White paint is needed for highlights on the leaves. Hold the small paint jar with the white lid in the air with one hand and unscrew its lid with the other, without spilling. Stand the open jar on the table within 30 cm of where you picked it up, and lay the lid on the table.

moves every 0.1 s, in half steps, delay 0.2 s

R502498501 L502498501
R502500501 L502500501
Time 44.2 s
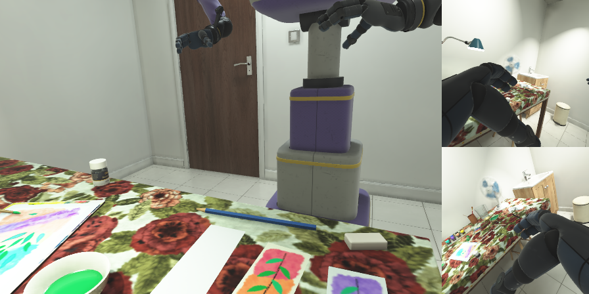C515 R481478482499549413400503503083t517489604i526592607m507592607e487402562 L566484407432549554573540555082t517511604i526408607m507408607e665432422

R502506501e505510504 L502506501e501506496
R502514501e508518507 L502514501e502514492
R502522501e508526507 L502524501e502522492
R502530501e506532506 L502530501e502530492
R501536502e509540505 L501538502e502536494
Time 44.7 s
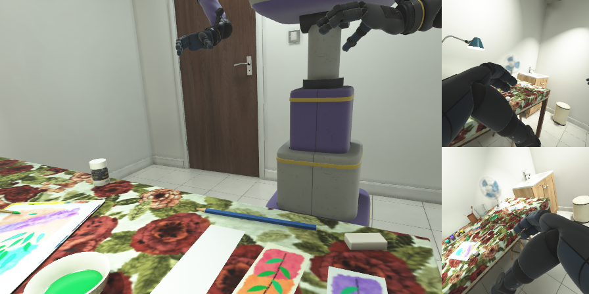C515 R481480482499549413400503503083t517489604i526592607m507592607e488405563 L566485407432549555573540555082t517511604i526408607m507408607e665433421

R501544502e511544505 L500544500e497540495
R502550501e514550502 L502550501e493542496
R502548501e512548502 L501548502e495542496
R500540500e508542502 L500540500e499540496
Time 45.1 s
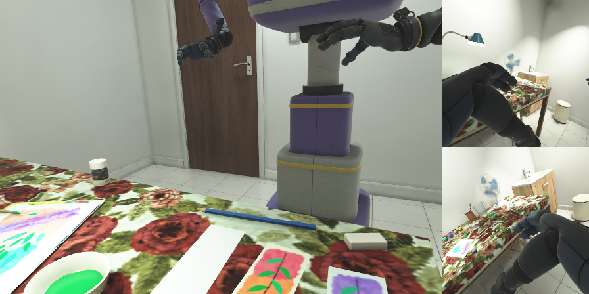C515 R481488482499549413400503503083t517489604i526592607m507592607e490413564 L566493407432549554573540555082t517511604i526408607m507408607e665441420

R502536501e503540503 L502536501e501540496
R502536501e503540503 L502538501e503538497
R501538502e506540502 L502540501e501540496
R501538502e504540501 L502538501e502540494
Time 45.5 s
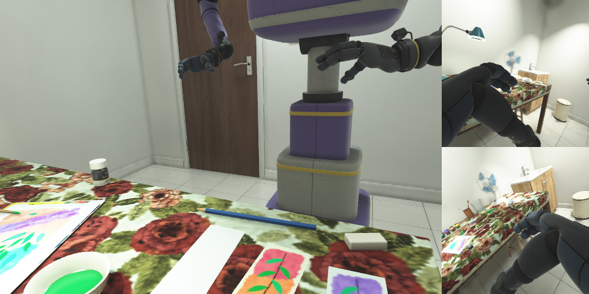C515 R481499482499549413400503503083t517489604i526592607m507592607e492423564 L566505407432549554573540555082t517511604i526408607m507408607e664450419

R500538500e504540501 L501538502e501540496
R500538500e504540501 L502538501e501538496
R502540501e506542500 L502540501e499540496
R502538501e506540502 L502538501e501540496
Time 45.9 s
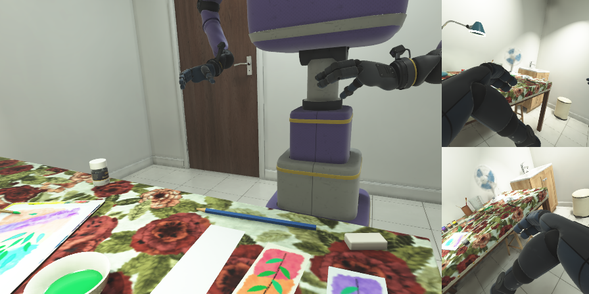C515 R481508482499549413400503503083t517489604i526592607m507592607e493432565 L566514407432549554573540555082t517511604i526408607m507408607e665459418

R502536501e504538501 L502536501e504540495
R502538501e504540501 L502538501e502540494
R502538501e504540501 L500538500e501540496
R501540502e504540499 L500540500e499540496
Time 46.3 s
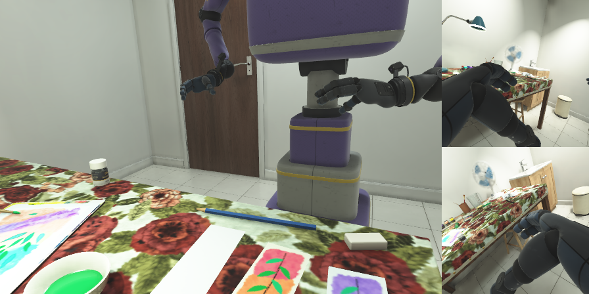C515 R481517482499549413400503503083t517489604i526592607m507592607e494441565 L566523407432549554573540555082t517511604i526408607m507408607e665468417

R501538502e504538499 L502538501e501538496
R502538501e504540499 L501540502e501538496
R502540501e504540499 L501540502e501540496
R500540500e504540499 L502540501e501540496
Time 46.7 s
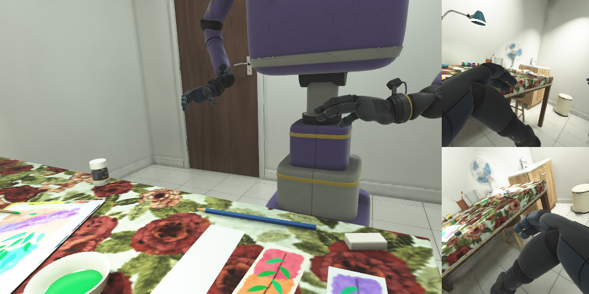C515 R481526482499549413400503503083t517489604i526592607m507592607e495450565 L566532407432549554573540555082t517511604i526408607m507408607e665477416

R500534500e504536501 L502534501e504538495
R502536501e504538499 L500536500e502538494
R501536502e504538499 L502536501e502538494
R501536502e504536499 L502536501e502538494
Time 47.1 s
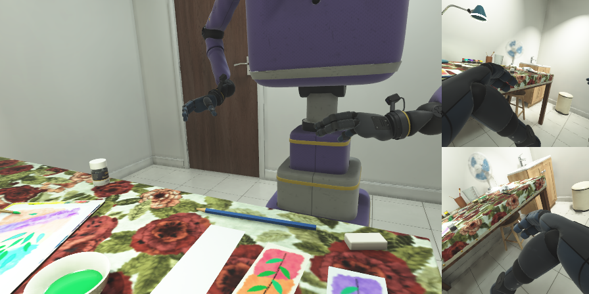C515 R481535482499549413400503503083t517489604i526592607m507592607e496459565 L566541407432549554573540555082t517511604i526408607m507408607e665485415

R502538501e506538500 L501538502e502538494
R502538501e509540499 L501540502e500540494
R502538501e508538500 L502538501e500540492
R500534500e508536500 L500532500e505538491
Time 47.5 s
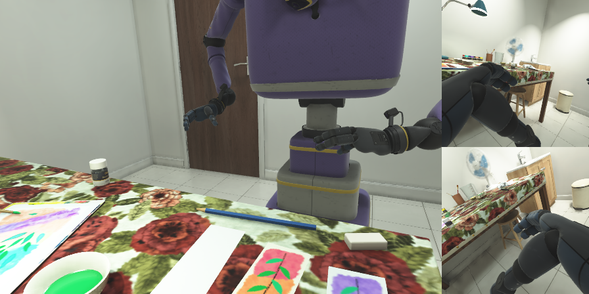C515 R481544482499549413400503503083t517489604i526592607m507592607e497467565 L566550407432549554573540555082t517511604i526408607m507408607e666494414

R500526500e505530504 L500526500e509536490
R501518502e507522504 L502518501e507526492
R501510502e511514504 L502510501e502512492
R502502501e511504504
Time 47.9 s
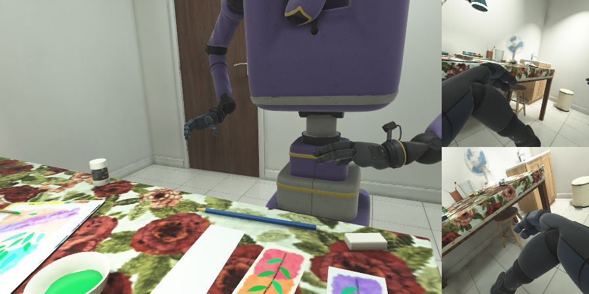C515 R481552482499549413400503503083t517489604i526592607m507592607e499475565 L566557407432549554573540555082t517511604i526408607m507408607e667502412

hold
hold
hold
hold
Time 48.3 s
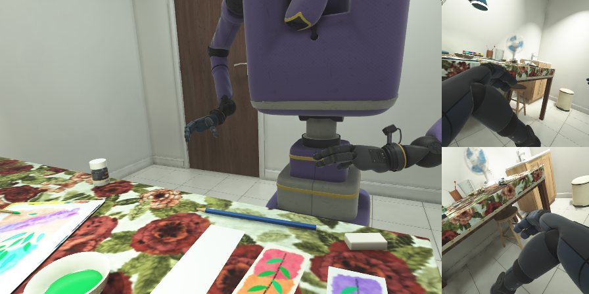C515 R481553482499549413400503503083t517489604i526592607m507592607e501476565 L566559407432549554573540555082t517511604i526408607m507408607e667504411

E501497
E508481
E520453
E535420
E548389
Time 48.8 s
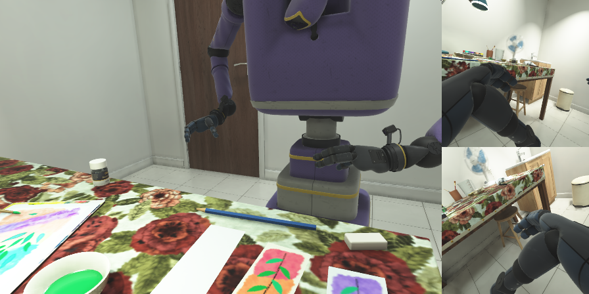C515 R481553482499549413400503503083t517489604i526592607m507592607e501476565 L566559407432549554573540555082t517511604i526408607m507408607e667504411

E557369
E561360
E559366
E551384
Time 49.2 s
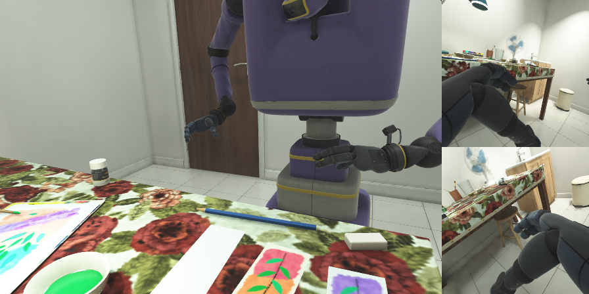C515 R481553482499549413400503503083t517489604i526592607m507592607e501477565 L566559407432549554573540555082t517511604i526408607m507408607e667504411

E537414
E522450
hold
hold
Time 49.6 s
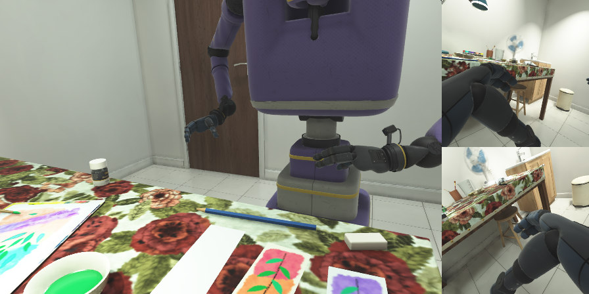C515 R481553482499549413400503503083t517489604i526592607m507592607e501477565 L566559407432549554573540555082t517511604i526408607m507408607e667504411

hold
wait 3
R501500501
R501506501e507508501 L501504501e500506497
R501514501e514516502 L501516501e500516494
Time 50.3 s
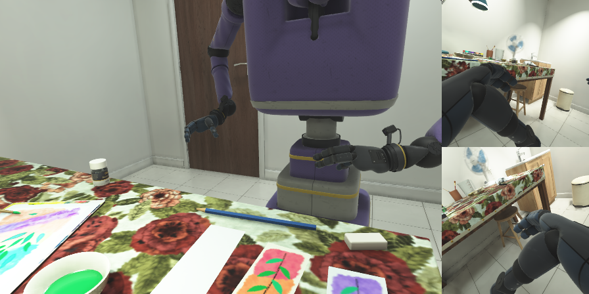C515 R481553482499549413400503503083t517489604i526592607m507592607e501477565 L566559407432549554573540555082t517511604i526408607m507408607e667504411

R500524503e516526501 L501526501e500526492
R501534501e514534500 L501534501e500534492
R501544501e514542497 L501542501e498540493
R501550501e515546492 L501552501e494544495
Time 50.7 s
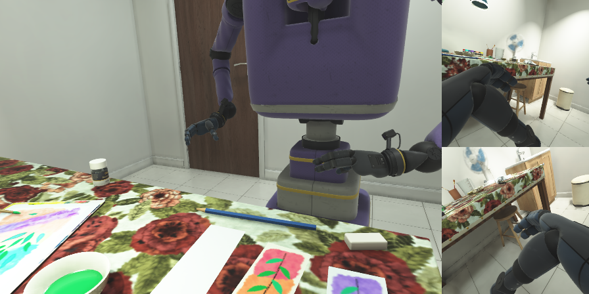C515 R481557482499549413400503503083t517489604i526592607m507592607e503480566 L566563407432549554573540555082t517511604i526408607m507408607e667507410

R501544501e511542494 L500546500e496542493
R500538500e505536494 L501538501500500500500e501540493
R501538501e504534496 L501536501e503538491
R501540501e505536494 L501538501e501540493
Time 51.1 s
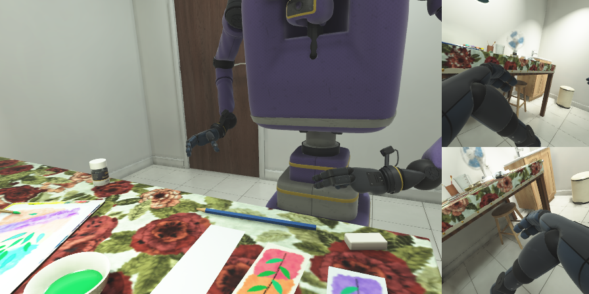C515 R481567482499549413400503503083t517489604i526592607m507592607e506490564 L566573407432549555573540555082t517511604i526408607m507408607e666516409

R501540501e505536494 L500540500e500540494
R501536501e503534494 L501538501e501540493
R500536503e503534494 L501538501e501540493
R500540503e504536493 L501540501e501540493
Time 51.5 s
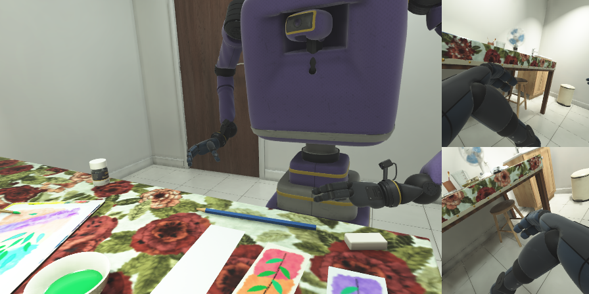C515 R481577482499549413400503503083t517489604i526592607m507592607e507498563 L566583407432549555573540555082t517511604i526408607m507408607e666525408

R501542501e503536491 L500540500e500540492
R500540500e503536491 L500540500e500540492
R500538500e503534491 L501538501e501540493
R501536501e503532491 L501536501e501540493
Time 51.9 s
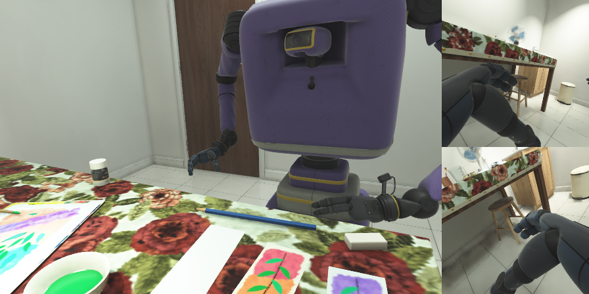C515 R481586482499549413400503503083t517489604i526592607m507592607e508506561 L566592407432549555573540555082t517511604i526408607m507408607e666534406

R500536500e503534491 L501536501e501540493
R500540500e502536489 L500540500e500540492
R500540500e502536489 L500540500e500540492
R501538501e504534490 L501538501e500540492
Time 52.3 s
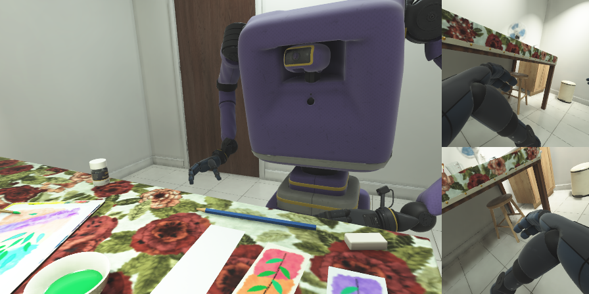C515 R481595482499549413400503503083t517489604i526592607m507592607e508513559 L566601407432549555573540555082t517511604i526408607m507408607e667543404

R501534501e505530491 L501532501e503536491
R501526501e504526493 L500524500e505534489
R500516500e507516496 L500514500e505524489
Re510508498
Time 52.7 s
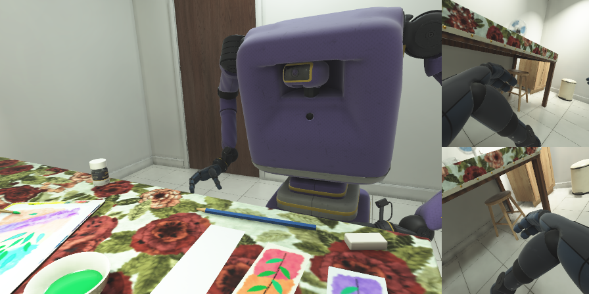C515 R481604482499549413400503502083t517489604i526592607m507592607e509521557 L566609407432549555573540555082t517511604i526408607m507408607e667551403

hold
hold
hold
L500500500
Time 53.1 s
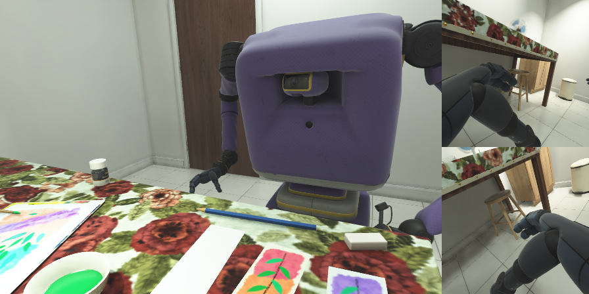C515 R481606482499549413400503503083t517489604i526592607m507592607e510523556 L566611407432549554573540555082t517511604i526408607m507408607e668554401

E500614
hold
hold
hold
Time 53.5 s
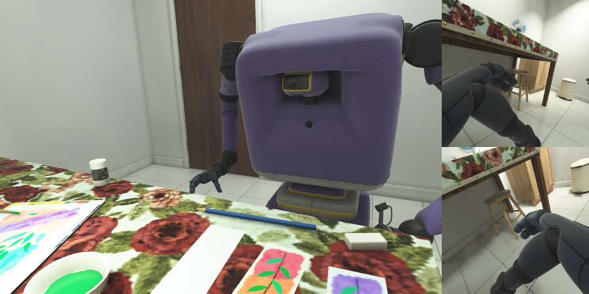C515 R481606482499549413400503503083t517489604i526592607m507592607e510523556 L566611407432549555573540555082t517511604i526408607m507408607e668554401

hold
hold
hold
Re516500501
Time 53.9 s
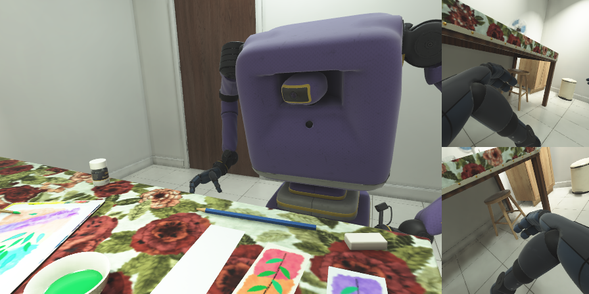C515 R481606482499549413400503503083t517489604i526592607m507592607e510523556 L566611407432549555573540555082t517511604i526408607m507408607e668554401

Re525504499
R501498501t500503501i500497500m500497500e531504499 L500498500
R490496485497498500500t500511501i500488500m500488500e514508497 L491486486496498502500
R478494465496496499500t500511501i500488500m500488500 L481470465490496505500
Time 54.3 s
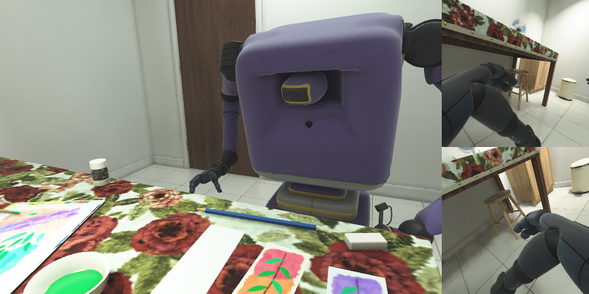C515 R481606482499549413400503502083t517489604i526592607m507592607e513523556 L566611407432549555573540555082t517511604i526408607m507408607e668554401

R466488449494492497500t500513500i500489500m500489500 L472454448485494505500
R461484439493492496500t500502500i500499500m500499500 L466442437483492503500
R458480433493490496500t500512501i500491500m500495500 L463432432482490505500
R458476433493490496500t500504500i500495500m500495500 L463428432482492505500
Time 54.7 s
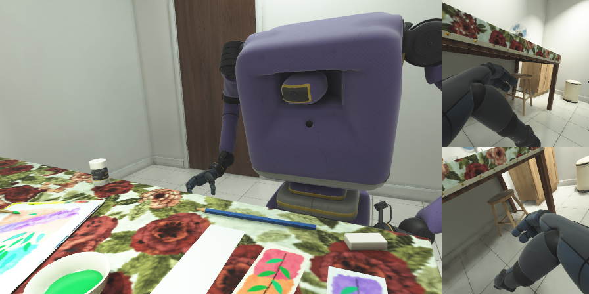C515 R477605475503547412400504499063t517501606i526580607m507580607e513526555 L562606400429551549571545554082t517511604i526408607m507408607e667553399

R458472436493490496500 L463426435482494502500
R460468438494490497500t500507499i500494499m500497499 L464422436480494501500
R461464439494490497500t500499500i500499500m500499500 L466418440479494499500
R463460440496490499500t500498500 L467414444479496496500
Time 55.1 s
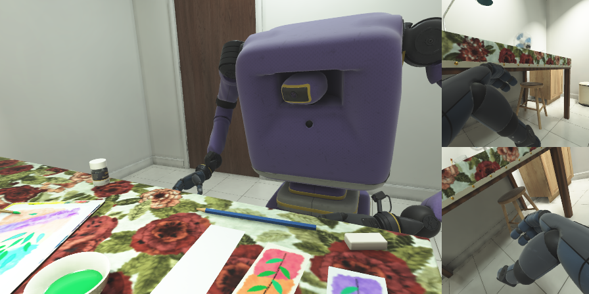C515 R467600460511542410401507492051t517508606i526574607m507574607e505531551 L553591385426555538566554551082t517511604i526408607m507408607e667551392

R463456443494488500500 L472410448477498492500
R464454444494488500500 L473408453476502488500
R467454450497490500500 L478416462476506485500
R472454457497492500500 L484426471478508485500e481416419
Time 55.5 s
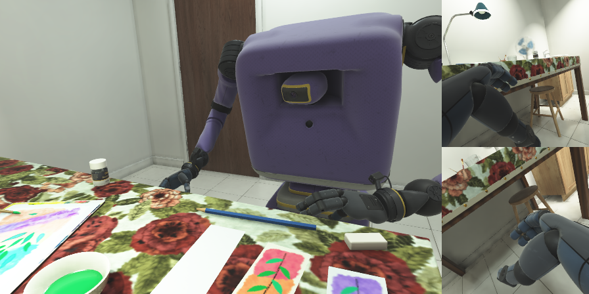C515 R460593448517538409402508484049t517508606i526573607m507573607e500535547 L547575373426562527566560545082t517511604i526408607m507408607e665543379

R476454461497492500500 L489432479480510484500e480416431
R476454464500492500500 L494442486481512482500e480412443
R478454465501492501500e509540464 L498448490481514482500e479408450
R476452467500492503500e493532466 L500452492481514482500e477406457
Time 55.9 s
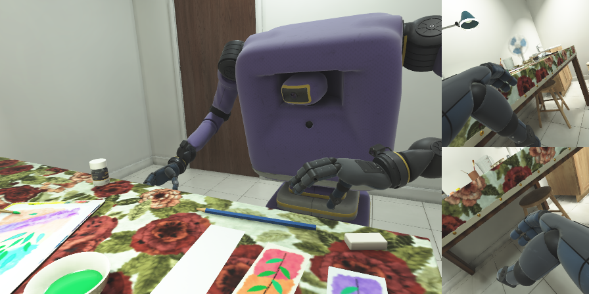C515 R453582436525536410403508476050t517507606i526573607m507573607e499542542 L542556365436575518576558530082t517511604i526408607m507408607e661525361

R476448467500492503500e479522469 L503458494484516482500e476404464
R478444468500492503500e471516473 L504458498484518482500e475400471
R479446472501494501500 L507460501485518483500e473396480
R481444474503494503500 L510462501487518482500e468390487
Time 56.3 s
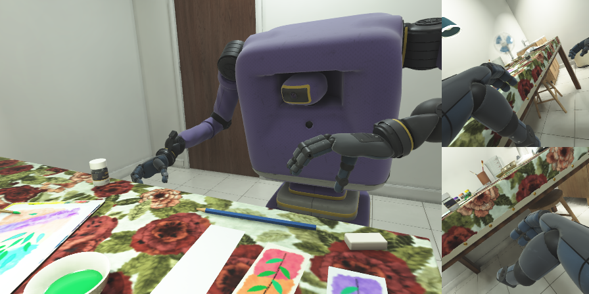C515 R447571428530537412405506470050t517507606i526573607m507573607e498548536 L542547363449585513586549513082t517511604i526408607m507408607e657505352

R482448478502494504500 L510466501488518483500e467392494
R485458483502496504500 L508474500490514488500e469408501
R488464486503496503500 L508478500493512490500e479434505
R490466488 L509478503493512490500e492472503
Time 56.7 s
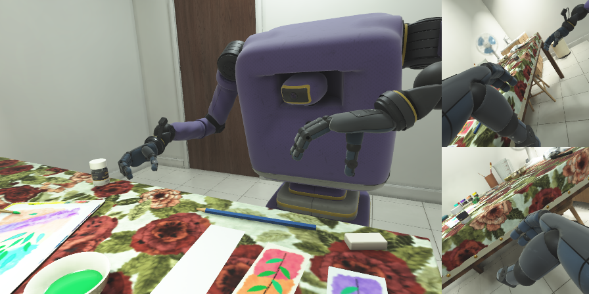C515 R443560422534539414406505465050t517507606i526573607m507573607e491550531 L545540362462592510592538496082t517511604i526408607m507408607e651483349

R488464486503498503500 L507478504493514490500e503502500
R484448479504496504500 L511468505491520486500
R479430472506496505500 L519458507488526483500
R476430467506498505500 L523452505488530483500
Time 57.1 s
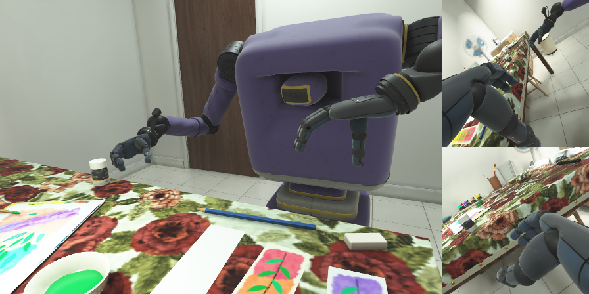C515 R440553419535541416407504463050t517507606i526573607m507573607e485550528 L546536362470595508594531486082t517511604i526408607m507408607e649474350

R475436460506498505500 L523450505490532482500
R479450444507498504500 L524448506491532483500
R484464433507498504500 L524446506492534485500e486480500
R494482425504496504500 L526444505494534486500e483480501
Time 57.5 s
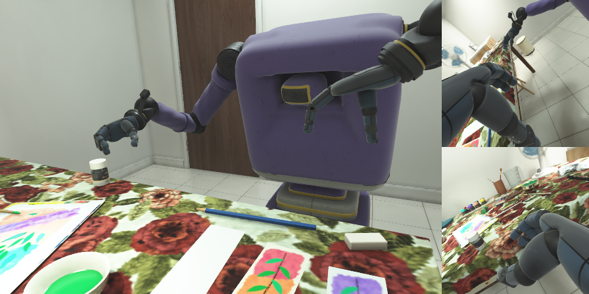C515 R435539411536546419408502461050t517507606i526573607m507573607e472547520 L551526363484599504592516463082t517511604i526408607m507408607e651474351

R501496424503494506500 L527440506493534487500e487478502
R506506432503494506500 L527444506494532489500e484480502
R508508447503494506500 L523448505497530492500e483484501
R508504471 L513466504498518496500
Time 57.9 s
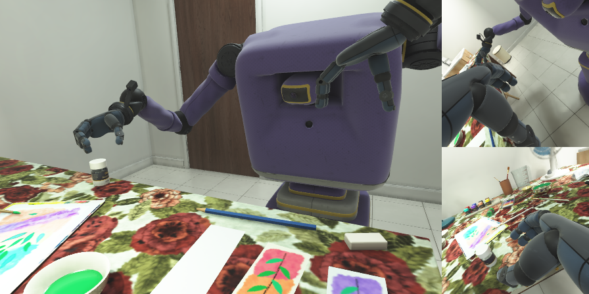C515 R433535395536551422409501458050t517507606i526573607m507573607e461544505 L557514364495600501580504440082t517511604i526408607m507408607e649470351

L506488503
hold
R501496501
hold
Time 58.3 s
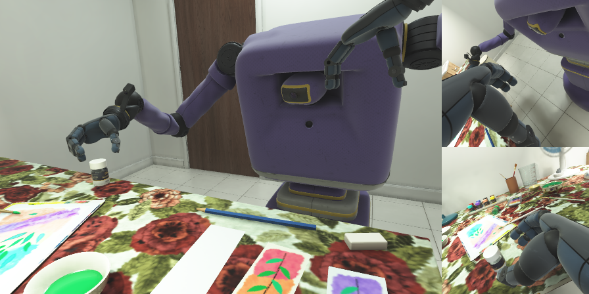C515 R434536388537553424410500456050t517507606i526573607m507573607e459544498 L560507364500600500571500429082t517511604i526408607m507408607e647467352

hold
R502496504
hold
L503496503
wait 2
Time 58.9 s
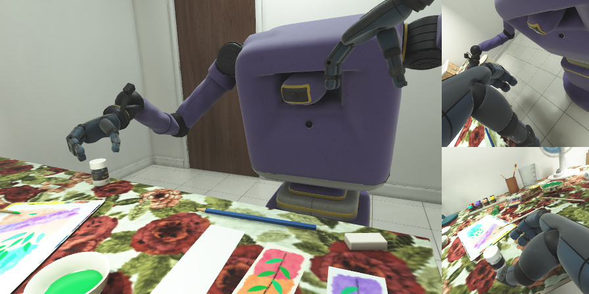C515 R434536388537553424410500456050t517507606i526573607m507573607e459544498 L560507364500600500571500430082t517511604i526408607m507408607e647467352

L501498501
R504502496
R507510487
R511520477
R512524470
R513524466
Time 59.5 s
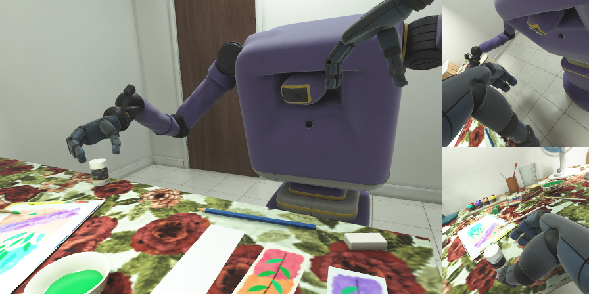C515 R434538387537553424410500456050t517507606i526573607m507573607e460545497 L560507364500600500571500430082t517511604i526408607m507408607e647467352

R513522468501500499500
R513516474
R512510481
R507504490
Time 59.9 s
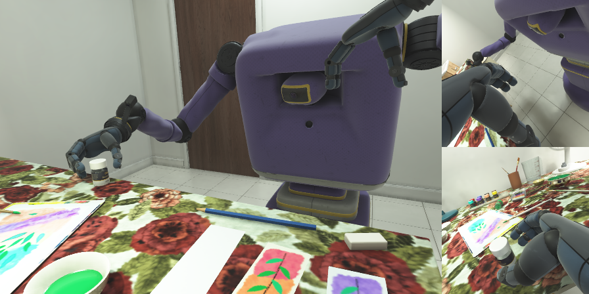C515 R437543379538553424410500456050t517507606i526573607m507573607e462549491 L560507364500600500571500430082t517511604i526408607m507408607e647467352

hold
R501498501
hold
hold
R501500501499500501500t500505500i500495500m500495500 Lt500489501i500512500m500512500
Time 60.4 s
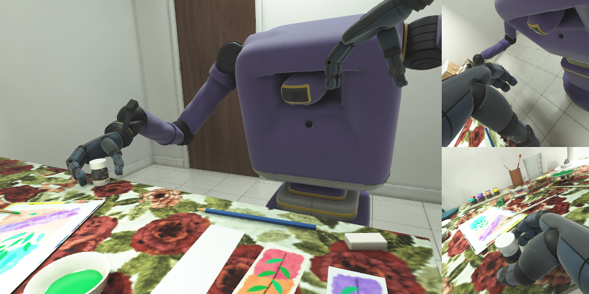C515 R438545376538553424410501456050t517507606i526573607m507573607e463550488 L560507364500600500571500430082t517511604i526408607m507408607e647467352

R503500500
Ri500495500m500495500 Lt500487501i500511500m500511500
Rt500504500i500495500m500495500 Lt500488500i500511500m500511500
Rt500504500i500495500m500495500 Lt500492500i500508500m500508500
Rt500504500i500495500m500495500 Lt500492500m500503500
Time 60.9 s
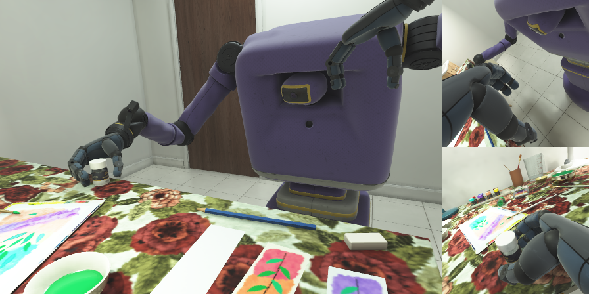C515 R438546376537553424410500456042t517511606i526569607m507569607e464550488 L560507364500600500571500430064t517500606i526420607m507420607e647467352

Rt500504500i500494500m500494500 Lt500496500i500504500m500504500
Rt500504500i500494500m500494500 Lt500492499i500507499m500504499
Rt500504500i500494500m500494500 Lt501480497i500516497m500509499
Rt500505500i500494500m500494500 Lt500496500i500504500m500502500
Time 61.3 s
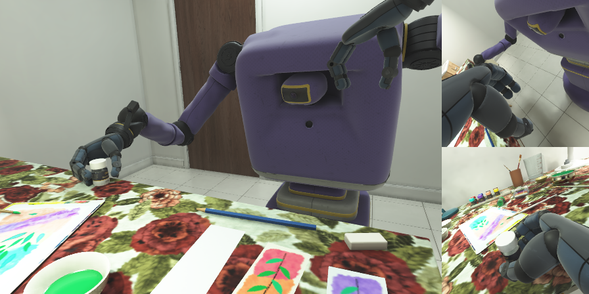C515 R438546376537553424410500456031t517516606i526562607m507562607e464550488 L560507364500600500571500430047t517490606i526427607m507427607e647467352

Rt500500499i500494500m500500499 Lt500506501i500498501
R501496501i500494499m500501499
R501480501i500493499
R507462501500498500500t500501500 Li500499500m500499500
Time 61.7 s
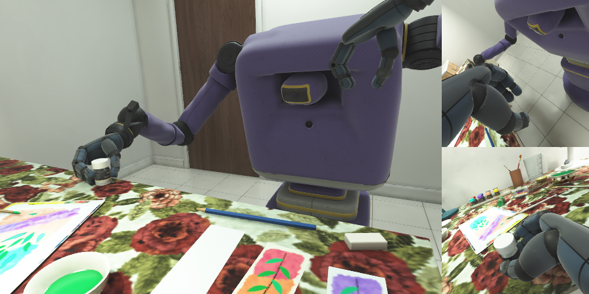C515 R438546376537553424410500456025t517517606i526557607m507557607e464550488 L560507364500600500571500430033t517482605i526434606m507434606e647467352

R521444501500488500500i500494500
R540438499500478500500
R558448497500470500500
R572462496500466500500i500499500m500500499
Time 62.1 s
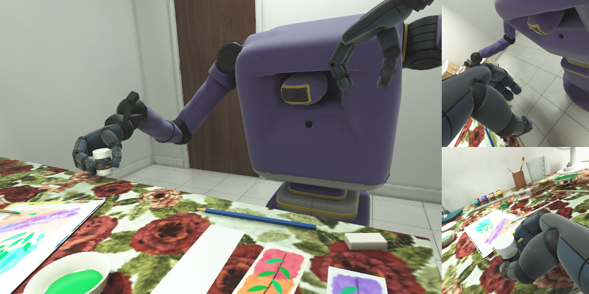C515 R440539376540553425412500453025t517515605i526556607m507556607e461548487 L560507364500600500571500430041t517488606i526431607m507431607e647467352

R582474498500464500500t501514498i500491497m500495498
R586484496500464500500t502526493i500484493m500491496
R586490496500464500500t503533488i500479489m500488495
R586492496499466499500m500488495 L499498501500502500500
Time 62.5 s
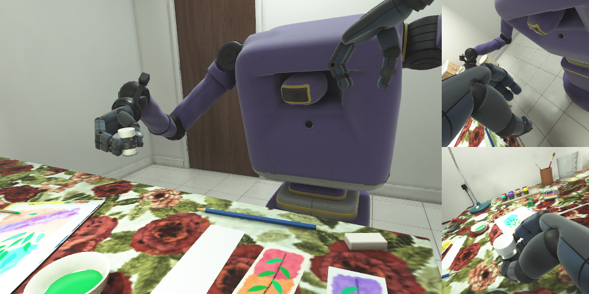C515 R456531375557553437426500433024t517517606i526556607m507556607e457544485 L560507364500600500571500430041t517488606i526431607m507431607e647467352

R586492496499466499500i500478489m500487495 L482498505500512500500
R588494495500464500500 L465498508500524500500
R585496495500464500500 L455498507500530500500
R586496496500466500500 L452498510500532500500
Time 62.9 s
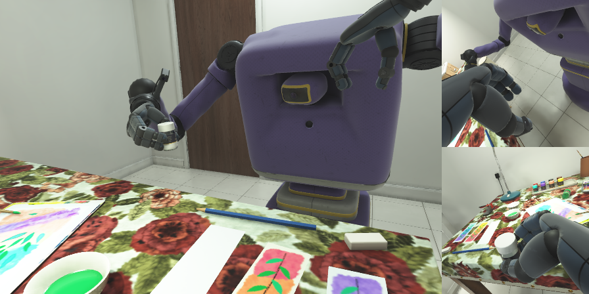C515 R475529375572553454446500416020t517519605i526555606m507555606e457544481 L558507365500600500568500427041t517488606i526431607m507431607e644467351

R586494496500466500500 L451500511500532500500e421500494
R586494496500466500500 L451500511500532500500
R588496495500466500500 L452502510500532500500
R588496495500466500500 L452504513500534500500
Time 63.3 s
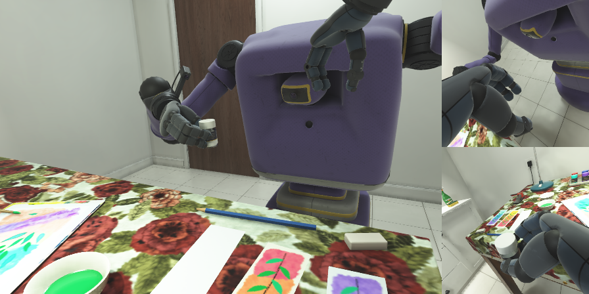C515 R492529374580553472467500405020t517519605i526555606m507555606e459545472 L549507366500600500552500414041t517488606i526431607m507431607e629468349

R585496495500466500500 L452506513499534501500
R579496495499468499500 L452506513499532501500
R564496497500476500500 L454508514500532500500e419510519
R548496499500482500500 L454510517500532500500e422508525
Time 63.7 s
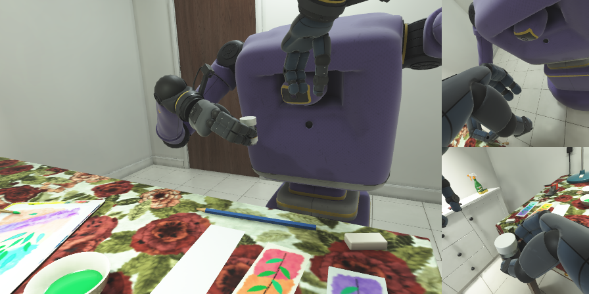C515 R513529373585553497496500400020t517519605i526555606m507555606e464545461 L537509368500600500525500403041t517488606i526431607m507431607e611470350

R524498501 L459512517500524500500
L471512514500516500500
R501496501500500500500 L485506508
L496500504
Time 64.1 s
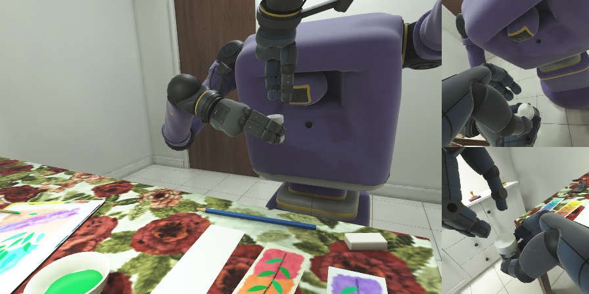C515 R524529372584553509511500401020t517519605i526555606m507555606e467545454 L526511372500600501503501400041t517488606i526431607m507431607e595472354

hold
R501498501
L503500503
L506514503
L509528503499500501500
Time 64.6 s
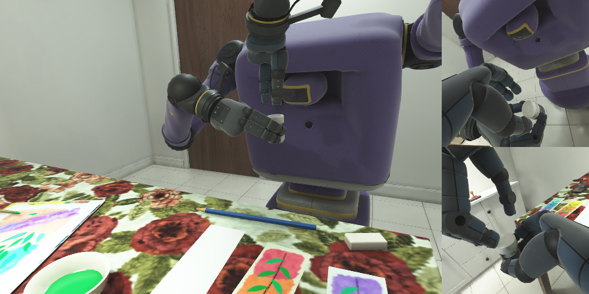C515 R524529372584553509511500401020t517519605i526555606m507555606e467545454 L524512372500600500500500400041t517488606i526431607m507431607e592473355

Rt501531488 L509532503
L506524503
L503514503
hold
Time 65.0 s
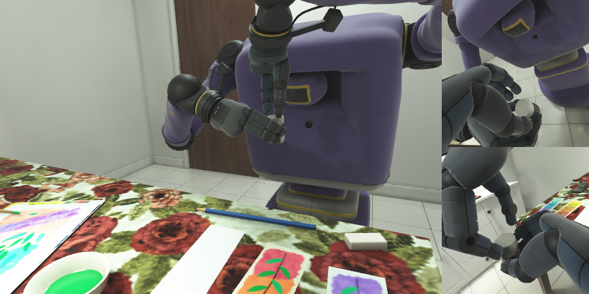C515 R524529372584553509511500401020t517519605i526555606m507555606e467545454 L525518373500600500500500400041t517488606i526431607m507431607e594476354

hold
hold
L501502501t499495500i500505500m500505500
L501506501
Lt499495500i500505500m500505500
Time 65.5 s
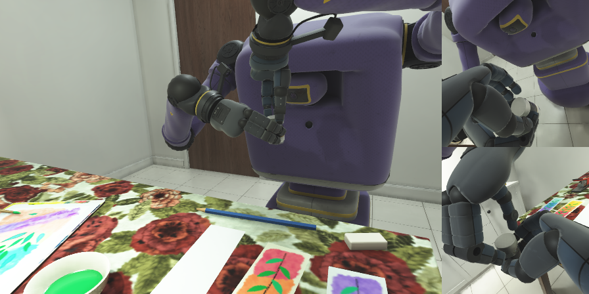C515 R524529372584553509511500401020t517519605i526555606m507555606e467545454 L525520373500600500500500400041t517488606i526431607m507431607e594477354

Lt499495500i500505500m500505500
Li500505500m500505500
Lt499494500i500505500m500503500
Li500506500m500499500
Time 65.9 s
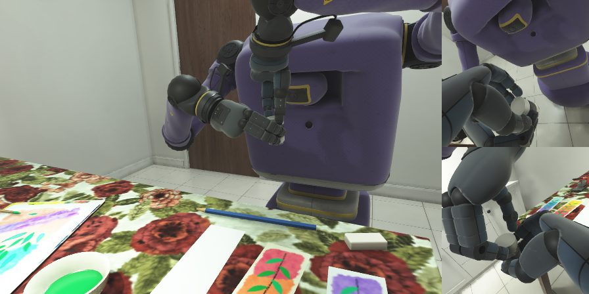C515 R524529372584553509511501401020t517519605i526555606m507555606e467545454 L525520373500600499500499400033t517485606i526437607m507437607e594477354

Lt500493499i500506499
L501502501t500493499
Lt500498499i500501499m500501499
Lt501488497i500509497m500506498
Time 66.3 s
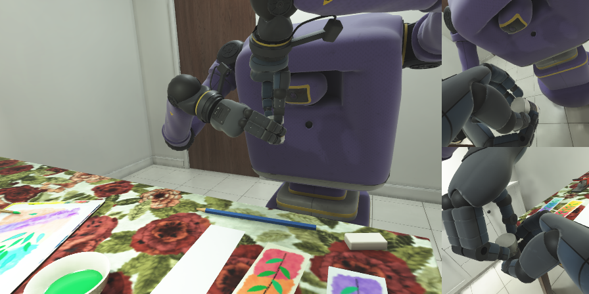C515 R524529372584553509511500401020t516519605i526555607m507555607e467545454 L525520373500600500500500400025t517481606i526440607m507440607e594477354

L501500501500498500500t502476493i500517494m500510497
L501500501500488500500t503468488i500522491m500513496e504496498
L501500501500476500500
L503500503500464500500
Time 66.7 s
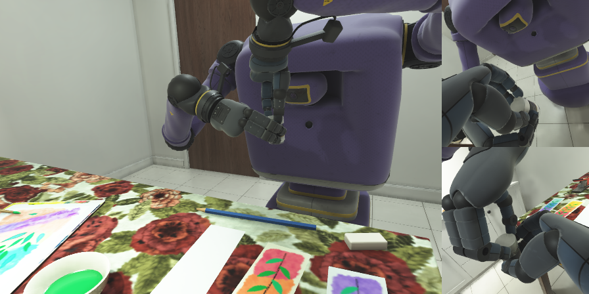C515 R524529372584553509511500401020t516519605i526555607m507555607e467545454 L525520373500600500502500400022t517479605i526441606m507441606e594477354

Rt504531489 L503500500500456500500
L503498500500450500500e539490488
L501498501500446500500
L501498501500440500500e545478493
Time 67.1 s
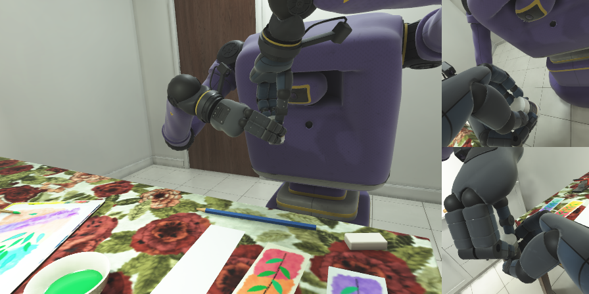C515 R524529372584553509511500401020t515520605i526555607m507555607e467545454 L525521373500600500529500404021t515478605i526441606m507441606e600475351

L503498500500434500500
Rt507530489i500477488m500486494 L503498500500428500500t510470488e543454504
L501500501500422500500
L501496501499422501500t514470488
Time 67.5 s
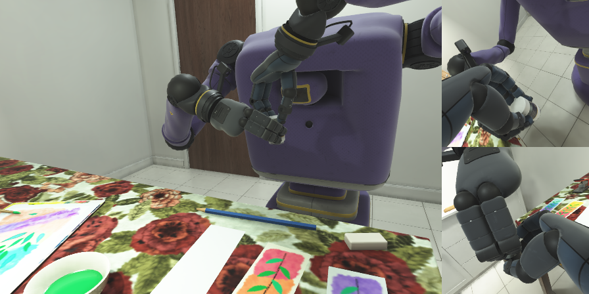C515 R524529372584553510511500401020t514520605i526556607m507556607e467545454 L525521373500600500569499427020t510477605i526442606m507442606e610470350

L501496501499424501500e507412542
Rt508529489i500476487 L500498503500426500500t517471488i500520490m500511496e482392568
L500498503500428500500
L501496501500438500500t521471488i500519491e443390616
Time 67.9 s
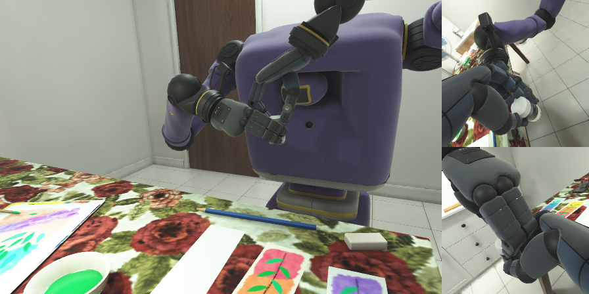C515 R524529372584553510512500401020t514520605i526556607m507556607e467545453 L525521373500600499597500475017t506476604i526443606m507443606e616453356

L504496501500456500500
L503498503500472500500
Rt507534488i500481490m500490496 L500500506501478499500t510474489i500520491m500511497
Ri500484492m500494498 L500500508501480499500
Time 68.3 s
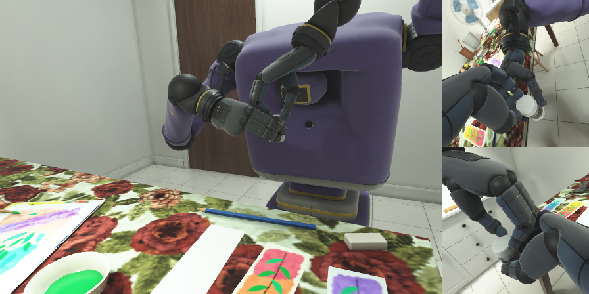C515 R524529373584553510512500401020t516516606i526552606m507552606e467545454 L525520372500600499599500514009t511470603i526445605m507445605e607431378

L503500511500482500500t503489496i500515494m500506499e473488540
Rt507538486i500485492 L503500511500482500500t503489495i500515493m500507498e481494526
L502502510501482499500i500516492e488500510
L502502510501480499500t500510506i500495502m500499502e492504500
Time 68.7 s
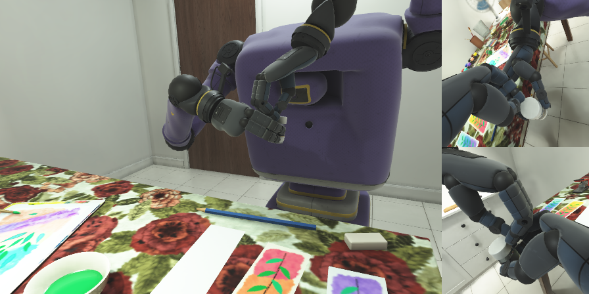C515 R524529373584553509511500401021t516515606i526551605m507551605e467545454 L525520372500600499596501529000t516456599i526452604m507452604e601426389

L502502510501468499500t500509506m500500502e493504496
L499500510500454500500m500501502e493508490
L499502510500448500500t501507504m500504500e491514480
L499504510501438501500m500505500e485520472
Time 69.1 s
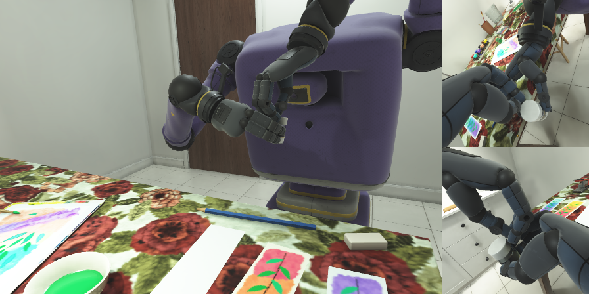C515 R524529373584553509511500401021t516515606i526551605m507551605e467545454 L525520372500600499587500549000t515457602i526450606m507450606e600425392

L500502511501454501500e485518478
L500502511500482500500t502504502i500505498m500503499
Lt503493497i500513494m500508497
L499502510501500499500t504484490i500520489m500512494
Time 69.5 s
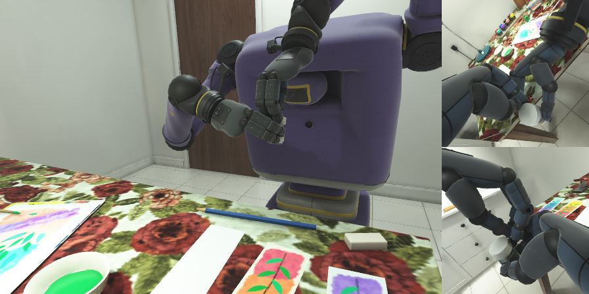C515 R524529373584553509511500401021t516515606i526551605m507551605e467545454 L525520372500600499564501576000t516455602i526449607m507449607e599427388

Lt504482488i500521488m500512494
Lt505483488m500510495
R501498501500500500500 L501498501500500500500t503490493i500514492m500507497
Lt502497497i500509496m500504499
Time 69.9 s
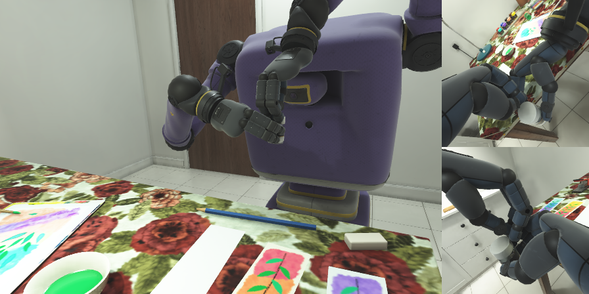C515 R524529373584553509511500401020t516515606i526551605m507551605e467545454 L525520372500600499564501577000t517453601i526452606m507452606e598427388

Lt501503500i500504498m500501500
Lt500509502i500499500m500498501
Li500499500m500498501
Lm500498501
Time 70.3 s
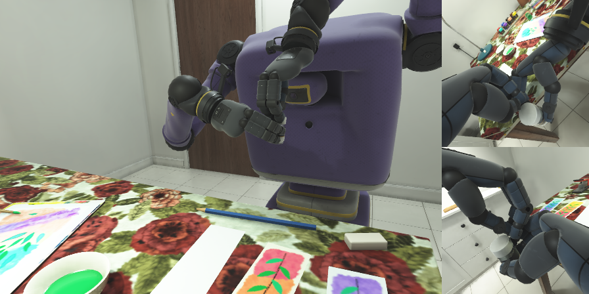C515 R524529373584553509511499401020t517516606i526552606m507552606e467546454 L525520371500600498563501577000t517456601i526452606m507452606e598427388

R500502500 L500492506t500514504i500494501m500493502
R500508500 L499486504503504500500t500525505i500486502m500488502e512510473
R501510499 L499486504503518500500t500530504i500482501m500485501e525520450
R503512500t505534487i500481490m500490496 L499490501503534500500m500486500e536530432
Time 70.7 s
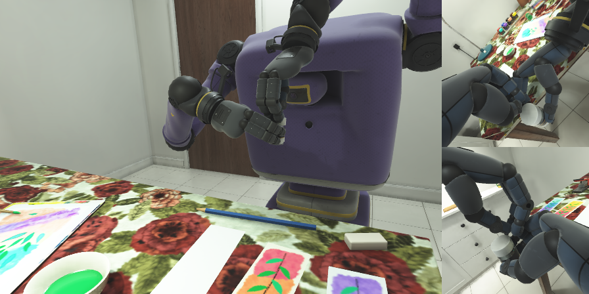C515 R524530373584553509511499401020t518517606i526553606m507553606e467546455 L525519371500600499564501577001t517463603i526447607m507447607e599427388

R503508500501500499500t505526491i500484493m500492497 L500494503503550500500i500492499m500492499e548548414
R501502499t504524493i500486494m500493498 L501496501501564499500t500504500i500497499e553558412
R501498496500500497500 L503498500500568500500e550564421
R501496496501500496500 L500498503500566503500e543578422
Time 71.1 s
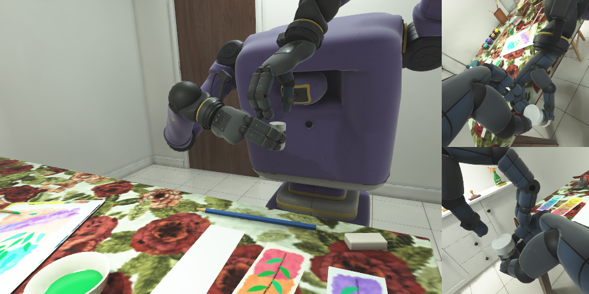C515 R524532372585553509511500401021t518518605i526554606m507554606e468546456 L525517371500600501584499555041t517488605i526431607m507431607e607433375

R501498496501500496500 L500498503500562503500t500499500i500501499m500501499e537590425
R498498496501500496500 L501498501500562500500e526602431
R498498496501500496500e503500497 L501498501500564500500e515612440
R500498494500500494500e507502496 L503498503500566500500e501614452
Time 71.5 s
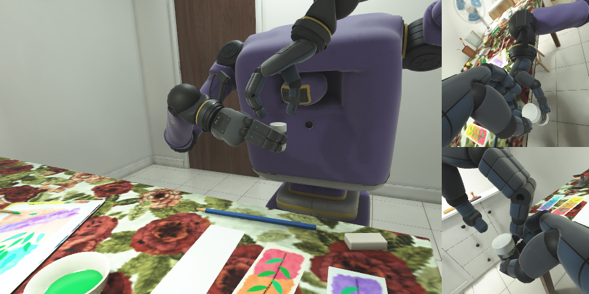C515 R524533371586550510511500401021t518518606i526554607m507554607e469547455 L525517371500600501600500509041t516488605i526432607m507432607e617449358

R500500494500500494500 L503500503499566501500e489612465
R500500494501500496500 L500498503499572501500e472610477
R501498496501500496500 L500498503499582501500e450610489
R500498494500500494500 L500498503500590500500e431590503
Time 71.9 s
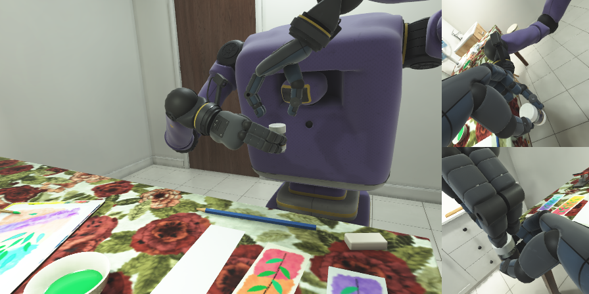C515 R523533370588547510511501401021t518518606i526554607m507554607e470547454 L525517371500600501592500461040t517488605i526432606m507432606e619472348

R500498494500500494500 L501498501500598500500
R500498497501500496500 L500498503499598501500
L502498504499562501500
R501498501 L503498503500522500500
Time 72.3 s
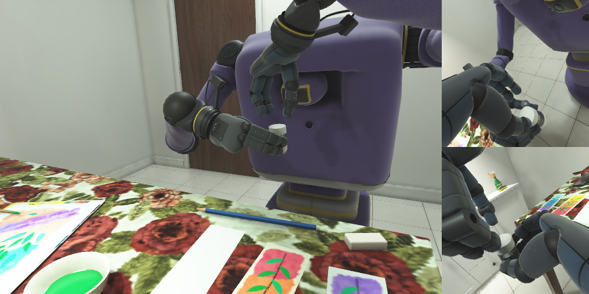C515 R523533368590543510511501401021t518518606i526554607m507554607e471548454 L525517371500600501545501411040t517488605i526432606m507432606e605490348

hold
Rt502524493
hold
R500496500497500506500 L501504496497500500500
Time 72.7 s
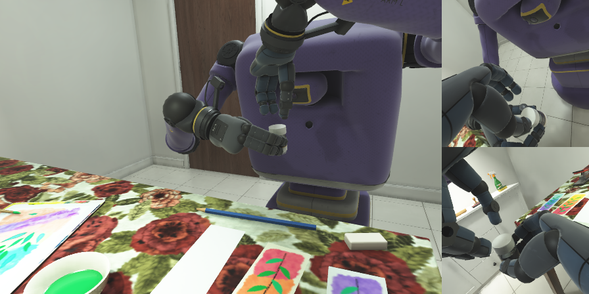C515 R523533368590543510511501401021t518518606i526554607m507554607e471548453 L525518371500600501528501404040t517488605i526432606m507432606e599491350

R500496500493500510500 L501514490
R499496501492500512500 L501520490499502501500
R499496501493500510500 L501522493
L500520497
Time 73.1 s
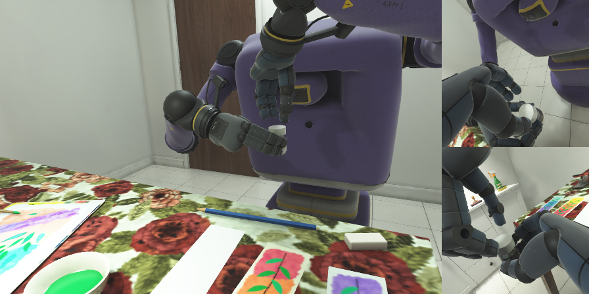C515 R523533368588547509511498401021t517518605i526554607m507554607e471547453 L525520370500600500528500404040t517488605i526432606m507432606e599491350

L501516499499502499500
L501508501
hold
hold
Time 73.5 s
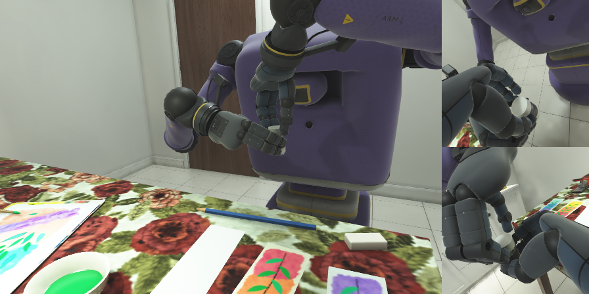C515 R523533367586550508511497401021t517518605i526554607m507554607e470547453 L525524369500600500527500404040t517488605i526432606m507432606e598494350

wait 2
L501496501
hold
R501496501
L503496503
hold
L501496501
Lt500495500i500505500m500505500
L501500501501500501500
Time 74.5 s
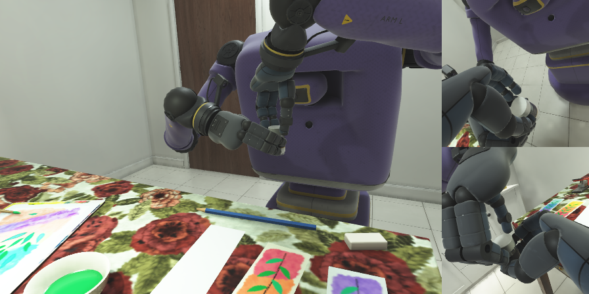C515 R523533367586550508511497401021t517518605i526554607m507554607e470547453 L525524369500600499526499404040t517488605i526432606m507432606e598494350

L503504503
Lt500496500i500504500m500504500
Li500504500m500504500
Li500504500m500504500
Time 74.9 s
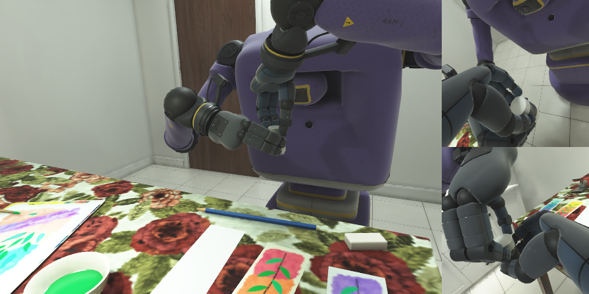C515 R523533367586550508511497401021t517518605i526554607m507554607e470547453 L525525369500600500526500404031t517484605i526437606m507437606e599495350

Lt500496500i500504500m500504500
Lt500496500i500499500m500504500
Li500503500m500501500
Lt501484496i500510496m500505498
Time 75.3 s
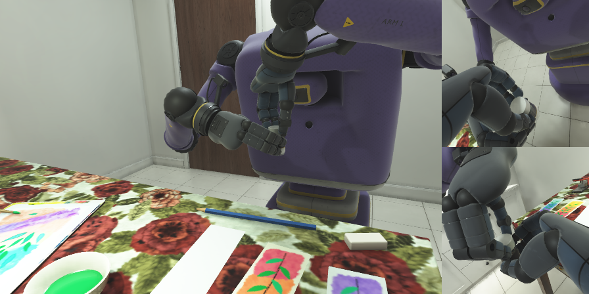C515 R523533367586550508511497401021t517518605i526554607m507554607e470547453 L525525369500600500526500404025t517482606i526441606m507441606e599495350

Lt502473491i500518493m500510497
Ri500485493 Lt503472490i500518492
L501498501t502480494i500514495m500507498
L501498501500496500500
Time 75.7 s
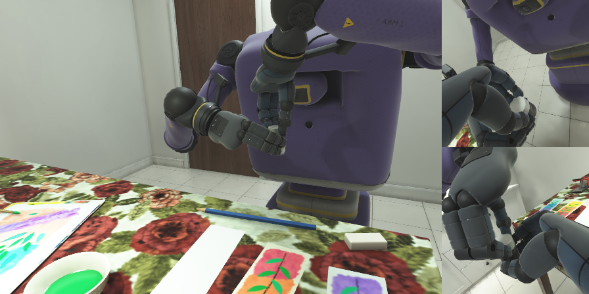C515 R523533367586550508511497401021t517518605i526554607m507554607e470547453 L525525369500600500526500404021t517479605i526442606m507442606e599495350

L501498501500484500500
L501498501500470500500e525498491
L501498501501456501500
L501496501500448500500t503477493i500516493m500508497
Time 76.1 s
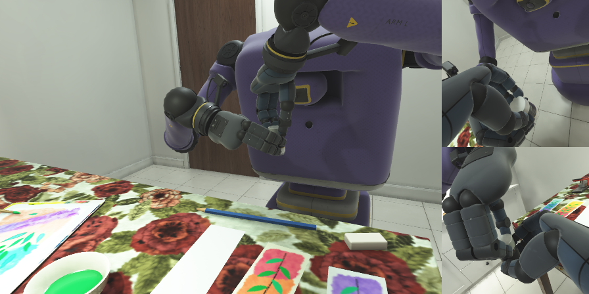C515 R523533367586550508511497401021t516518605i526554607m507554607e470547453 L525525369500600500534500406022t516479605i526442606m507442606e600495350

Rt505526491i500482491m500491496 L501496501500440500500t505474491i500518492m500509496
Rt506529490i500480489m500489495 L501496501499434501500t506472489i500520491m500511496e548486490
Rt507531489i500478488m500487495 L500496500500428500500t508472489
Ri500477488 L500496500500426500500t510472490
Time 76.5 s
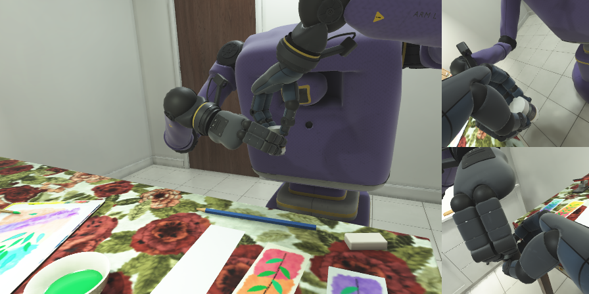C515 R523533367586550508512497401021t514519605i526555607m507556607e470547453 L525525369500600500569500428021t512479605i526442606m507442606e609494347

L500498500501424501500t513473490
Rt508530489 L501496501501424501500e524466498
L501496501500426500500
L501496501500426500500t509478493i500515494m500508498
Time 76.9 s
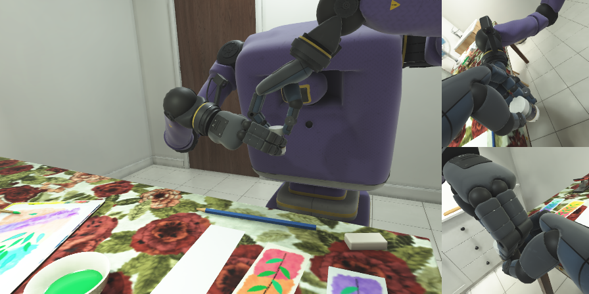C515 R523533367586550509512497401020t516519605i526555607m507555607e470547453 L525525368499600500597501475021t513479605i526442606m507442606e618489346

L501496501500426500500t508480494i500514494m500507497
L501496501500430500500
L500498500501440501500t507480494
L500498500501452501500
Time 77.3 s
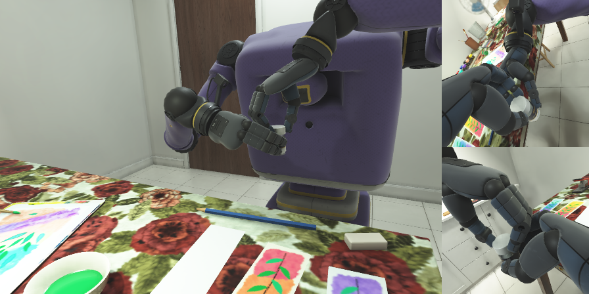C515 R523533367586550508511497401020t516519605i526555607m507555607e470547453 L525525368500600499596500529022t516479605i526442606m507442606e618482346

L501496501500472500500
L501496501500490500500t506478493i500515494
L501498501t507475492i500517493m500509497
Lt507472490i500519492m500510497
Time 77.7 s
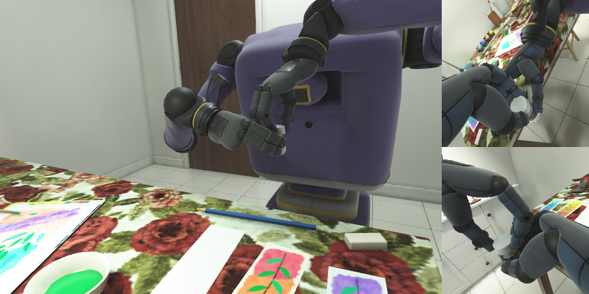C515 R523533367586550508511497401020t516519605i526554607m507555607e470547453 L525525368499600500584501555022t516480605i526442606m507442606e613481347

Lt507471489i500520491m500510496
hold
Lt504485496i500510496m500505498
Lt500501500i500500501m500500501
Lt500502500i500498500m500498500
Lt500504500i500496500m500496500
Lt501508500i500490500m500491500
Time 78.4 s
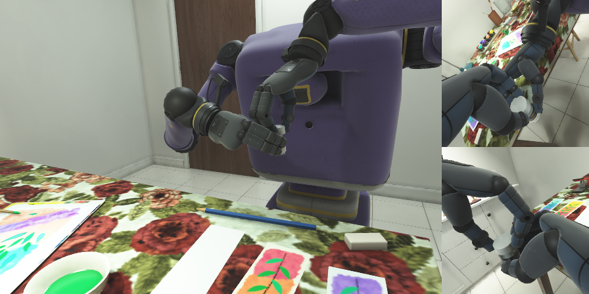C515 R523533367586550508511497401020t516519605i526554607m507554607e470547453 L525525368499600500584501555023t516481605i526442606m507442606e613481347

Lt501508500i500489500m500489500
Lt501504500i500493500m500490500
Li500498500m500493500
Lt500499500
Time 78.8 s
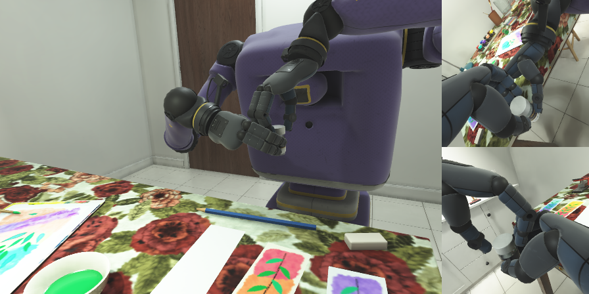C515 R523533367586550508511497401020t517519605i526554607m507554607e470547453 L525525368499600500584501555038t516488605i526434606m507434606e613481347

Lm500495500
L500496500
L501492501
L501486501500508500500
L500484500500522500500e516494498
L500488500500542500500m500499500e524490498
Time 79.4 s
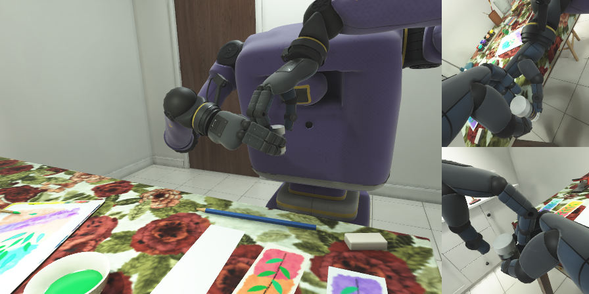C515 R523533367586550508511497401020t517519605i526554607m507554607e470547453 L525524368499600500584501555042t517488605i526431606m507431606e613480347

L501492501500560500500m500501500e528500496
L501496501500568500500m500502500e524514495
L500498503500572500500
L500498503499572501500
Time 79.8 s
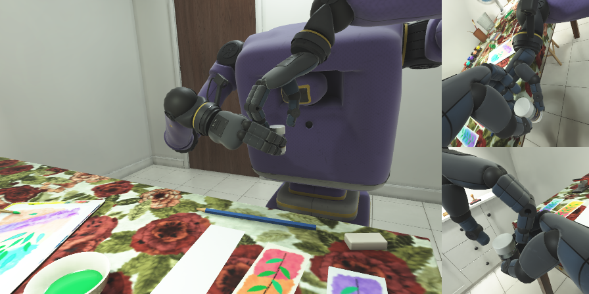C515 R523533368586550508511497401020t517519605i526554607m507554607e470547453 L525522368500600500596500528042t517488605i526430606m507430606e618479346

L501498501499570501500
L501496501499574501500e476552499
L500496503500580500500
L501500501500584500500
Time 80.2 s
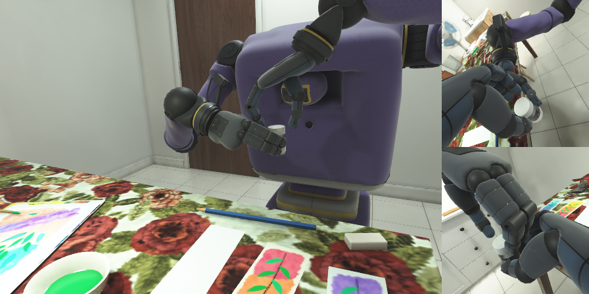C515 R523533367586550508511497401020t517519605i526554607m507554607e470547453 L525522368500600500597500475041t517488605i526432606m507432606e619484346

L503498503499590501500
L502498504499596501500
L500502503499582501500
L501506501500558500500
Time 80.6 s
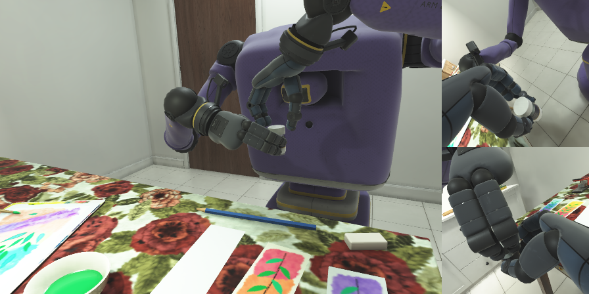C515 R523533367586550508511497401020t517519605i526554607m507554607e470547453 L525522368500600500563501423041t517488605i526432606m507432606e609493347

L503506500499532499500
L501502501497512500500
hold
hold
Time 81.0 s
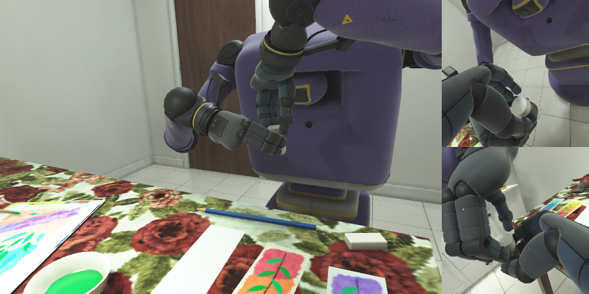C515 R523533367586550508511497401020t517519605i526554607m507554607e470547453 L525524368500600501522501403041t517488605i526432606m507432606e597495351

Lt500499500i500501500m500501500
L503502503t500495500i500505500m500505500
L503506506
Lt500496500i500505500m500505500
Lt500496500i500505500m500505500
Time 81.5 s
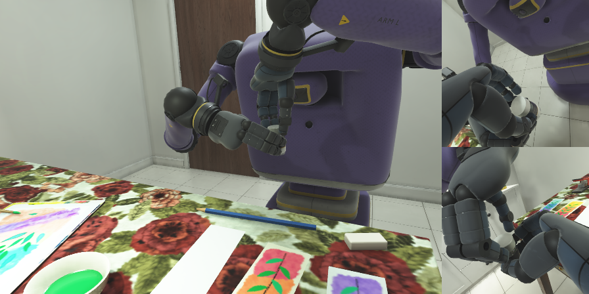C515 R523533367586550508511497401020t517519605i526554607m507554607e470547453 L525524368500600500521500402038t517487605i526433606m507433606e597495351

Lt500496500i500505500m500505500
Lt500495500i500505500m500505500
Li500505500m500499500
L501500501t499500500i500505500
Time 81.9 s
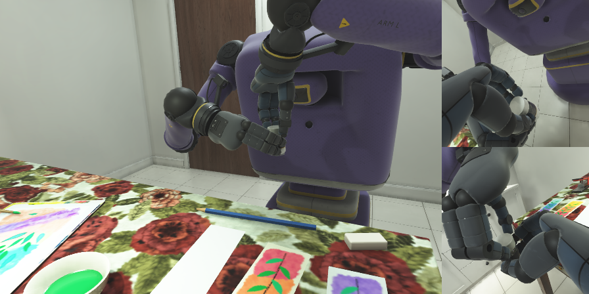C515 R523533368586550508511497401020t517519605i526554607m507554607e470547453 L525525369500600500522500402030t517485606i526439606m507439606e597495351

Li500505500
L501500501501496499500
L501498501500480500500e511498494
L501498501500462500500i500506500
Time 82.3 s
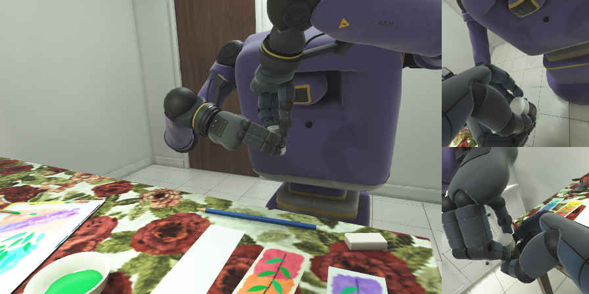C515 R523533367586550508511497401020t517519605i526554607m507554607e470547453 L525525369500600500521500402029t518485606i526441607m507441607e597495351

L503498500500446500500
Rt505526492i500482491m500491496 L501500499500436500500t500494499i500503499m500502499e550496484
Rt505523494i500484492m500492497 L500498500500428500500t501484497i500510497m500505498
Rt505525493i500483491m500491496 L500496500500422500500t502474493i500517493m500509497
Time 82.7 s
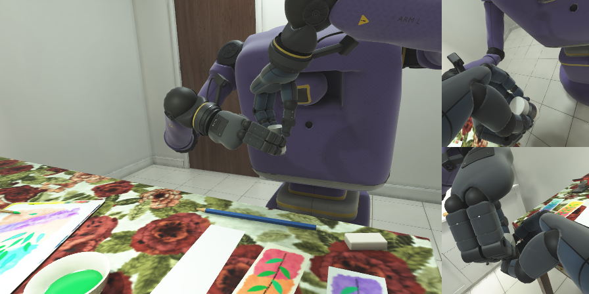C515 R523533367586550508511497401020t517519605i526554607m507554607e470547453 L525525369500600500551500414028t517485606i526441607m507441607e604495349

Rt505524494i500484492 L503496500499422501500t503470489i500521490m500512496
Rt504524493m500492497 L503496500499422501500
Rt504527491i500482491m500491496 L500496500500424500500t503471489i500522490m500513495e527466498
Rt504531489i500479489m500489496 L500496500500424500500e511478500
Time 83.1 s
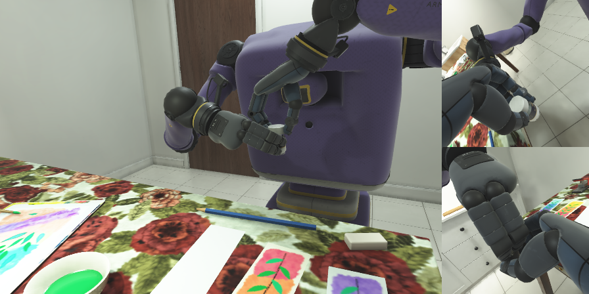C515 R523533367586550508511497401021t518518606i526554607m507554607e470547453 L525525368500600499590500456021t517479605i526442606m507442606e615492346

Rt504525492i500482491m500491496 L501496501500424500500e500498500
Rt504526492m500490496 L500498500501422501500
Rt504529490i500480490m500489496 L500496500501422501500
Rt504524493i500483492m500491497 L500496500500424500500
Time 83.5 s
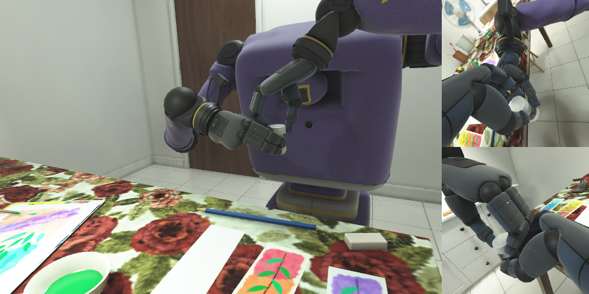C515 R523533367586550508511497401021t518519606i526555607m507555607e470547453 L525525368500600500599500512021t517479605i526443606m507443606e619487345

Rt504526491i500482490m500490496 L500496500500428500500
Rt504529490i500480490m500489496 L501496499500434500500
Rt504532488i500478488m500488495 L503496500500442500500
L503494500499452499500e464476512
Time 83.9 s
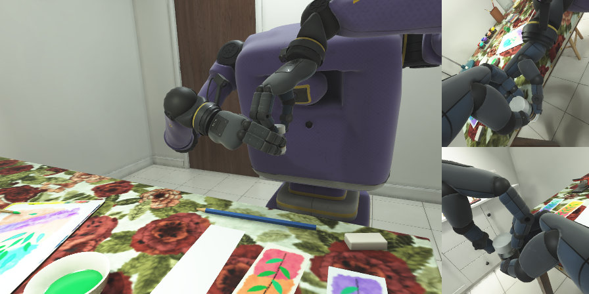C515 R523533367586550508511497401021t518519606i526555607m507555607e470547453 L525525368500600500578500562021t517480605i526443606m507443606e612485347

L501492499499470499500
L501488499500488500500
L503490500
L503490500
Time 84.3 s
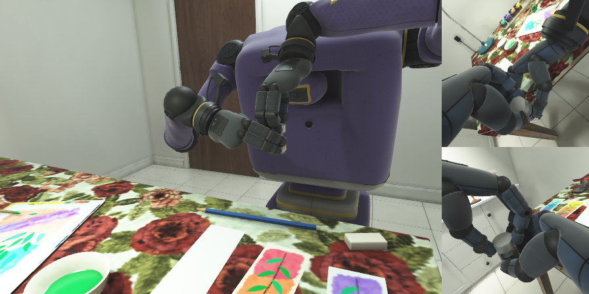C515 R523532367586550508511497401020t518519606i526555607m507555607e470546453 L525524368501600500557500582021t517480605i526443606m507443606e604481349

hold
hold
Lt501475492i500517493m500509497
Lt500490498i500507498m500504499
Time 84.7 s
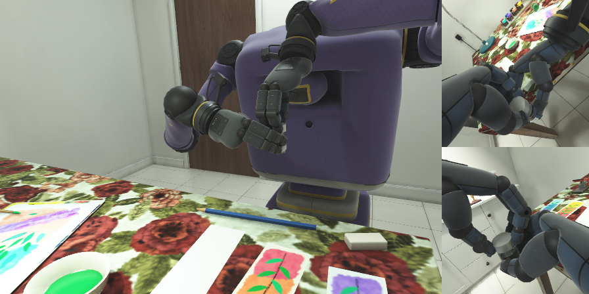C515 R523532367586550508511497401020t518519606i526555607m507555607e470546453 L525524368501600500557500582021t517480605i526443606m507443606e604481349

Lt500501500i500499500m500499500
Lt500503500i500497500m500497500
Lt500504500i500495500m500495500
Lt500508500i500489500m500489500
Rt503526491i500481490m500490496 Li500490500m500491500
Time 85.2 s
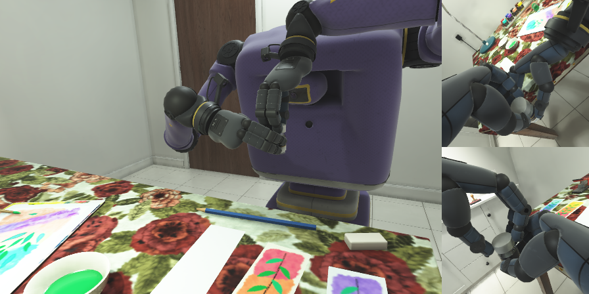C515 R523533367586550508511497401020t517519606i526555607m507555607e470546453 L525524368500600500556500583027t517483606i526441607m507441607e604480349

Rt503522493i500484492m500492497 Lt500503500i500494500m500495500
Li500498500m500498500
Rt504526492i500482491m500491497 Lt500499500
Rt504529490i500480490m500490496 Lt500499500
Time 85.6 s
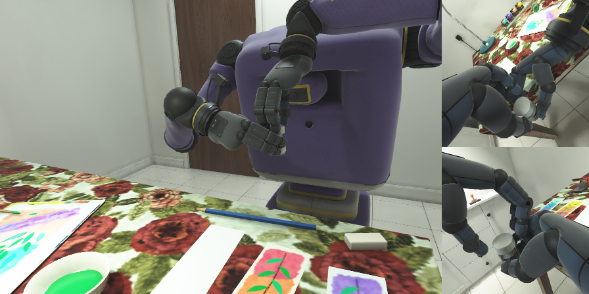C515 R523533367586550508511497401021t517518606i526554606m507554606e470547453 L525523368500600500557500582041t517489606i526432607m507432607e604480349

Rt505532488i500478488m500489495 Lm500498500
hold
L501496501
Ri500479489m500489496 L500494500500502500500
L500492500499514501500
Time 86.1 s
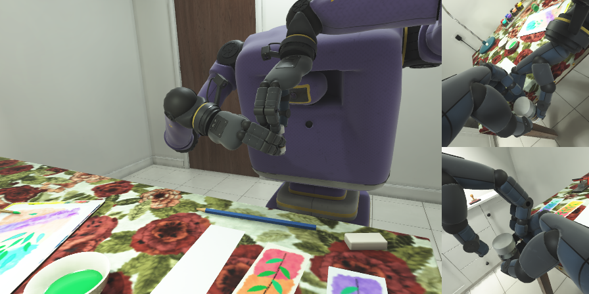C515 R523533367586550508511497401020t517518606i526554606m507554606e470547453 L525523368500600500557500582040t517488606i526432606m507432606e604480349

L501490501500530500500
L503494503501556499500e545506487
L501496501501582501500m500501500
L501496501501586501500e555510488
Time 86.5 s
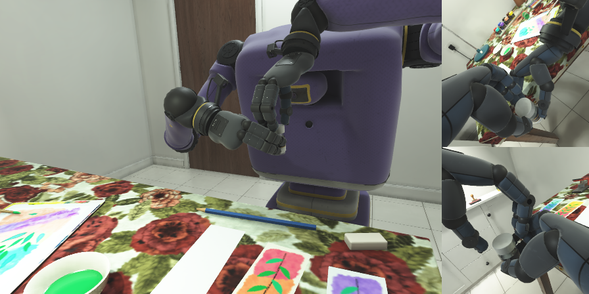C515 R523533368586550508511497401020t517518606i526554606m507554606e470547453 L525522368501600500570499572041t517488606i526431607m507431607e607480348

L501496501500580500500
L500496503499576501500
L501498501501576501500
L501498501500574500500
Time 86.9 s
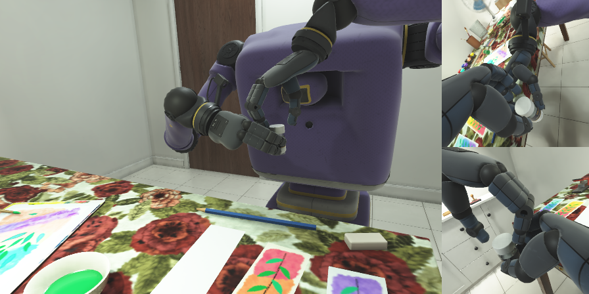C515 R523533367586550508511497401020t517518606i526554606m507554606e470547453 L525522368501600500597499524041t517488606i526432607m507432607e618482346

L500498503499574501500
L500498503499576501500e466554504
L501498501500576500500e451572509
L501504501500564500500
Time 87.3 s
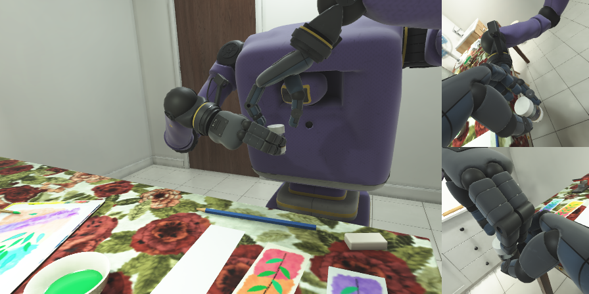C515 R523533367586550508511497401020t517518606i526554606m507554606e470547453 L525522368500600500593500462041t517488606i526432607m507432607e618488346

L501510501500544500500
L503506503499524501500
hold
hold
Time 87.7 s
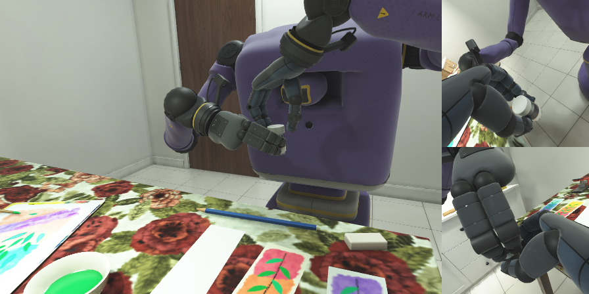C515 R523533367586550508511497401020t517518606i526554606m507554606e470547453 L525523368500600501570501428041t517488606i526432607m507432607e609498347

L499502504499504499500t500495500i500505500m500505500
L499504507497506497500
L500502506499504499500t500495500i500505500m500505500
Lt500496500i500505500m500505500
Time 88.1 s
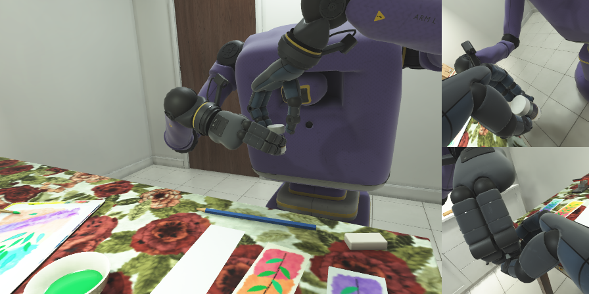C515 R523533367586550508511497401020t517518606i526554606m507554606e470547453 L525524368500600500567500426036t517486606i526434607m507434607e608499347

Lt499496500i500505500m500505500
Lt499495500i500505500m500505500
Lt500495500i500501500m500505500
Lt500494499i500504499m500502499
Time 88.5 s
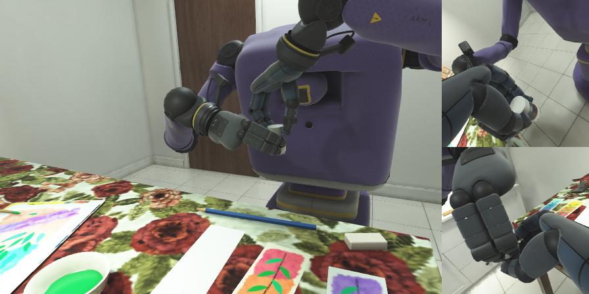C515 R523533367586550508511497401020t517519606i526554606m507554606e470547453 L525525369500600499566499425026t517482606i526440607m507440607e608499348

Lt502482495i500512496m500506498
L500498503500498500500t503472489i500519491m500511496
L500498503500482500500t503470487i500521490m500512495
L500496503500462500500t503469487i500523489m500513495
L501496501499442501500i500522490
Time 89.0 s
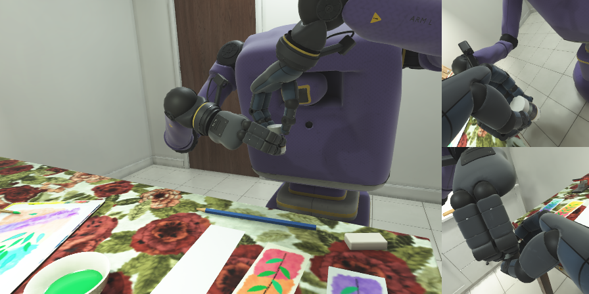C515 R523533367586550508511497401020t517518606i526554606m507554606e470547453 L524525369501600499567499425021t517478606i526441607m507441607e608499348

L501496501499430501500
L501496501500426500500t504469488
L500496500500422500500
L500496500500420500500
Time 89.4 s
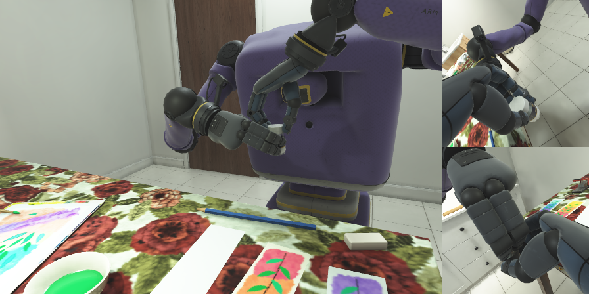C515 R523533367586550508511497401020t517519605i526554606m507554606e470547453 L524525369501600499590499457021t516478605i526442606m507442606e614497346

L500496500499422501500
Rt505531489i500479489m500490496 L500496500499422501500
Rt504525492i500483492m500492497 L500496500500424503500
Rt502527492i500482492m500489496 L503496500501434501500
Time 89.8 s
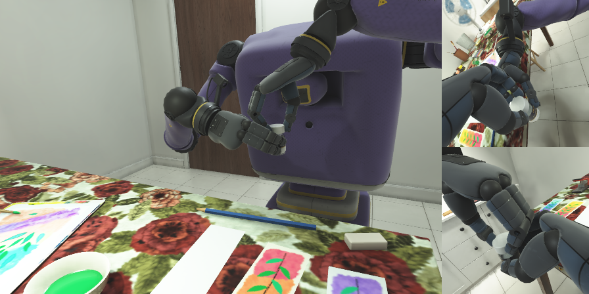C515 R523533367586550508511497401020t517519605i526554606m507554606e470547453 L524525368501600499599499514021t516479605i526442606m507442606e616493346

Rt502526493i500482493 L503496500500448500500
Rt502527492i500481492 L500490500499468499500e479486505
Rt503530489i500479490m500487495 L501486501500488500500e492486503
Rt504532488i500478489m500486495 L501488501
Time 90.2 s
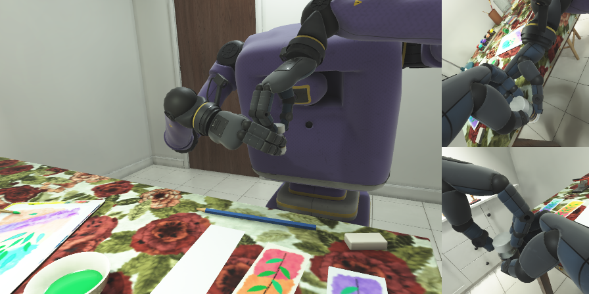C515 R523533367586550508511497401020t516519606i526555607m507555607e470547453 L525524368501600500581500559021t517479605i526442606m507442606e610491347

Rt504535487i500476488m500485494
hold
Rt504535486m500485494
Rt505536486i500476488
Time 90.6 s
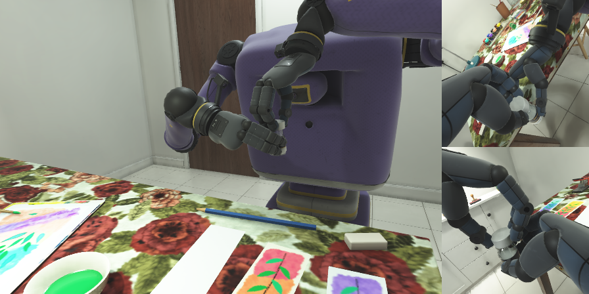C515 R523533367586550508511497401020t516519606i526554607m507554607e470547453 L524523368501600500577500563021t517479605i526442606m507442606e609489347

L501492501
L501486501
L501476501
L501468501
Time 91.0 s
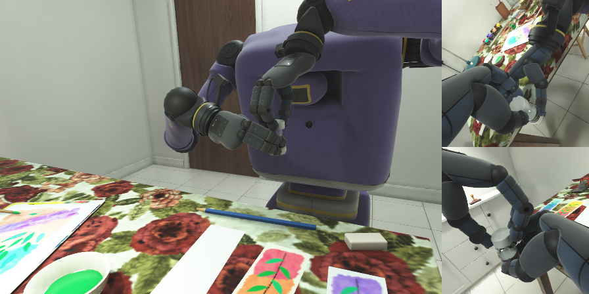C515 R523533367586550508511497401020t515518606i526553607m507553607e470547453 L524522368501600500578500563021t517479605i526442606m507442606e609489347

R486498503500506500500 L500462503
R465498505500514500500 L500458503
R445496506501522501500 L494466500
R431496506500528503500 L486478495
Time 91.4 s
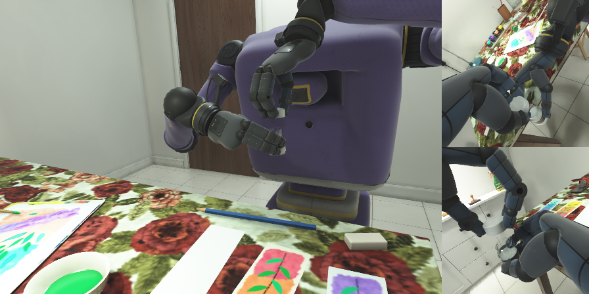C515 R521533368586550506509497400020t515518606i526553607m507553607e469547454 L524516368501600500578500563021t517479605i526442606m507442606e608486347

R421498508501532501500 L473486491500502500500
R415496508501534501500 L463490487500504500500
R414496507501534501500 L456494483499506501500
R414496507501536501500 L448498479499508501500
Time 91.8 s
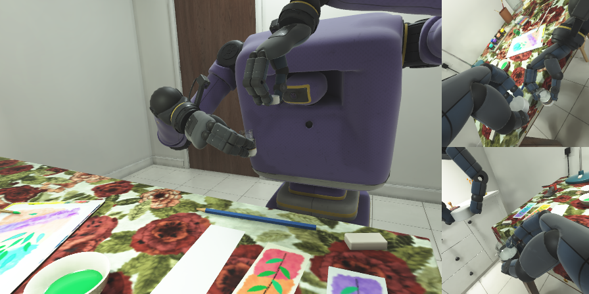C515 R507533368585551489489498401020t515518606i526553607m507553607e464547463 L521511367501600500578499563021t517479605i526442606m507442606e606483348

R415498508501536501500 L443500479500508500500
R415498508501536501500 L441500478500510500500
R415496508501534501500 L444500478499510501500t505469487m500512496e459500517
R415496508501534501500 L444502478499508501500e460498520
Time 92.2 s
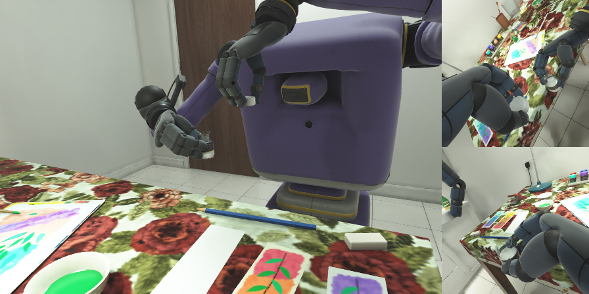C515 R487533369579552468463499407020t515518606i526553607m507553607e460545473 L509511362501600500581499558021t517479605i526442606m507442606e598484351

R414496507501536501500 L443504476499508501500
R417498507501536501500 L444510478501510501500
R417498507501536501500 L446518479501510501500
R417496507501536501500 L450524480499508501500e456508527
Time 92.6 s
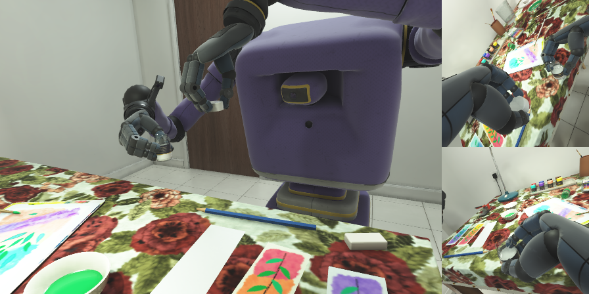C515 R467533370567553448440499420019t515518606i526553607m507553607e458544479 L496512357501600499585500552021t517479605i526442606m507442606e589483355

R418498505500534503500 L456532483499508501500e461500527
R418502505500534503500 L460538484499510501500e464498527
R432516505501530501500 L468546487499510501500e470512524
R451534503501522501500 L474552489500508503500e472530521
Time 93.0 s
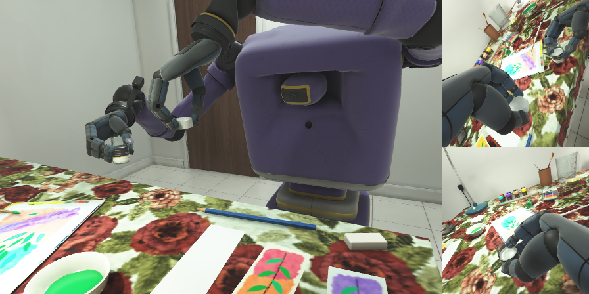C515 R448533371551554433421499439019t515518606i526553607m507553607e457544482 L484518352501600500589499546021t517479605i526442606m507442606e580485361

R472540501500514500500 L483554492501508501500
R490536502 L490554496500508500500
R499524501 L496548499500508500500
R501516501 L500540500
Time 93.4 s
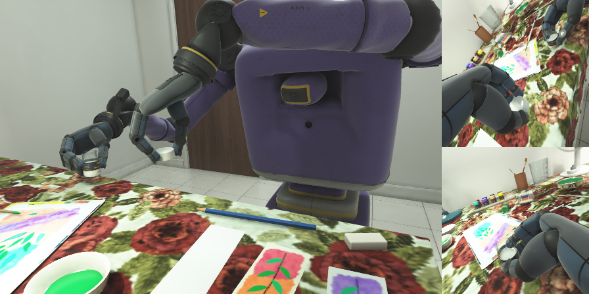C515 R435540371538555425411499454019t515518606i526553607m507553607e459546483 L478529350500600500592500540021t517479605i526442606m507442606e574489365

R504510501 L501530501499502501500
R504506501 L503522503
R503502500 L503512503
hold
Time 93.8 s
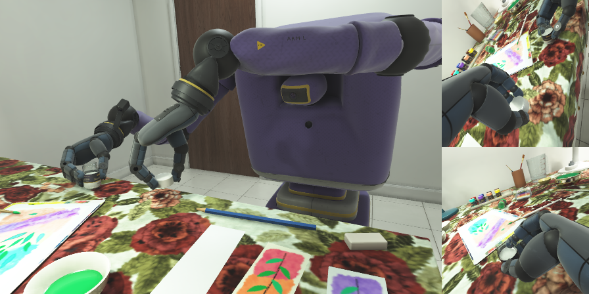C515 R435545372538555425411499454019t515518606i526553607m507553607e461548483 L476539349500600500593500536021t517479605i526442606m507442606e573495366

hold
hold
hold
hold
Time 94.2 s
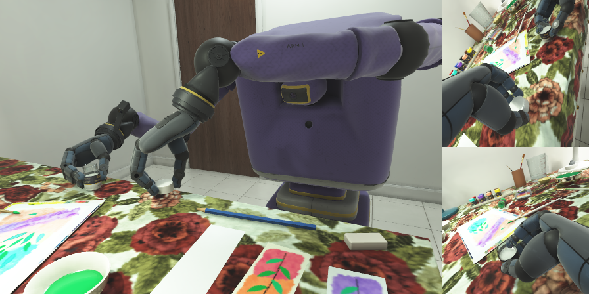C515 R435545371538554425411499454020t516518606i526553607m507553607e461548483 L476541349500600499593500536021t517479605i526442606m507442606e573496367

L506496500
hold
hold
hold
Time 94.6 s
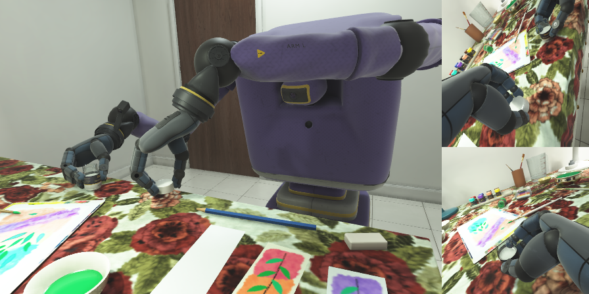C515 R435545371538555425411499454020t516518606i526553607m507553607e461548483 L476541349500600499593500536021t517479605i526442606m507442606e573496366

Rt504535487i500478488m500486494
Rt503520495i500491495m500498498 Lt503469488
Rt501498500i500512500m500510500
Rt501487499i500521499m500521499
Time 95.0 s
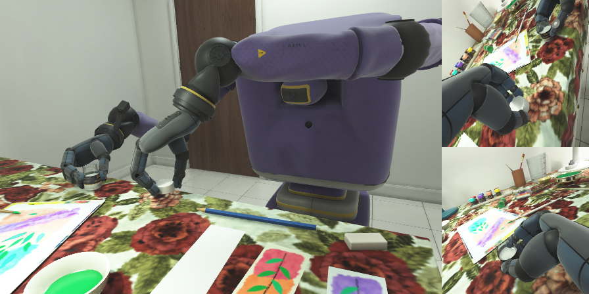C515 R435545371538555425411499454020t516518606i526553607m507553607e461548483 L477541349500600499593500536021t517479605i526442606m507442606e573496366

Rt500485499i500521499m500520499
Ri500513499
Rt500495500i500504500m500504500
Rt500499500
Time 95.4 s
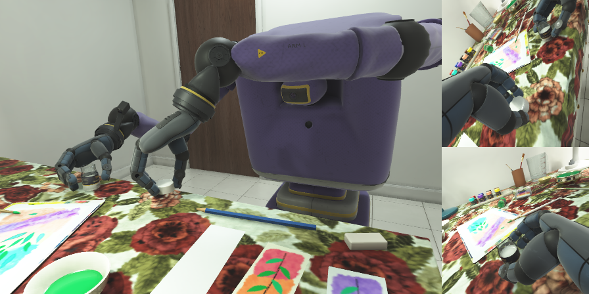C515 R435546371538555425411499454047t517509605i526572607m507572607e461548483 L477541349500600499593500536021t517479605i526442606m507442606e573496366

hold
R501494501
R501492501
hold
R502492504 L504500501
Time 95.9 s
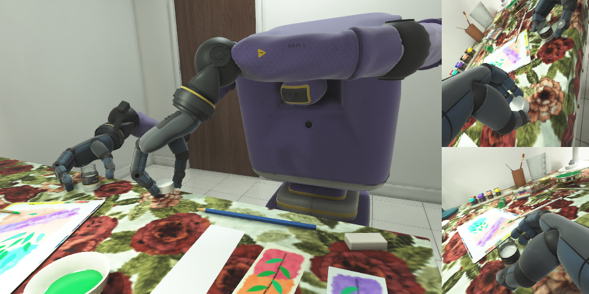C515 R435545371538555425411499454055t516505605i526576607m507576607e461548483 L477541349500600499593500536021t517479605i526442606m507442606e573496366

R498482514 L504506501
R491470524 L503512503
R485456536 L503514503
R481442543 L503514503
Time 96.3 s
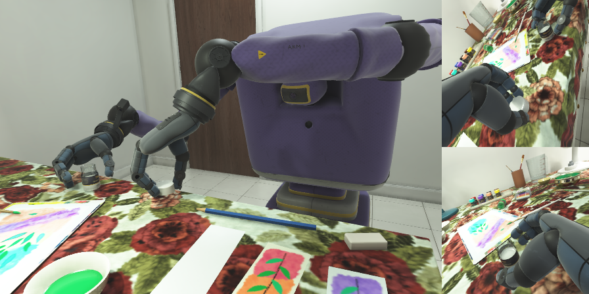C515 R434544372538555425411499454055t516505605i526576607m507576607e460547484 L477542349500600499593500536021t517479605i526442606m507442606e573497366

R479432546 L504510501
R480434544 L504510501
R484442537 L504508501
R489456526 L504504501
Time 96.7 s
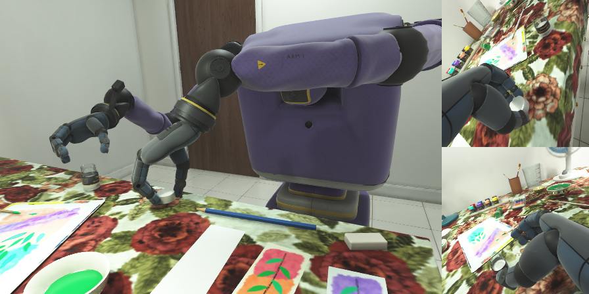C515 R430532381538554425411499454055t516505605i526576607m507576607e455542491 L476545349500600499593500536021t517479605i526442606m507442606e573498367

R496476513 L504500501
hold
hold
Lt503473490i500518492m500510496
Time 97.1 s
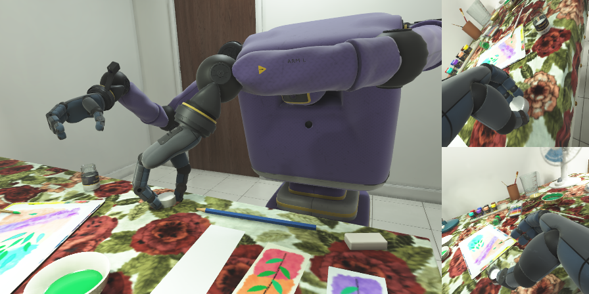C515 R427524387538554425411499454055t516505605i526576607m507576607e452537494 L477547349500600499593500536021t517479605i526442606m507442606e573499367

Lt501488498i500508498m500504499
Lt500501500i500499500m500499500
L504498501t500503500i500497500m500497500
Lt500504500i500495500m500495500
Lt500514500i500486500m500487500
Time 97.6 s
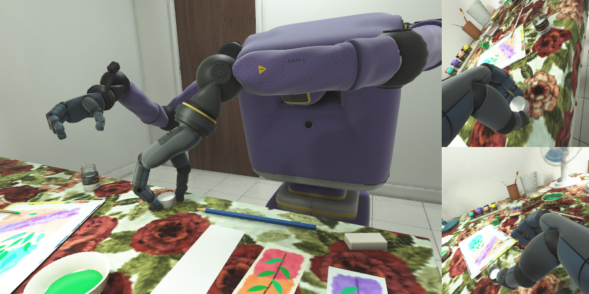C515 R427524387538554425411499454055t516505605i526576607m507576607e452537494 L477547349500600500593500536024t517480606i526441606m507441606e573499367

Lt500518500i500481500m500484500
Lt500517499i500482499m500489500
Lt500506499i500487499m500496500
Lt500498500
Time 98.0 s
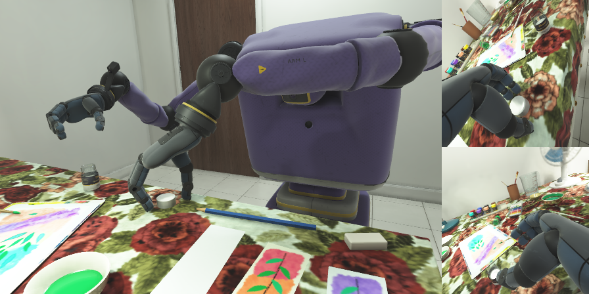C515 R427524387538554425411499454055t516505605i526576607m507576607e452537494 L477547349500600499593500536052t517494606i526427606m507427606e573499367

hold
Lt500497500
Lt500498500i500495499
Lt500497500i500499500m500501500
Lt500490500i500507500m500505500
Lt501482499i500513499m500508500
Lt501483499i500514499m500508500
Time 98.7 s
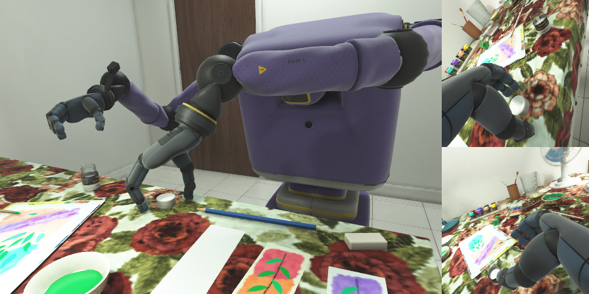C515 R427524387538554425411499454055t516505605i526576607m507576607e452537494 L477547349500600499593500536057t517495605i526422606m507422606e573499367

L501496501t500507500i500499500m500499500
Lt499516501
L504494501t499518500
Lt500507499
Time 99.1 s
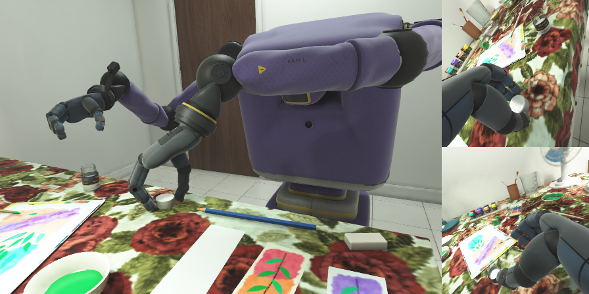C515 R427524387538554425411499454055t516505605i526576607m507576607e452537494 L477547349500600500593500536035t517481605i526431606m507431606e573499367

L504486501t500500499
L504472501t500497500
L508456497
L514446491e507470490
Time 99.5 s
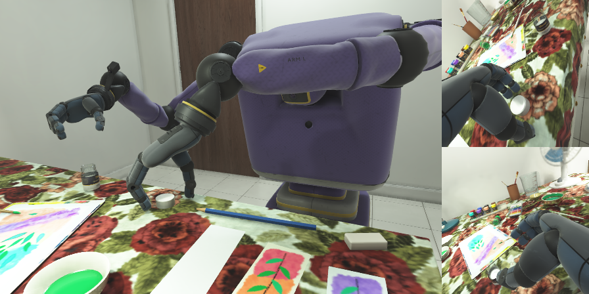C515 R427524387538554425411499454055t516505605i526576607m507576607e452537494 L477546349500600499593500536054t517496605i526426606m507426606e573499367

L525440482e516466483
L535440475
L536452473
L532466475
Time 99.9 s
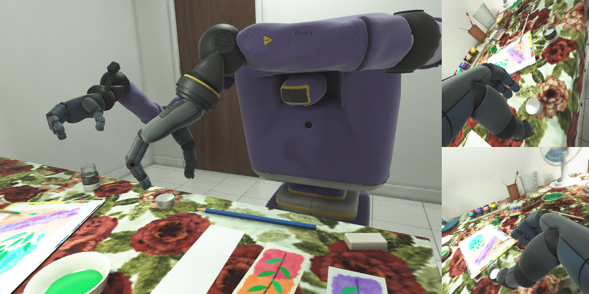C515 R427524387538554425411499454055t516505605i526576607m507576607e452537494 L479536347500600499593500536052t516494605i526426606m507426606e576493364

L521480484
L510490495
hold
hold
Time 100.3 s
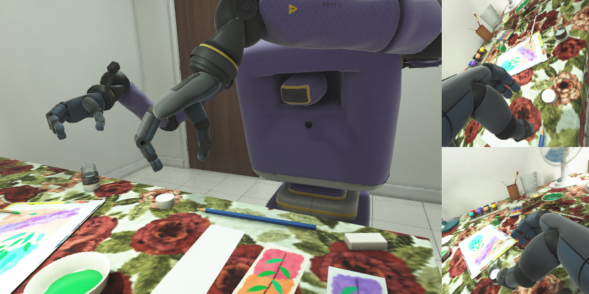C515 R427524387538554425411499454055t516505605i526576607m507576607e452537494 L485528341500600499593500536052t516494605i526426606m507426606e581489359

L504498501
hold
hold
hold
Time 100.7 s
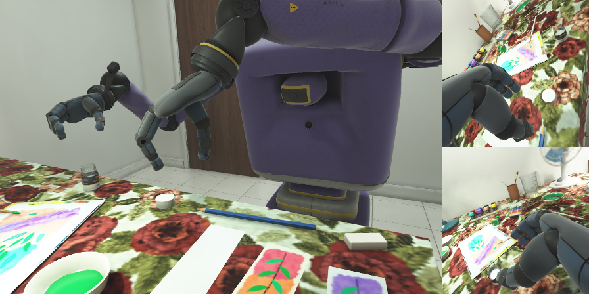C515 R427524387538554425411499454055t516505605i526576607m507576607e452537494 L485528341500600499593500536052t516494605i526426606m507426606e581489359

hold
hold
hold
hold
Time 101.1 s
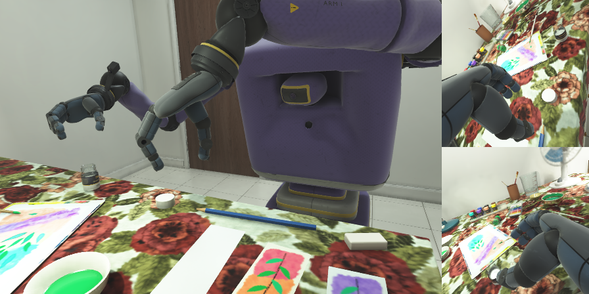C515 R427524387538554425411499454055t516505605i526576607m507576607e452537494 L485528341500600499593500536052t516494605i526426606m507426606e582489359

done
